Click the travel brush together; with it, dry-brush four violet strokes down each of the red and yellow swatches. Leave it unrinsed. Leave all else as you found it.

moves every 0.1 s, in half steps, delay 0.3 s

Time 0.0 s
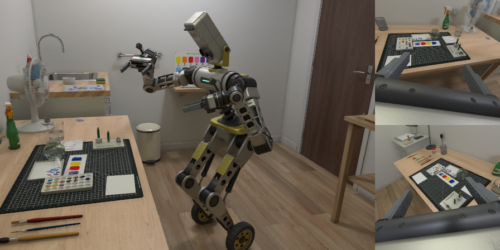C517 R432554632467534412406495533110e444587731 L500581557404529505509512599110e589624571

hold
R500494500 L500494500
R500482500e500482500 L500482500e500482500
R500468500e501466502 L500468500e501466502
R500464500e501462502 L500464500e501462504
R500476500e501474502 L500474500e501474502
R500490500 Le500488502
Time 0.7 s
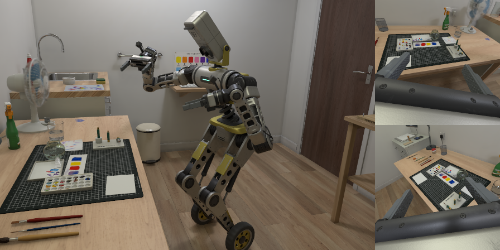C517 R432549632467534412406495533110e444583731 L500576557404529505509512599110e589620570

hold
hold
hold
hold
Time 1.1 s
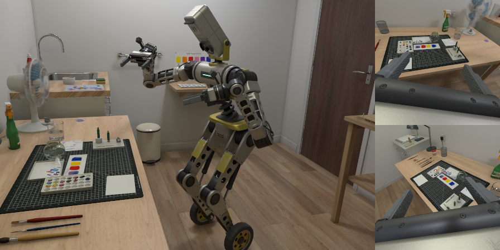C517 R432547632467535412406495533110e444579731 L500573557404529505509512599110e589617571

B501500502
B503500508
B505500516
B508500524
R500500498 B511500532
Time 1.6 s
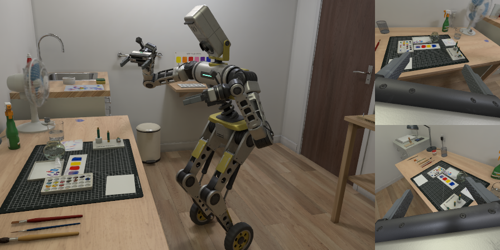C517 R432547631468534412405495532110e443579730 L500573556404529504508512599110e590617571

L500500498 B513501540
B515501546
L502500499 B517501552
B519501559
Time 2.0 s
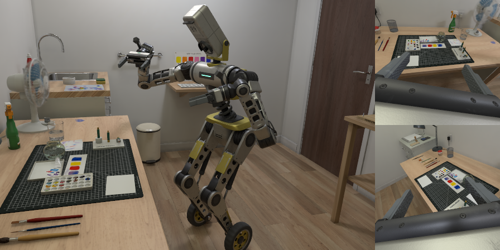C517 R433547617477534409403495523110e434579716 L508573549404529495498512599110e595617572

R500500498 B521501564
B523501569
B525502573
B525502576
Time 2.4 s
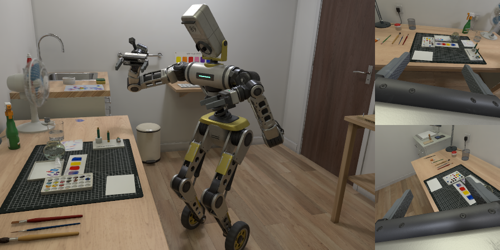C517 R437547591493535406400495505110e421579689 L523573538407529478481512597110e605617576

B526502579
L502500500 B527502581
B527502582
B527502582
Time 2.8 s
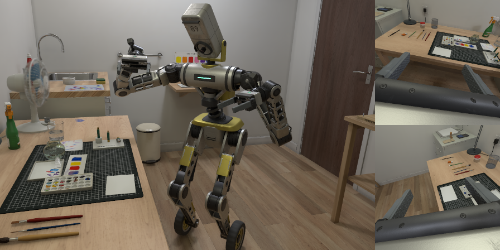C517 R452547555518534408402495479110e411579651 L549573526416529455456512589110e616617583

B527502581
B526502580
B525502578
B525502575
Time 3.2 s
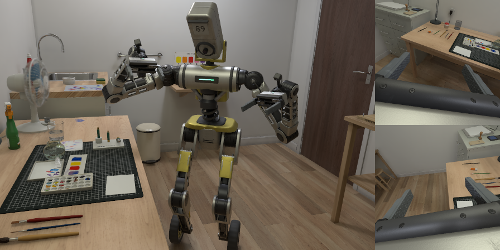C517 R471547529538535414409495458110e410579608 L572573522428529437438512577110e626617594

B524501572
B522501568
B520501562
B519501556
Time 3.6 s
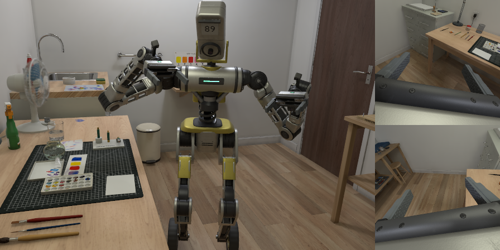C517 R500547504558535427423495436110e420579570 L599573523446529421420512559110e633617606

L498500500 B517501550
B515501544
B512501537
B509500529
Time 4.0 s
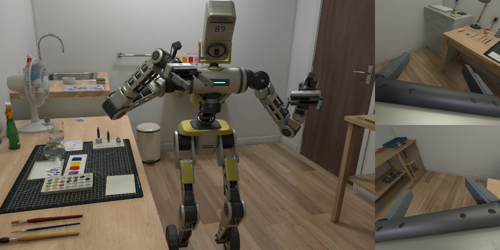C517 R519547494569535436433495426110e432579542 L615573527459529414412512546110e636617616

R498500501 B507500522
L498500500 B505500514
R498500500 L499500498
B500500497
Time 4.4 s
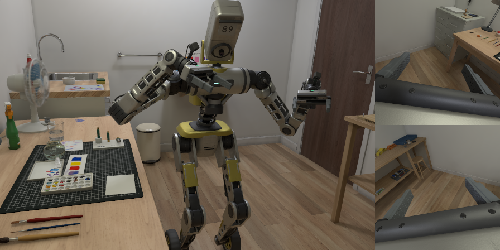C517 R532547489574535443441495420110e441579529 L624573531467529410408512537110e637617621

B501500490
B502500484
B504500477
R498500500 B505500469
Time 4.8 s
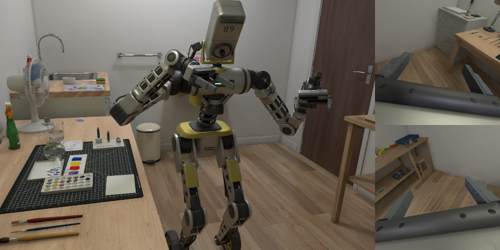C517 R531547488574534442440495420110e441579529 L623573530466529410408512538110e637617620

L499500498 B506500462
B506499456
B507499450
R498500501 B508500445
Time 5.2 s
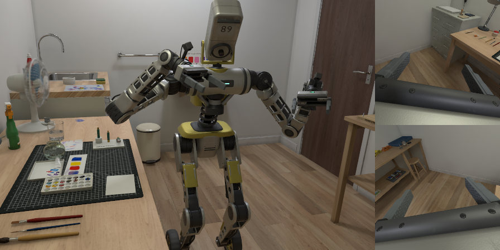C517 R519547487568535435432495427110e434579536 L615573519457529414413512547110e638617609

B509500440
B509499435
B510499430
B511499426
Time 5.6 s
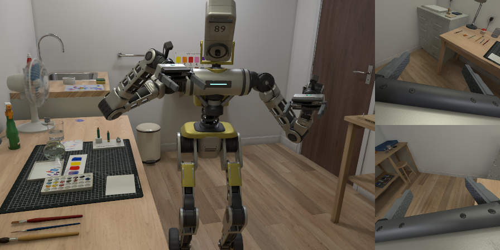C517 R500547488557535426422495438110e423579551 L600573505445529422421512560110e636617588

L500500500 B511499423
B511499421
B511500419
L500500500 B512500418
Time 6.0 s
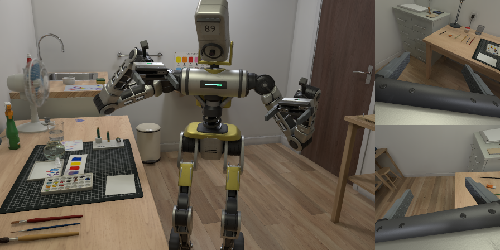C517 R474547494539535415410495456110e412579572 L575573488429529436436511576110e629617561

R500500500 B512499417
B512499417
B512499418
B511499419
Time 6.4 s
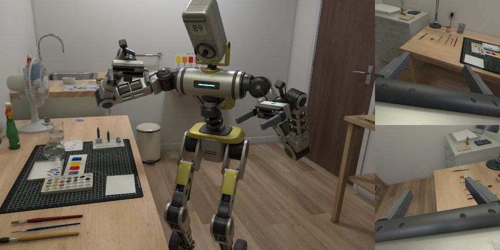C517 R444547510514535407402495483110e407579599 L539573476414529458460512591110e614617534

B511499421
B511499423
B511499427
B510499430
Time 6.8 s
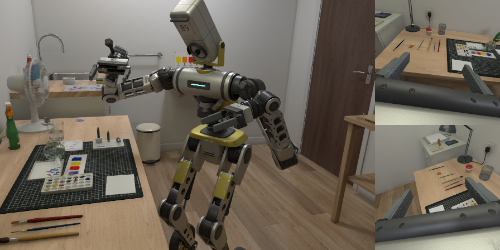C517 R422547530491534407400495508110e408579626 L506573474406529481484512598110e592617512

B509500434
B509500439
B508500445
B507499450
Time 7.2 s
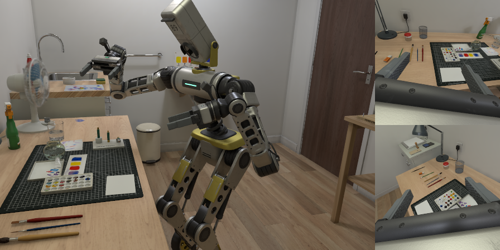C517 R408547552471534411404495529110e415579649 L478573479404529501504512599110e570617497

R500500498 L502500500 B506499456
B505500462
B505500469
B504500475
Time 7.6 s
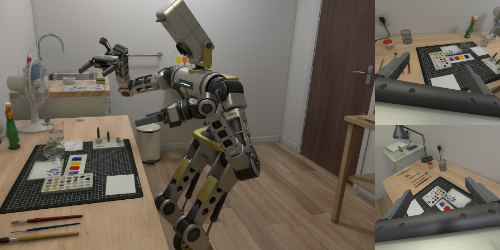C517 R401547568458534416410495542110e422579664 L460573485406529515519512597110e552617490

B502500483
R500500498 L502500499 B501500490
hold
hold
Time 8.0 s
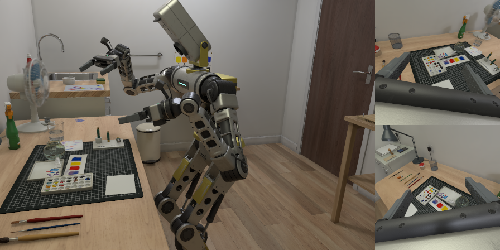C517 R398547575453534419413495549110e427579670 L451573489407529521526512596110e543617488

hold
hold
hold
R508538525505504497460 L495506521500502500500
R516578550508506492460 L489512545502504499500
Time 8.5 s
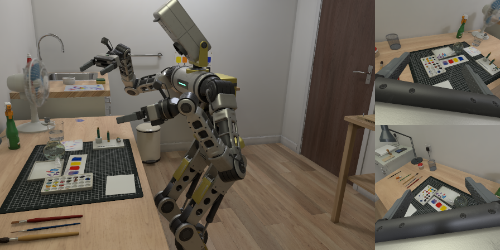C517 R398547575453535419413495549110e427579671 L451573489407529522526512596110e542617487

R519592563509506490470 L485516560502506499500
R518588558509506490500e586480594 L480520561502508499500
R515574547510506492500e575460579 L478518552502508499500
R512560536508504494500e559468554 L477514544500506500500
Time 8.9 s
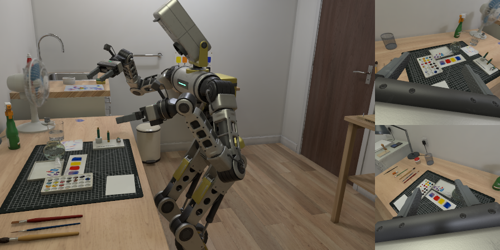C517 R401560584451540423415497552060e438581684 L449576497408529524528510595110e541618489

R511554532506504493500e545510526 L476514537500506500500
R507564537508504494500e544566505 L470518546502506499500
R501578552510506492500e559590496 L463522565503508497500
R499590562511508490500e577584499 L460526585503510497500
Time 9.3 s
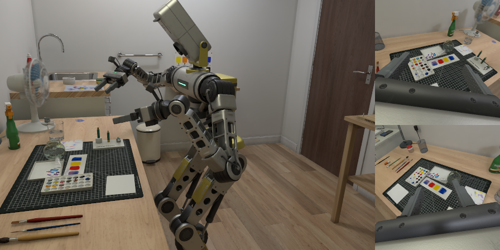C517 R404574593451547427416498555060e451577696 L444579508409530529533510594110e538620492

R504594565511508490500 L463528598502510499500
R518612560511508488484 L470528604504510499500e460524554
R532644552511508488500 L477528608504510499500e464524559
R531648533508506492500 L487528608503510497500e475522560
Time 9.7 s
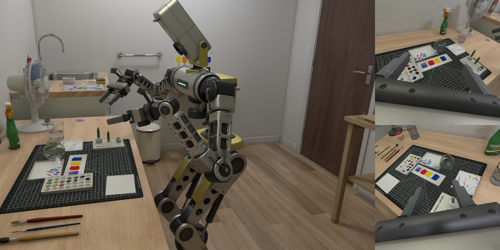C517 R404593605451555433419499559060e467595696 L436585525412531536540507591110e529624497

R514618510 L498528605503512497500e485518558
R501572496 L500526597502512499500
R499530496 L500526591502510499500
R500506498 L495524583502508499500
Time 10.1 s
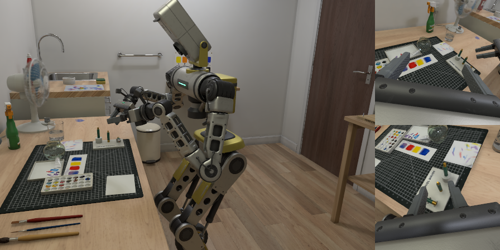C517 R409621613451561438422500562044e489605693 L433591549416531544547504588110e524629510

L489522576502508499500
L486520564502508499500
L486516556502508499500
L490512539
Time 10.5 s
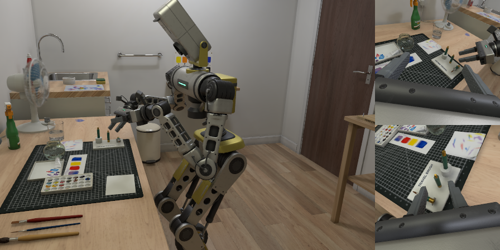C517 R409625612451561438421500562044e490606692 L431596567419531550553502585110e522631521

L496506517
hold
hold
hold
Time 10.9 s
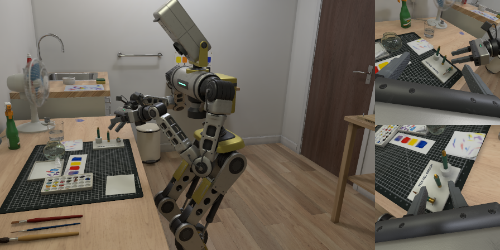C517 R409625612451562438421500562044e490606692 L429599576421531553556501583110e521631526

hold
hold
L499498498
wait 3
R489512487500500500484
R478524474
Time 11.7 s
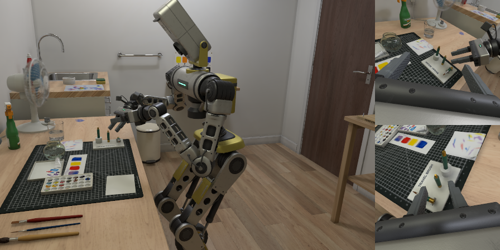C517 R409625612451562438421500562044e490606692 L429599576421531553556501583110e520631526

R474528471
R478526472
R483520479
R489512487
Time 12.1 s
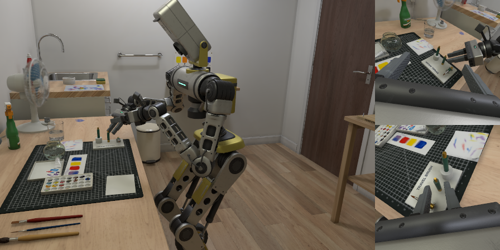C517 R406629608451562438421500562028e485609689 L429599576421531553556501583110e520631526

R495506495
hold
R500500500
R500500500500500500472
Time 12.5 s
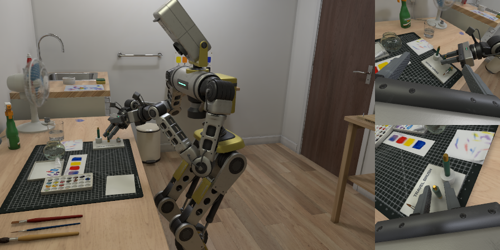C517 R403632604451562438421500562028e482612686 L429599576421531553556501583110e520631526

hold
hold
hold
hold
hold
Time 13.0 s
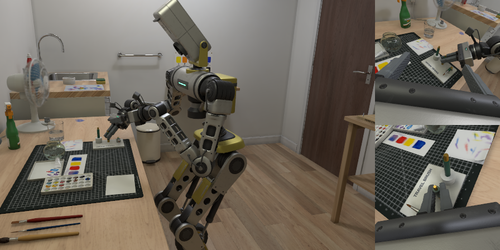C517 R403632604451562438421500562011e482612686 L429599576421531553556501583110e520631526

R500482500
R500462500
R500440500
R496424499
R479410493
R460410486
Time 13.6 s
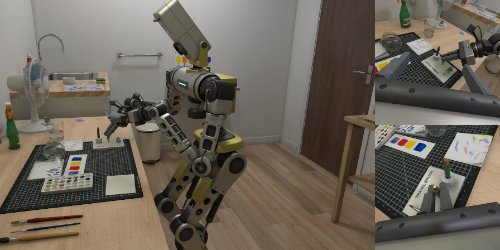C517 R403627604451562438421500562011e479611687 L429599576421531553556501583110e520631526

R450438485
R452474486
R469508490
R490526498
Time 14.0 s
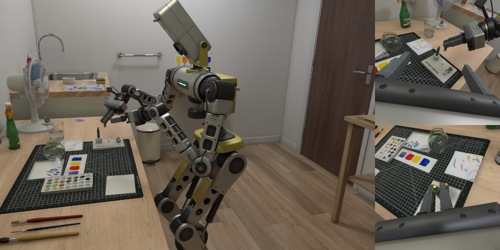C517 R397608602451562438421500562011e463606686 L429599576421531553556501583110e520631526

R500526500
R500516500
hold
hold
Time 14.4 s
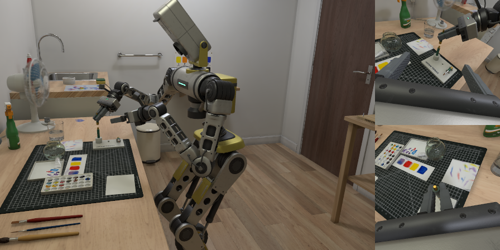C517 R392611601451561438421500562011e462607684 L429599576421531553556501583110e520631526

hold
R502506500
R502512500
R500518500502500499500
R502524500505500495500
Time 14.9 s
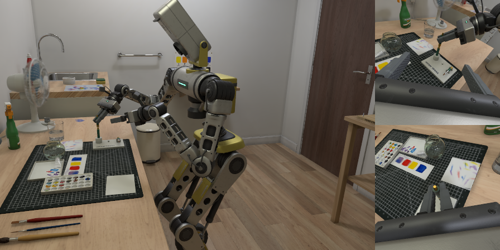C517 R392612601451562438421500562011e463607684 L429599576421531553556501583110e520631526

R501530502506500493500
R501534502 L500502500500500498500
R502530500503500495500
R503528503
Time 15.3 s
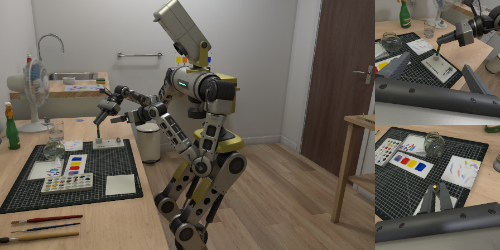C517 R392615601452563439421500562011e463607684 L429599576421531553556501583110e520631526

hold
hold
R500514500503500497500
R500502500500500498500
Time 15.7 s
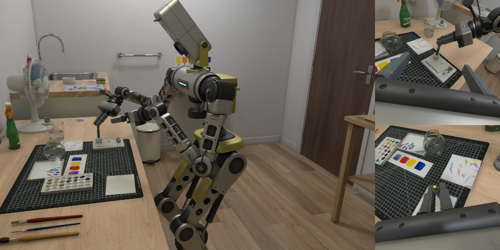C517 R392615601451562439421499562011e464608684 L429599576421531553556500583110e520631526

R498500500498502500500
R498500500498502500521
R500500500500500500500
hold
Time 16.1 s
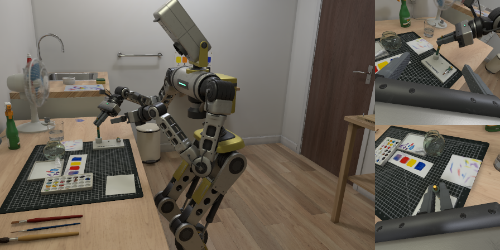C517 R392615601451562438422500562011e464608684 L429599576421531553556500583110e520631526

hold
R505498505
R525496531
R544494554499504498500
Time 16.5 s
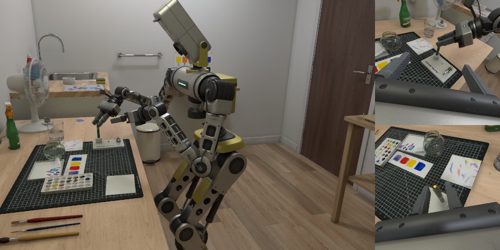C517 R392615601451562438422500562032e464608684 L429599576421531553556500583110e520631526

R539500543497524487500 L500500500
R521508516496546474500
R512512503495558470500
R512512501494560467500
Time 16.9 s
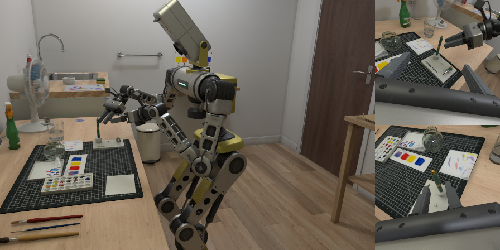C517 R399615609448564444430506571032e473606689 L429599576421531553556500583110e520631526

R514514502494558467500
R516514502494558467500
R518512502494558467500e458518454
R518512501494558467500e445496472
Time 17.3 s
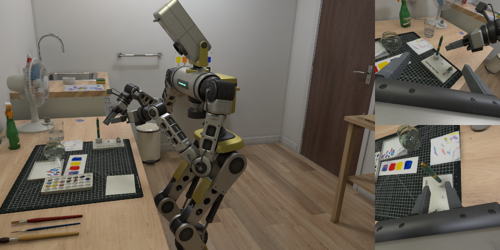C517 R402618610445575465471522593032e469614680 L429599576421531553556500583110e520631526

R518514501496560468500e438482482
R518514502496560468500e440478483
R520512503494558467500e447478482
R521512499494558467500e450476485
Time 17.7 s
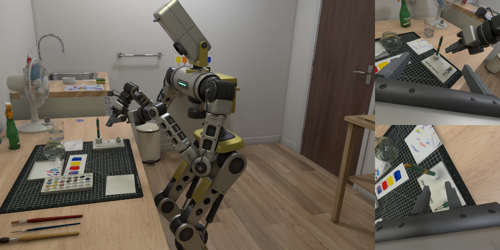C517 R406620610451586482514527595032e458614673 L429599576421531553556500583110e520631526

R521512497493558469500e447458499
R521512499493560469500e450446512
R523510500494560467500e458452510
R524510496492560467500e470466503
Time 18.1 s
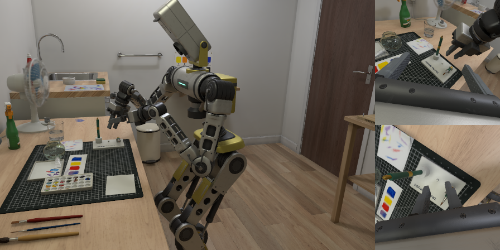C517 R411623610471596498563521574032e446607671 L429599576421531553556500583110e520631526

R524510496492560467500e482480499
R522508495493554469500e488486499
R514504495496534483500e494492500
Re498496501
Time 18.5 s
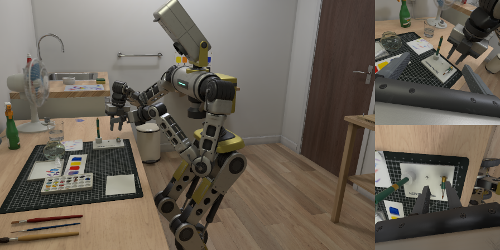C517 R415625609492600501590507543032e439600672 L429599576421532553556500583110e520631526

hold
hold
R500520502500500500494e504494509
R500540502e505488520
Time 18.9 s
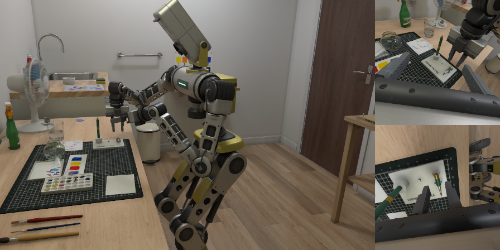C517 R417625609500600500596500528032e438598672 L429599576421531553556500583110e520631526

R500546502e505486520
R500544502e504486517
R502536500e505494512
R500524500
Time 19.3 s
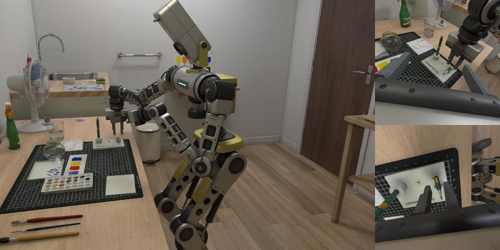C517 R417632609500600500596500528026e439596675 L429599576421531553556500583110e520631526

R500512500
R500504500
hold
R500500500500500500474
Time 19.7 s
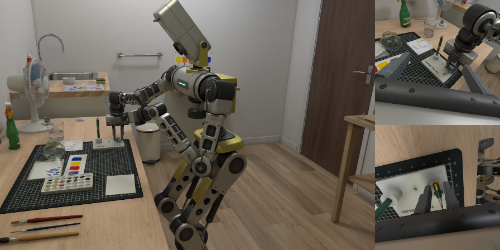C517 R417638609500600500596500528026e440596676 L429599576421531553556500583110e520631526

hold
hold
hold
hold
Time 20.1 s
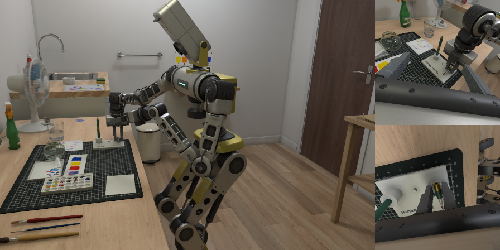C517 R417638609500600500596500528020e440596676 L429599576421531553556500583110e520631526

hold
R500500500500500500510
R500500500500500500505
hold
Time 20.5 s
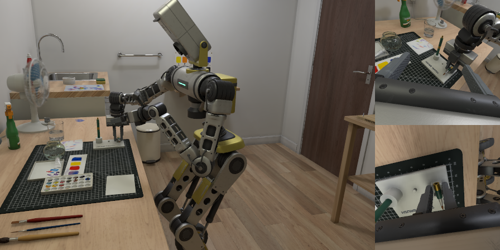C517 R417638609500600500596500528021e440596677 L429599576421531553556500583110e520631526

hold
hold
R500500498
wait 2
R500500500500500500474
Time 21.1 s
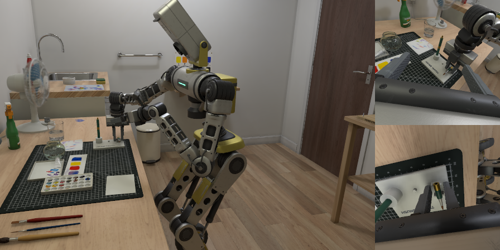C517 R417638609500600500596500528026e440596676 L429599576421531553556500583110e520631526

hold
hold
hold
hold
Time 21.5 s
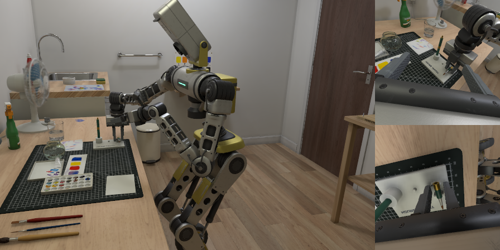C517 R417638609500600500596500528011e440596676 L429599576421531553556500583110e520631526

hold
R500486500
R500470500
R500456500e486482498
R499446498496500499500e482466506
R489434493476504496500e496456530
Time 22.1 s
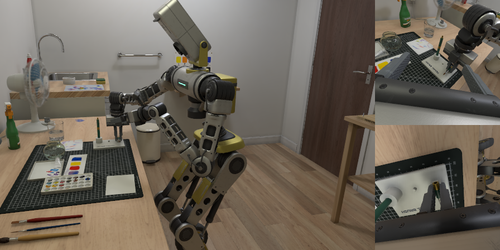C517 R417636609500600500596500528011e439595676 L429599576421531553556500583110e520631526

R482428489452508494500
R478442488442510493500
R477462486440512493500
R474470487440512493500
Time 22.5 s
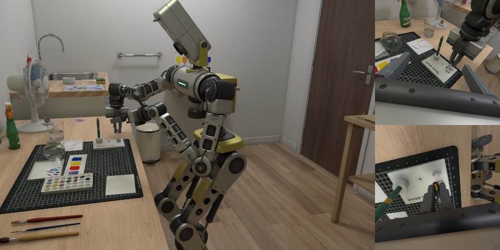C517 R415623608501599487596502526011e439587682 L429599576421531553556500583110e520631526

R474468489441512495500
R474466487441512495500
R474466487439510495500e537480526
R474464489439512495500e538528512
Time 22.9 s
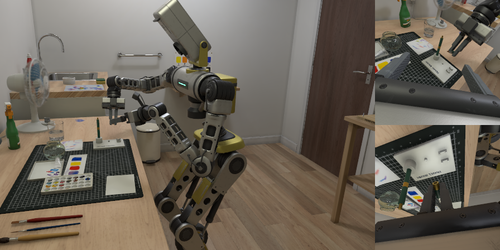C517 R410614605503584445599506516011e450577696 L429599576421531553556500583110e520631526

R473464493442512493500e542574498
R474464497442512493500
R472464497440512493500
R466470496442512493500
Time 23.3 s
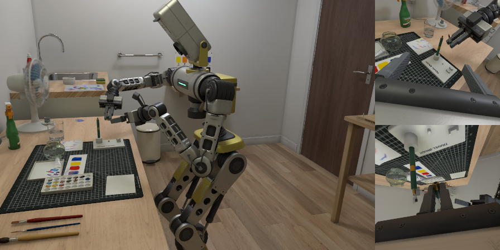C517 R405606603500551414600507504011e459581699 L429599576421531553556500583110e520631526

R460476494446510494500
R467490494466506497500
R479506493
R489516495
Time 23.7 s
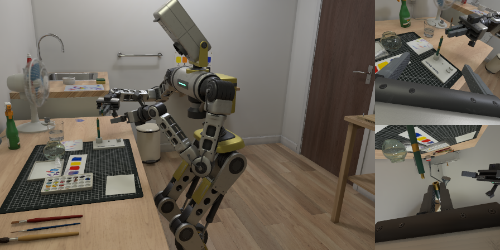C517 R396599602492505400600501492011e465602690 L429599576421531553556500583110e520631526

R496520499
R500512500
hold
hold
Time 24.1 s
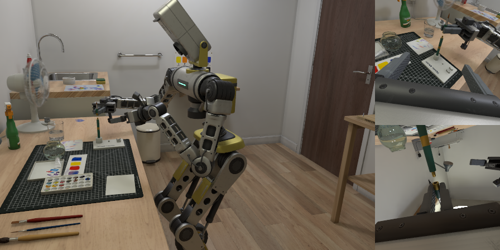C517 R393601601491500400600500491011e464606686 L429599576421531553556500583110e520631526

hold
R502502500
R502502499
R502506499
R502510499
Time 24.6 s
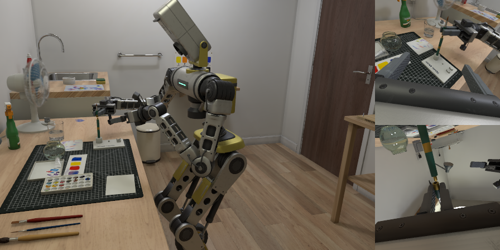C517 R394602601491500400600500491011e464606686 L429599576421531553556500583110e520631526

R500518500
R500524500504500499500
R500528500
R500534500506500500500
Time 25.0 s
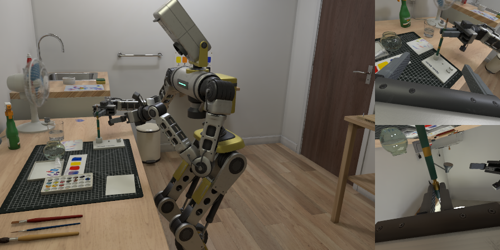C517 R394604601491500400600500491011e464607686 L429599576421531553556500583110e520631526

R500532500507500498500
hold
hold
R500516502505500497500
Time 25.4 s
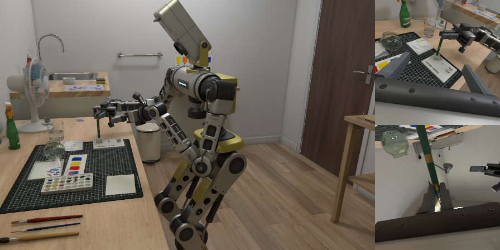C517 R394605601491500400600501491011e464607685 L429599576421531553556500583110e520631526

R500504502503500497500e502500500
R500494502500500498500
R500484500
R498484500
hold
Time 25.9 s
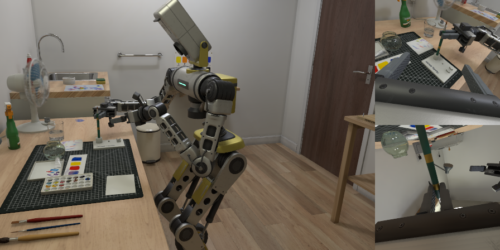C517 R394605601491500400600500491011e465608685 L429599576421532553556500583110e520631526

hold
hold
R500508500
R500516500
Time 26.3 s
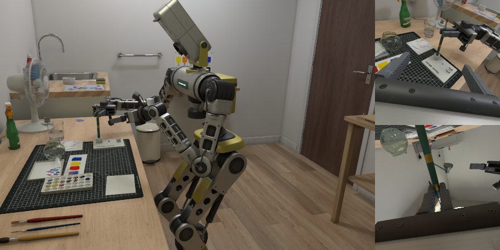C517 R394603601491500400600500491011e464607686 L429599576421531553556500583110e520631526

hold
R500504500498500500515
hold
R500500500500500500500
hold
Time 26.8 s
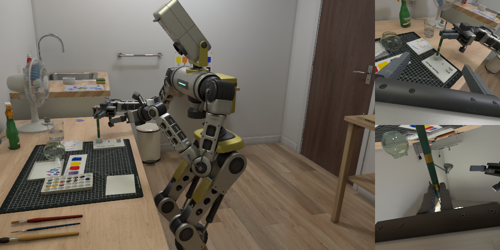C517 R394605601491500400600500491011e465608685 L429599576421531553556500583110e520631526

R500504500
R500518498504500501500
R501534496508500500500
R499542496509500498500
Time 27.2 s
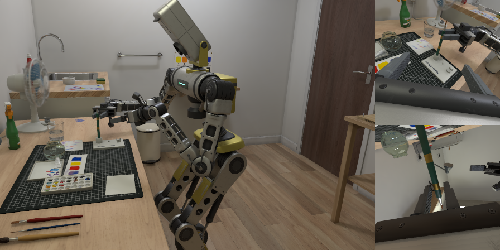C517 R394605601491500400600500491026e465608685 L429599576421531553556500583110e520631526

R499542496509500498500
R500526498
hold
R500502500
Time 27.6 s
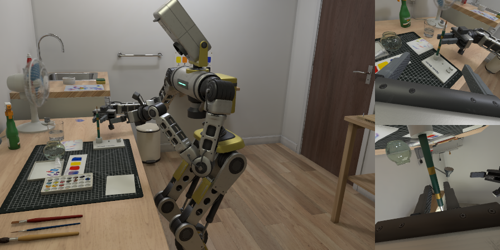C517 R394614600492506401600500491026e464608684 L429599576421531553556500583110e520631526

R500500500500500500474
hold
hold
hold
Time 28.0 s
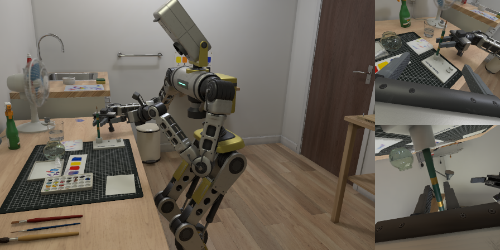C517 R394615600491507401600500491024e464608684 L429599576421531553556500583110e520631526

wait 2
R500484500 L497504487
R500468500 L494508474501500502500
R500458498 L490512465
R499452498501500502500e494486509 L489514460
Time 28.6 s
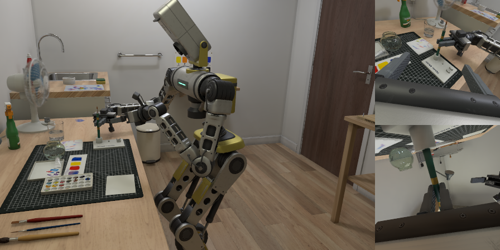C517 R394614600492507401600500492011e464608685 L429599575421531553556500583110e520631525

R492448492502500515500 L489514456501500502500
R486452484503502530500 L488516451
R481470479505502538500 L486518449501500502500
R480490474508502543500 L487518447
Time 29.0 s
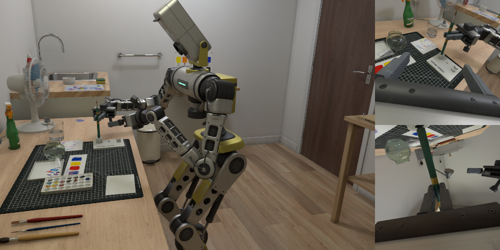C517 R393605600491507401600502491011e462605686 L427601567421530553556500583110e523630517

R478498472509502548500 L485518445501500502500
R476498471510502552500 L486518443
R473498468512502557500 L486520441501498502500
R472498466514502559500 L484520440501498502500
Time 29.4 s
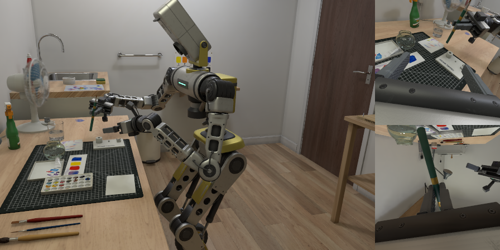C517 R389599595488509401594532491011e458606683 L424605556420528554556500583110e527628508

R470500465515502562500 L484520440501500502500e510488469
R468500465517500562500 L485520438501500502500
R468498463519500565500 L484520440501500502500
R469498461520500567500 L484520442501500502500
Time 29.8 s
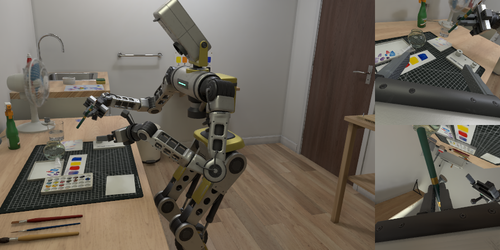C517 R383599587482511402571570495011e453609676 L421610543420526553555500583110e529625500

R467498461520498567500 L486520443501500502500
R467498461522498568500 L487518445501500502500
R467498461524498568500e475504461 L487516447501498502500
R466496463524496568500 L488516451501498502500
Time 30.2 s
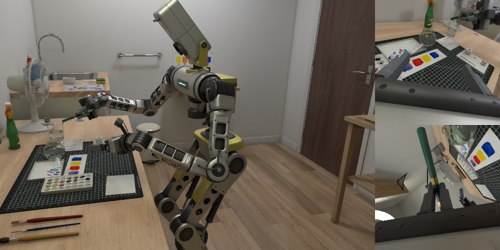C517 R375598578476515404523597510011e447610668 L417615528419523554556500583110e530622495

R468498463526496567500 L489516456501500502500
R468498463527496565500 L489514460
R468498463527496563500 L492512467
R468498463528494561500 L493510471
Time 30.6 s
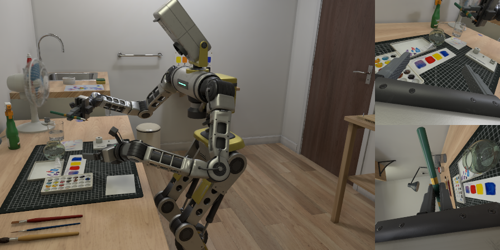C517 R368598569469519407472592528011e441610660 L414618517419521554555500583110e529621493

R470498465526494558500 L496506483502500500500
R472498466525494556500
R475498469526494552500 L500500500
R476498471525494550500
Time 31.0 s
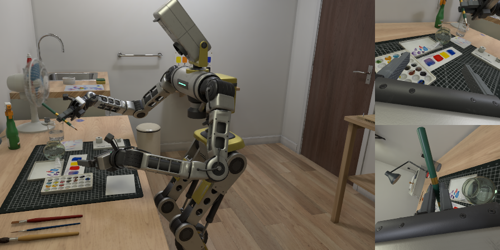C517 R362598562464522409437567541011e435607653 L412620511418521554555500583110e528621492

R476498473524494545500
R477498476523494541500
R481498479520496534500
R486500482517496529500
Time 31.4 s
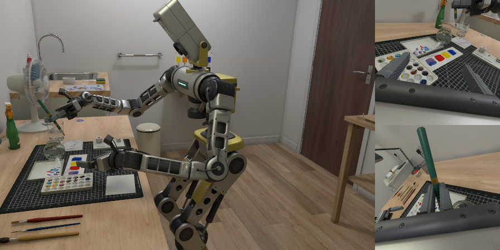C517 R356597555460524412416529546011e431604647 L412620511419520554555499583110e528621492

R492498490510498517500
hold
hold
R500500500
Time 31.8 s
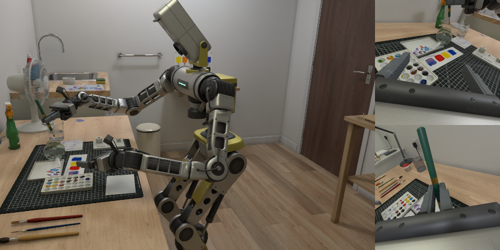C517 R352597551456526414411501545011e428601644 L412620511419520554555500583110e528621492

hold
hold
L500500502
hold
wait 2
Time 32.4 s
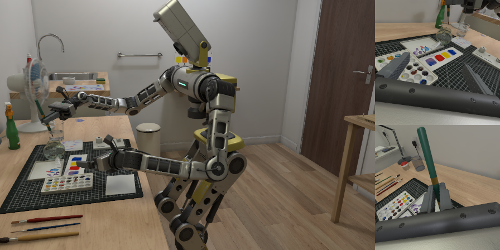C517 R352597550456526414411500546011e428601644 L412620511419520554555500583110e528621492

R501526502
R505550505
R504562507 L500502500
R504560507
R504560507
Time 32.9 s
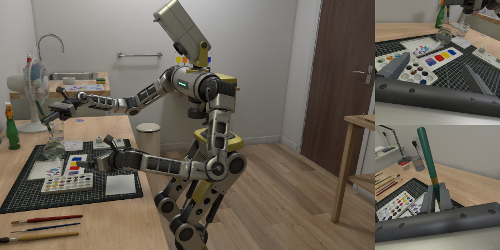C517 R352601551456527414411500546011e430603644 L412620512419520554555500583110e528621492

R504550507
R501508502
R499466496
R496444493
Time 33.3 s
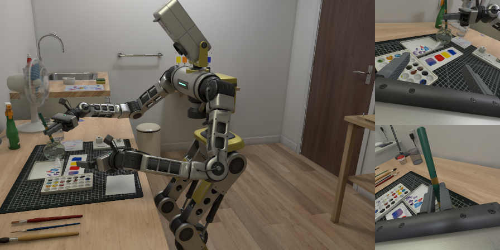C517 R353615553456526414411500546011e434608645 L412620511419520554555500583110e528621492

R496444493
R498444493
R502446486e486486488
R514464452
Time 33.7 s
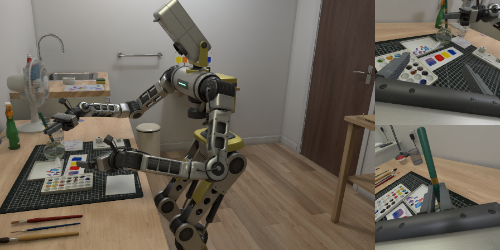C517 R353607552456526414411500546011e431604645 L412620511419520554555500583110e528621492

R527490416
R530520406507498498500
R526542414514496493500
R525552418517496492500
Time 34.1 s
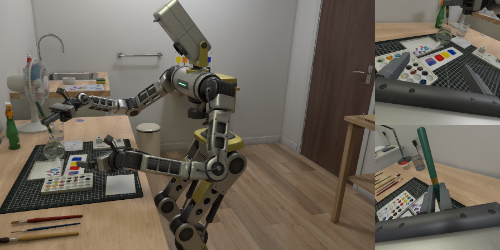C517 R356598541456527414411500545011e429602638 L412620512419520554555499583110e528621492

R526556416518498492500
R526554416518498492500
R525552418517496492500
R525552418517496492500
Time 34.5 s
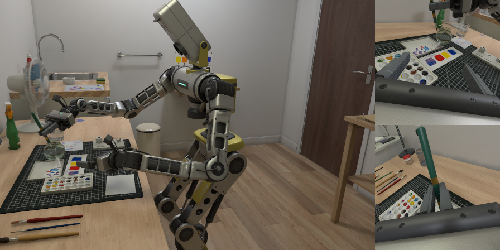C517 R361607525460537416410500543011e428600623 L412620512419520554555500583110e528621492

R523552425517498492500
R519540459512498495500
R510526494
R502514509500500500500
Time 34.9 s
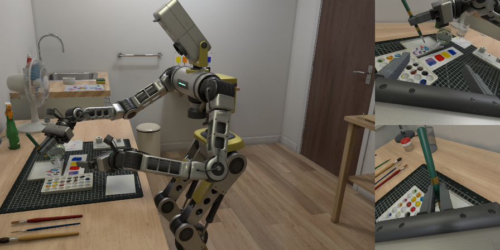C517 R366618506465550421409500541011e430594604 L412620512419520554555500583110e528621492

hold
hold
hold
R500506498
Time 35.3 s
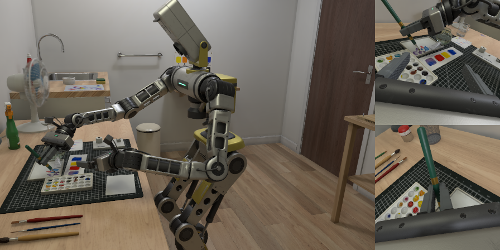C517 R368624504466553423409500540011e431594604 L412620511419520554555500583110e528621492

R501512496
R498510500
R497504503
R503502503
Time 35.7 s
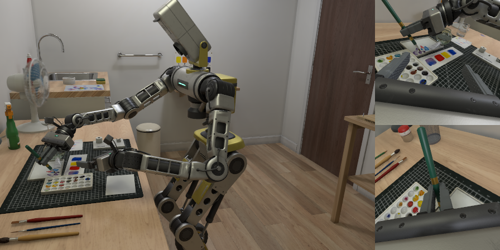C517 R368624503466553423409500540011e431594603 L412620511419520554555500583110e528621492

R508502500
R502502500
R493502502
R498502501
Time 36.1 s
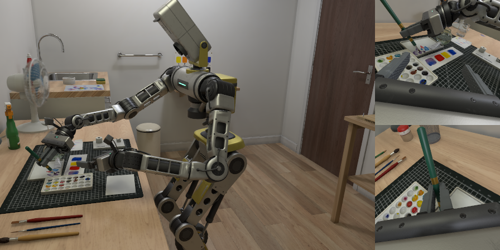C517 R369625504466553423409500540011e431595604 L412620512419520554555500583110e528621492

R505498495
R502478492
R495456497
R490448524496502501500
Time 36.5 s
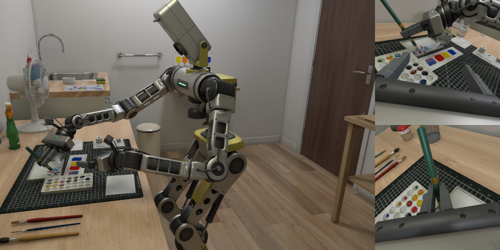C517 R368625504466553423409500540011e431595603 L412620512419520554555500583110e528621492

R488452555493504502500
R489456569493504504500e491528570
R491454568493502504500e493524566
R491456568493502502500
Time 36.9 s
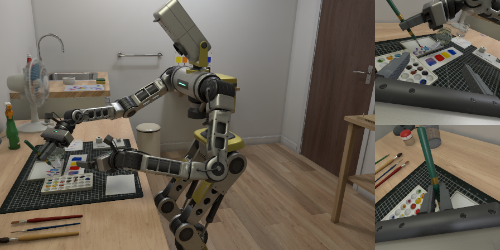C517 R367617507464552422409500542011e429595610 L412620511419520554555499583110e528621492

R489456567493502502500
R489454567493504504500
R489458569493504502500
R487476575496502501500
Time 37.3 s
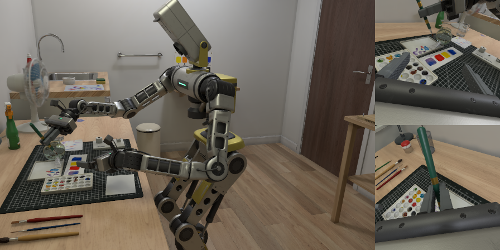C517 R365607522461547420410500544011e427599624 L412620512419520554555499583110e528621492

R486492579
R483500582
R483500582
R483500582
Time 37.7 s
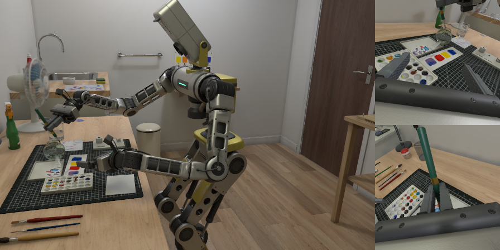C517 R362600541459543420411500546011e427600638 L412620511419520554555500583110e528621492

R484504580
R485528577
R484550572500504500500
R482562570
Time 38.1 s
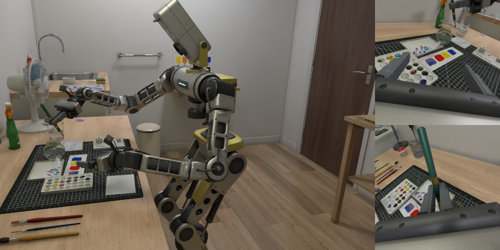C517 R358600559459543420411500546011e429599652 L412620511419520554555500583110e528621492

R484564570500504500500
R484564570500506500500
R486558564500506500500
R492536539
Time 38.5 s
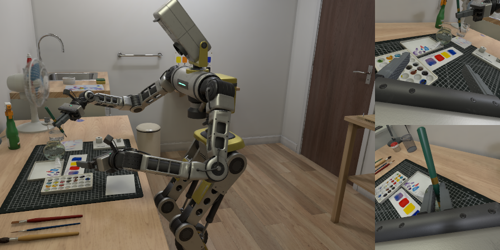C517 R355610573457543420412500547011e435602662 L412620511419520554555500583110e528621492

hold
hold
hold
hold
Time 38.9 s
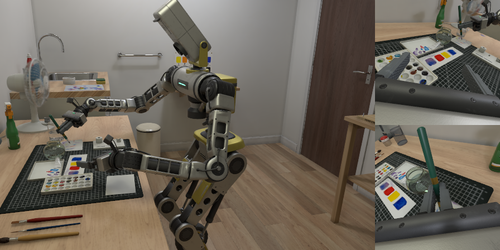C517 R353621584455542421413500550011e438604666 L412620512419520554555500583110e528621492

hold
hold
hold
hold
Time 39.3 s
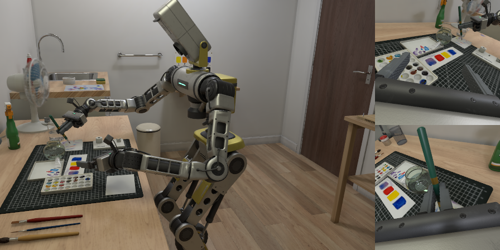C517 R353620583455543422413500550011e438604666 L412620511419520554555500583110e528621492

R500510498 L495504503497502497460
R500520500 L490508506493502494460
R500520500 L488510507492504492460
R500510502 L485512509492506490460
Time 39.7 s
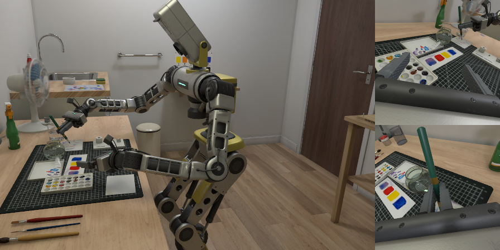C517 R353621583455543422413500550011e438604665 L412621512419522555556500583108e527620492

R500504500 L483514510492506490460
L482514512490506489461
R500502500 L483516510489506487500
L482516512489508485500
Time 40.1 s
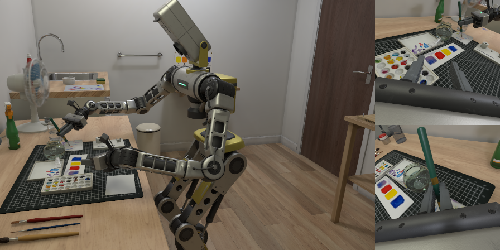C517 R353624583455542422413500550011e439605665 L409623513422529556559501581028e522618490

R501494494e501504494 L481516512489508487500
R503488486 L479516511487508486500
R506496485 L481518512487506486500
R503504486 L481516512489506487500
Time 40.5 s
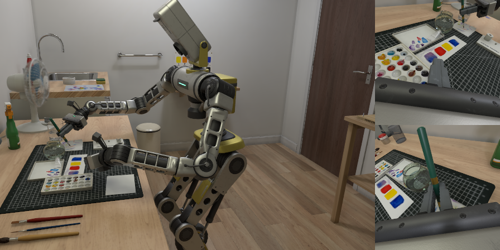C517 R353624583455543422413500550011e439605664 L405626516429541557563501578000e515615489

R502508492 L483516510491506487500
R500506498 L483516510491506487500
L485514511490506489500
L486512507490506489500
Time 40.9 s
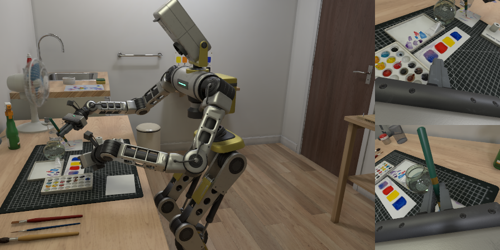C517 R354623580455543422413500550011e439606663 L401630519437554556567501574000e506612489

L488510507492506490500
R500498500 L490510506494504492500
R505476497 L495528503
R508456494 L498542501
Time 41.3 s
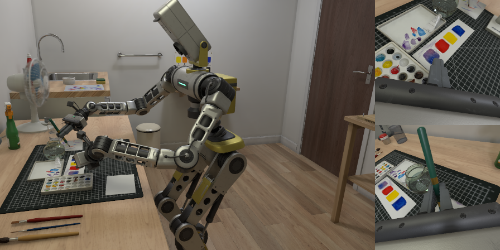C517 R354624580455543422413500550011e439606663 L397633521445563555571500570000e499608490

R505464495 L500536500
L500522500
hold
hold
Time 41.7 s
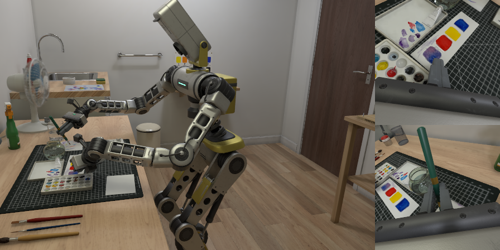C517 R355618579455543422413500550011e438604664 L397639521447564555572500570000e498609492

hold
hold
hold
hold
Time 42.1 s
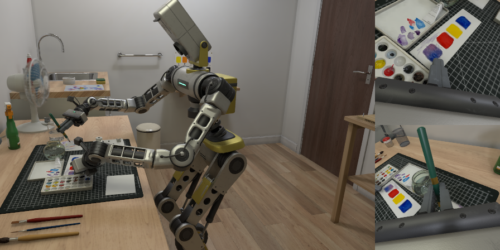C517 R355617579455543422413500550011e438604664 L397640521446564555571500570000e498609492

R500502500
hold
hold
R498500500
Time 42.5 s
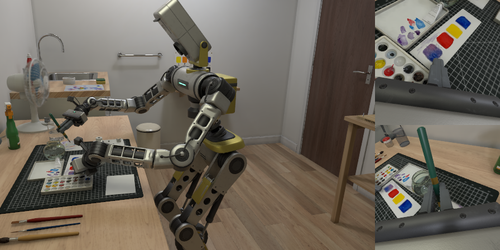C517 R355617579455543422413500550011e438604664 L397640521446564555571500570000e498609492

hold
hold
R519500459507496496509
R539496419514494493500
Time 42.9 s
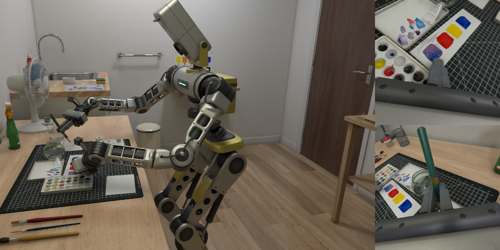C517 R355617579455543422413500550011e438604664 L397640521446564555571500570000e498609492

R548494401517494492509
R549494405517492492509
R549494405517492492509
R546496407517492492509
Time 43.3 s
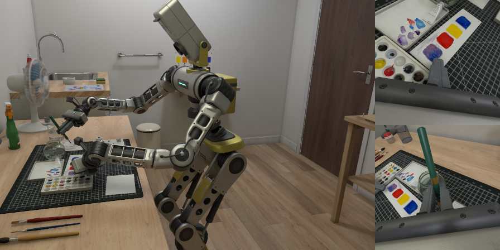C517 R361617568459549423412500547011e434603657 L397640521446564555571500570000e498609492

R533508418514490493500
R521520427512488495509
R518530420512486495500
R519534408514484495500
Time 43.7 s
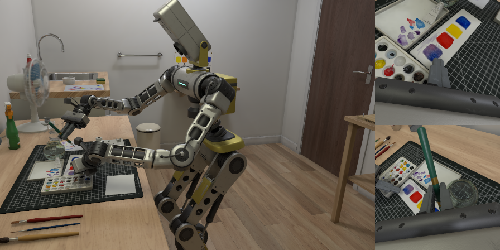C517 R371616547466561428409499542012e429602642 L397640521446564555571500570000e498609492

R520536404516482496500
R520534406516482496500
R519530416514486495500
R515524434511488497500
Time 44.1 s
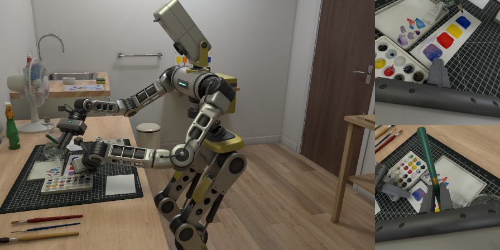C517 R375623529477569431405499531012e426598623 L397640521446564555571500570000e498609492

R507514463
hold
hold
hold
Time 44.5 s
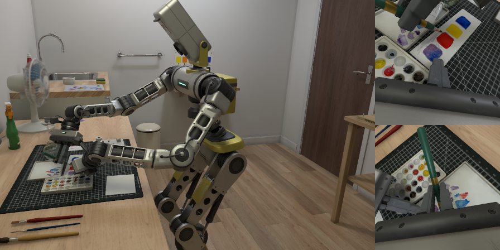C517 R379629512486576437402500520012e428591606 L397640521446564555571500570000e498609492

hold
R499510498500500498500
R500518494
R500516494
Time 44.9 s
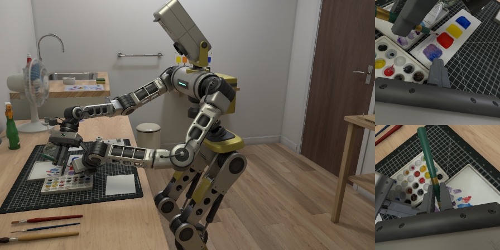C517 R379629512486576436402500521012e428591606 L397640521446564555571500570000e498609492

R503510497502500500500
R504508499
R508506500500500500509
R518506502
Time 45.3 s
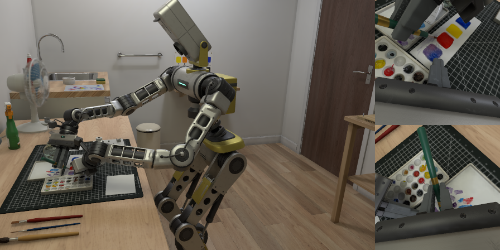C517 R379631511487576437402500521012e429591605 L397640521446564555571500570000e498609492

R528506505500500500509e505526520
R532504506e507528520
R527500507498500500500
R517490506492500500500
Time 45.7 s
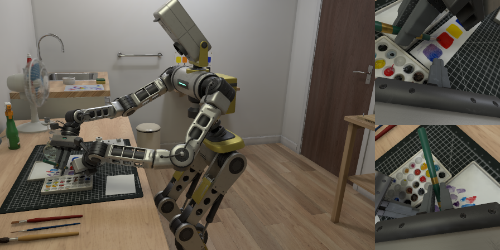C517 R382632511486576437402500521012e429594607 L397640521446564555571500570000e498609492

R504482507487500501500
R468492504491500502500
R438504499
R455508497
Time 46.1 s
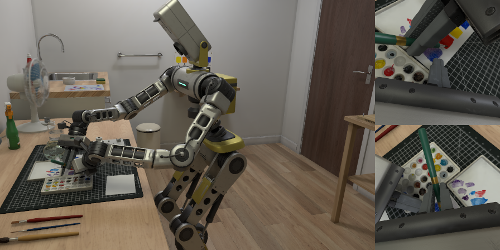C517 R387631513486574434402500521012e430599613 L397640521446564555571500570000e498609492

R492506500
R517504504
R530504505
R533504506
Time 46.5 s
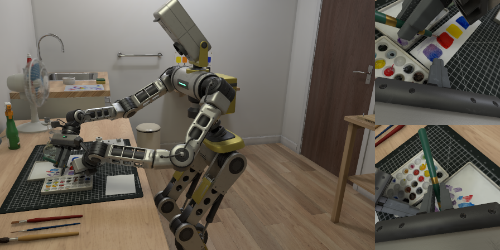C517 R379631513486572432402500521012e429595609 L397640521446564555571500570000e498609492

R532502506
R519494507496500501500
R503488505494500500500
R467494502494500500500
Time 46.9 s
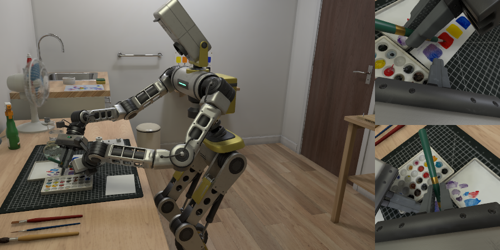C517 R386632514485572432402500521012e430599614 L397640521446564555571500570000e498609492

R438504499
R455508499500500500500
R492506500
R516504502
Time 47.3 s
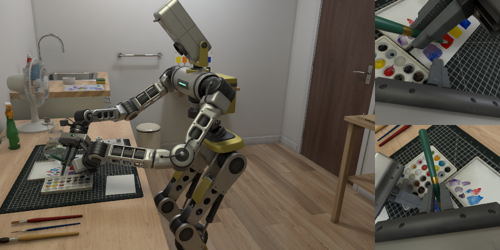C517 R382630515485569430402500521012e429598614 L397640521446564555571500570000e498609492

R528504505
R533506506
R530502505
R519494507496500499500
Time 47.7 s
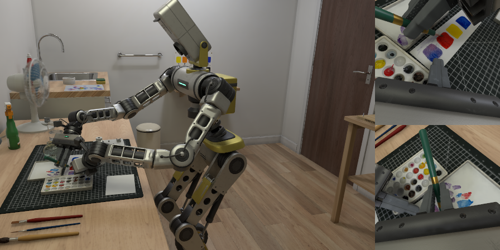C517 R381631515485570430402500521012e429599615 L397640521446564555571500570000e498609492

R503486505494500500500
R466494504494500500500
R440504499
R459508498
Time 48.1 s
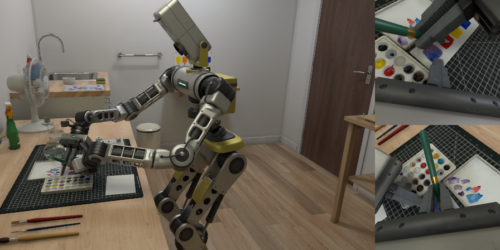C517 R386630517484568428402500521012e430601619 L397640521446564555571500570000e498609492

R492506498
R516506502
R525504506
R528504505
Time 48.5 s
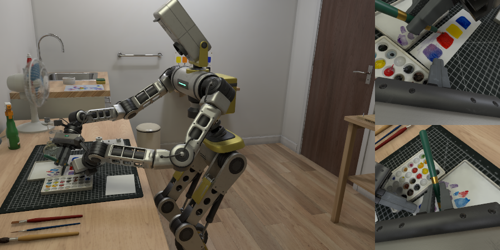C517 R379631517485567427402501521012e429599616 L397640521446564555571500570000e498609492

R526502504
R519494507498498501500
R502486509494500500500
R464488512
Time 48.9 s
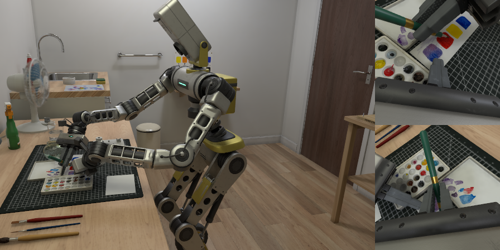C517 R385632518484567427402500521012e430602620 L397640521446564555571500570000e498609492

R436496515498500500500
R450498510
hold
R498500500
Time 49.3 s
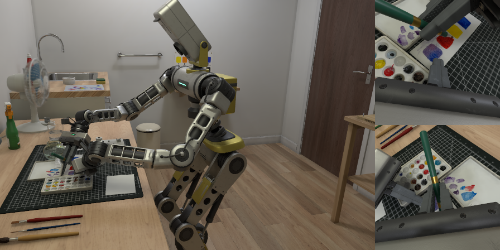C517 R378629521484565425402501521012e428600621 L396640521446564555571500570000e498609492

hold
hold
R500508502
R500512502
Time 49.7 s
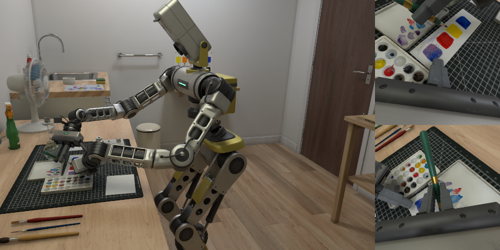C517 R376629521484565425402500521012e428599620 L397640521446564555571500570000e498609492

R502512500
R508508500
R522504503e510518511
R532504506
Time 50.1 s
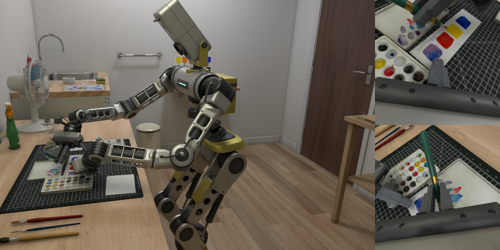C517 R376631521484565425402500521012e428600620 L396640521446564555571500570000e498609492

R535504507
R533502506
R523492506496500501500
R505486505493498502500
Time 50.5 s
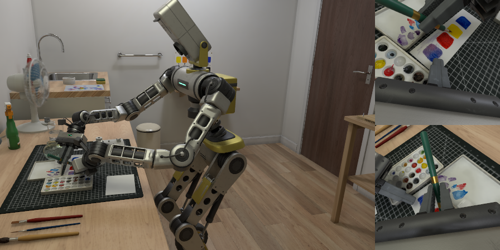C517 R383632523484565425402500521012e430604624 L397640521446564555571500570000e498609492

R462494503
R433506497498500500500
R453506496
R492506500
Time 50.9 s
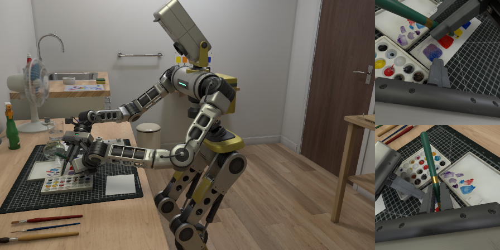C517 R384630524484562423402500520012e430604626 L397640521446564555571500570000e498609492

R517506504
R530506505
R535504507
R533500506
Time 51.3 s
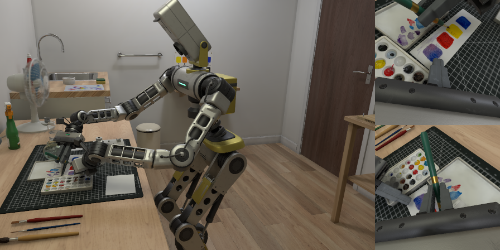C517 R377631524484562423402500521012e430603624 L396640521446564555571500570000e498609492

R521494507496500501500
R503486505494500500500
R465494501496500501500
R433504497
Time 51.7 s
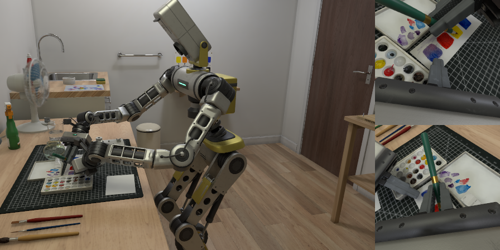C517 R385631525483561423402500521012e431606629 L396640521446564555571500570000e498609492

R453508496
R492506500
R517504504
R532504506
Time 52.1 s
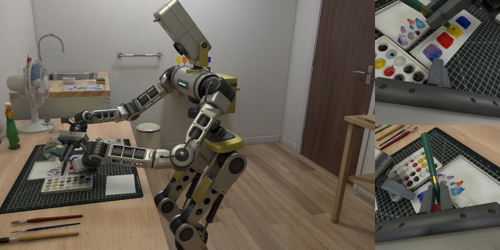C517 R376630525483559421402500521012e429603625 L396640521446564555571500570000e498609492

R535504507
R533502506
R523494508496500499500
R505488505492500500500
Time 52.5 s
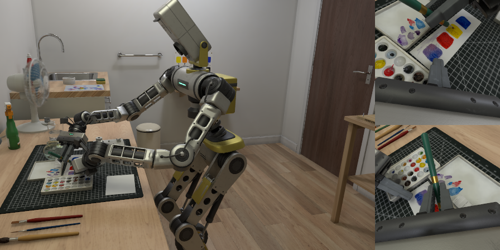C517 R381631526483559421402499521012e431605629 L396640521446564555571500570000e498609492

R463494501
R433504497
R453508496
R492508500
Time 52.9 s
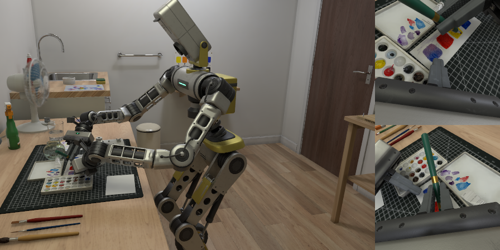C517 R383630528483557419402500521012e431606631 L397640521446564555571500570000e498609492

R516504504
R530504505
R533504506
R532502506
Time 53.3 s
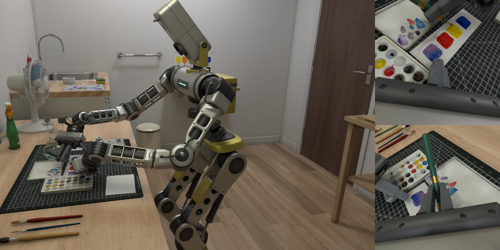C517 R376631527483557419402500521012e430604629 L396640521446564555571500570000e498609492

R521494507496500501500
R510480509493498502500e509510515
R508446517
R511422523498500500500
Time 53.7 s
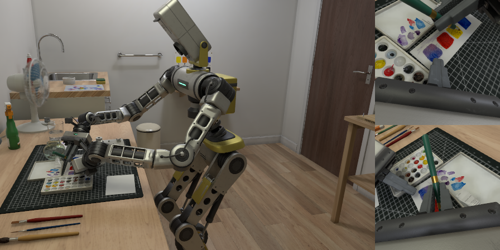C517 R383631529483556419402500521012e432607634 L396640521446564555571500570000e498609492

R508442517
hold
R498500500
hold
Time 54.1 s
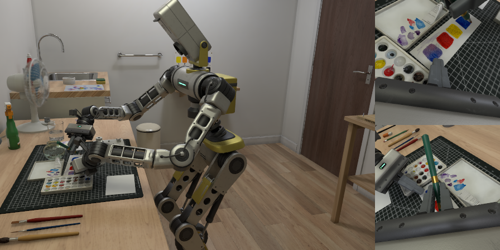C517 R385618533482554418402500521012e431606639 L396640521446564555571500570000e498609492

hold
R501496513496510484490 L512480495
R503494528491520469500 L521454491499500498540e515496483
R505492536489526460500 L519452505501500502540e516500487
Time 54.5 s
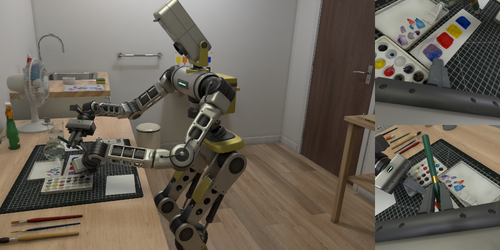C517 R385618533482554417402500521012e431606639 L396640521446564555571500570000e498609492

R506490541487528455500 L517472523503498503540e517508496
R505488545486532451500 L518480534505496505540
R506486549485534447500 L519476538504496507540
R505486553482536440500 L522472543505496505530
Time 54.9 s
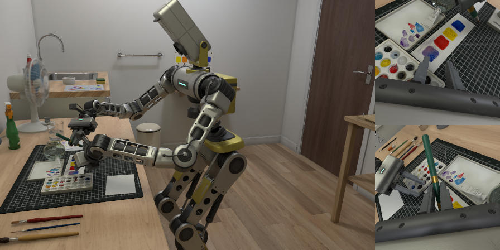C517 R386616539482552417409524535012e434608644 L400633522446563555571500570054e502610489

R507486555481538435500 L524470545507496506500
R506486557482538433500 L527470550506496508500
R508484558480538431500 L530468553506494508500
R508484560479540429500 L529468555508494508500
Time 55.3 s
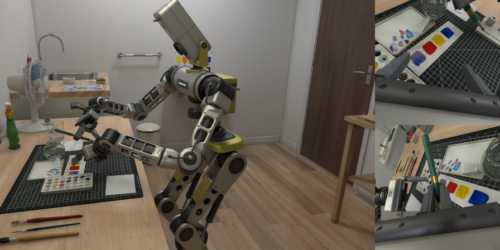C517 R387613552481549415446567551011e439611652 L405626532440558555568501573110e507613489

R507484562479540429500 L529466557508496508500
R507484562479538429500 L530464559508496508500
R507484562479538427500e534510529 L531464557508494508500
R507484562479538427500 L531466555506494510500
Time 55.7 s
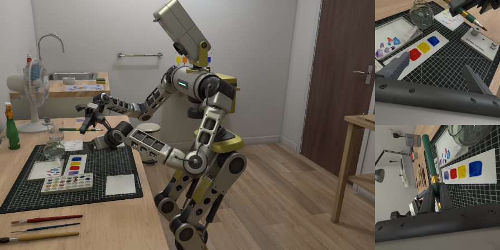C517 R389610565481546413504589546011e446613661 L412619543435551556565501576110e512617492

R508484560479536429500 L531466557506494510500
R508484558478534431500 L529466557508494508500
R506486557480532431500 L528468552508496508500
R507486553481530435500 L527470550506496508500
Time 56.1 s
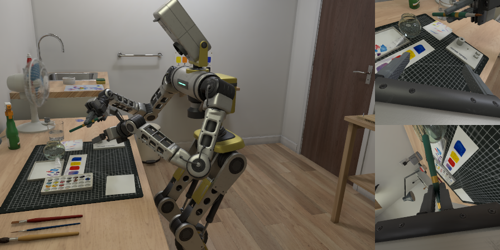C517 R391606579480542412561576522011e453615668 L419611556429544555561501579110e515621498

R506488549482528440500 L527470548505496505500
R505488545483524444500 L524472545505496505500
R504490542484522449500 L521476540504496507500
R503504538487520453500 L520480534505496505500
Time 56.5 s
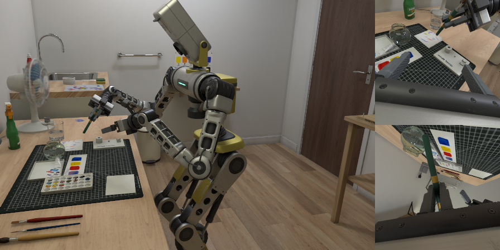C517 R392603590479539411590544498011e459614674 L424605566425537554559501581110e516626506

R505520530489516462500 L516482527505496503500
R502528517493508478500e524514496 L508488517
R500530506e515514491
R500520500500500500500
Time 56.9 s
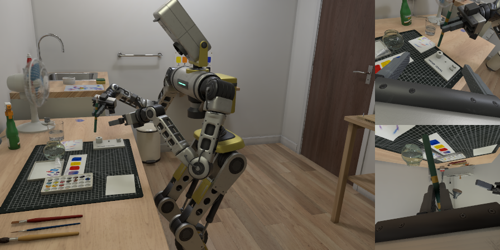C517 R393603599479537410598506480011e464614677 L429600574422532553556500583110e517629514

hold
hold
hold
hold
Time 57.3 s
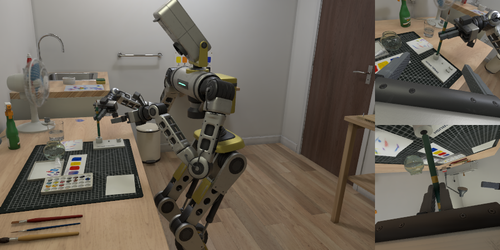C517 R393608600479537409597500478011e466616676 L430599576421532553556500583110e517629515

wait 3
R500502500498500501500
R500506500496500501500
R500512500
R500516500
R500512500
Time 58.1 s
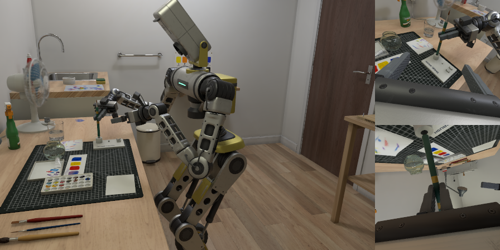C517 R393609600479535409597500478011e467617675 L429599576421532553556500583110e517629515

hold
hold
hold
R500516500
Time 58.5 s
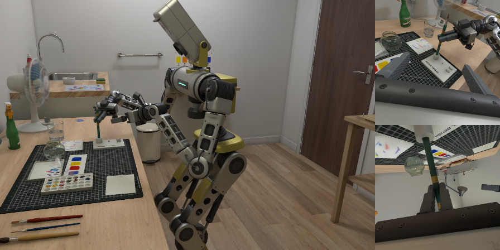C517 R393610600479535409597500478011e467617675 L429599576421532553556500583110e517629515

R500530500
R500526500
R500514500
hold
R500502500500500500529
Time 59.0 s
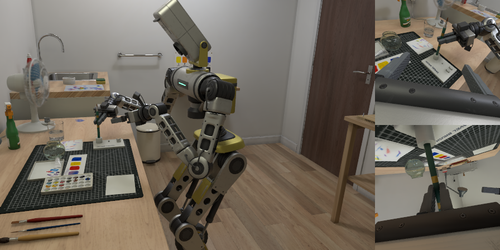C517 R393615600479535409598500478011e469618674 L429599576421532553556500583110e517629515

hold
hold
hold
R503498505
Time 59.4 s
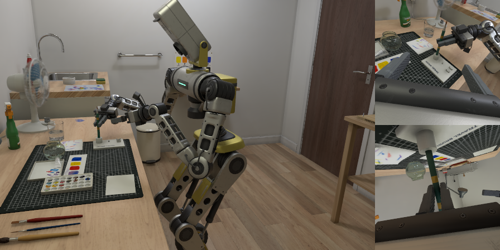C517 R393616600479535409598500478040e469619674 L429599576421532553556500583110e517629515

R509492537
R517484570500500500530
R518478577
R515474570
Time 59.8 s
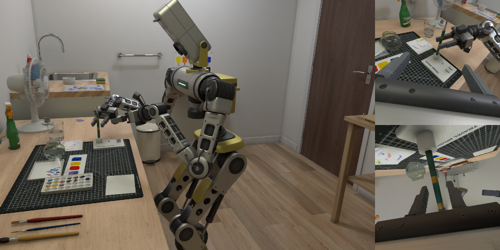C517 R394615603479535409597500478040e471618676 L429599575421532553556500583110e517629515

R516472566e520488519
R515472562
R509484537
hold
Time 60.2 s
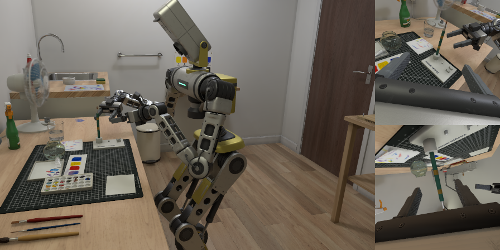C517 R397610618479535409597500478070e476615682 L429599575421532553556500583110e517629515

R500500500
hold
hold
hold
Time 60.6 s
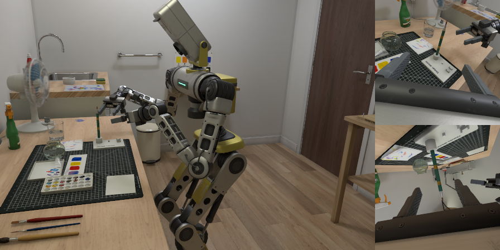C517 R399607624479535409597500478070e478613683 L429599575421532553556500583110e517629515

hold
hold
hold
hold
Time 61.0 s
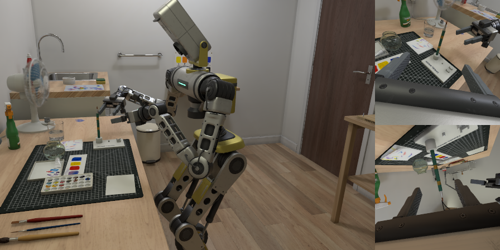C517 R399607624479535409597500478070e478613683 L429599576421532553556500583110e517629515

hold
hold
hold
hold
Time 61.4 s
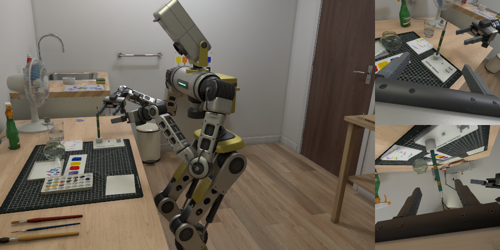C517 R399607624479535409597500478070e478613683 L429599576421532553556500583110e517629515

done
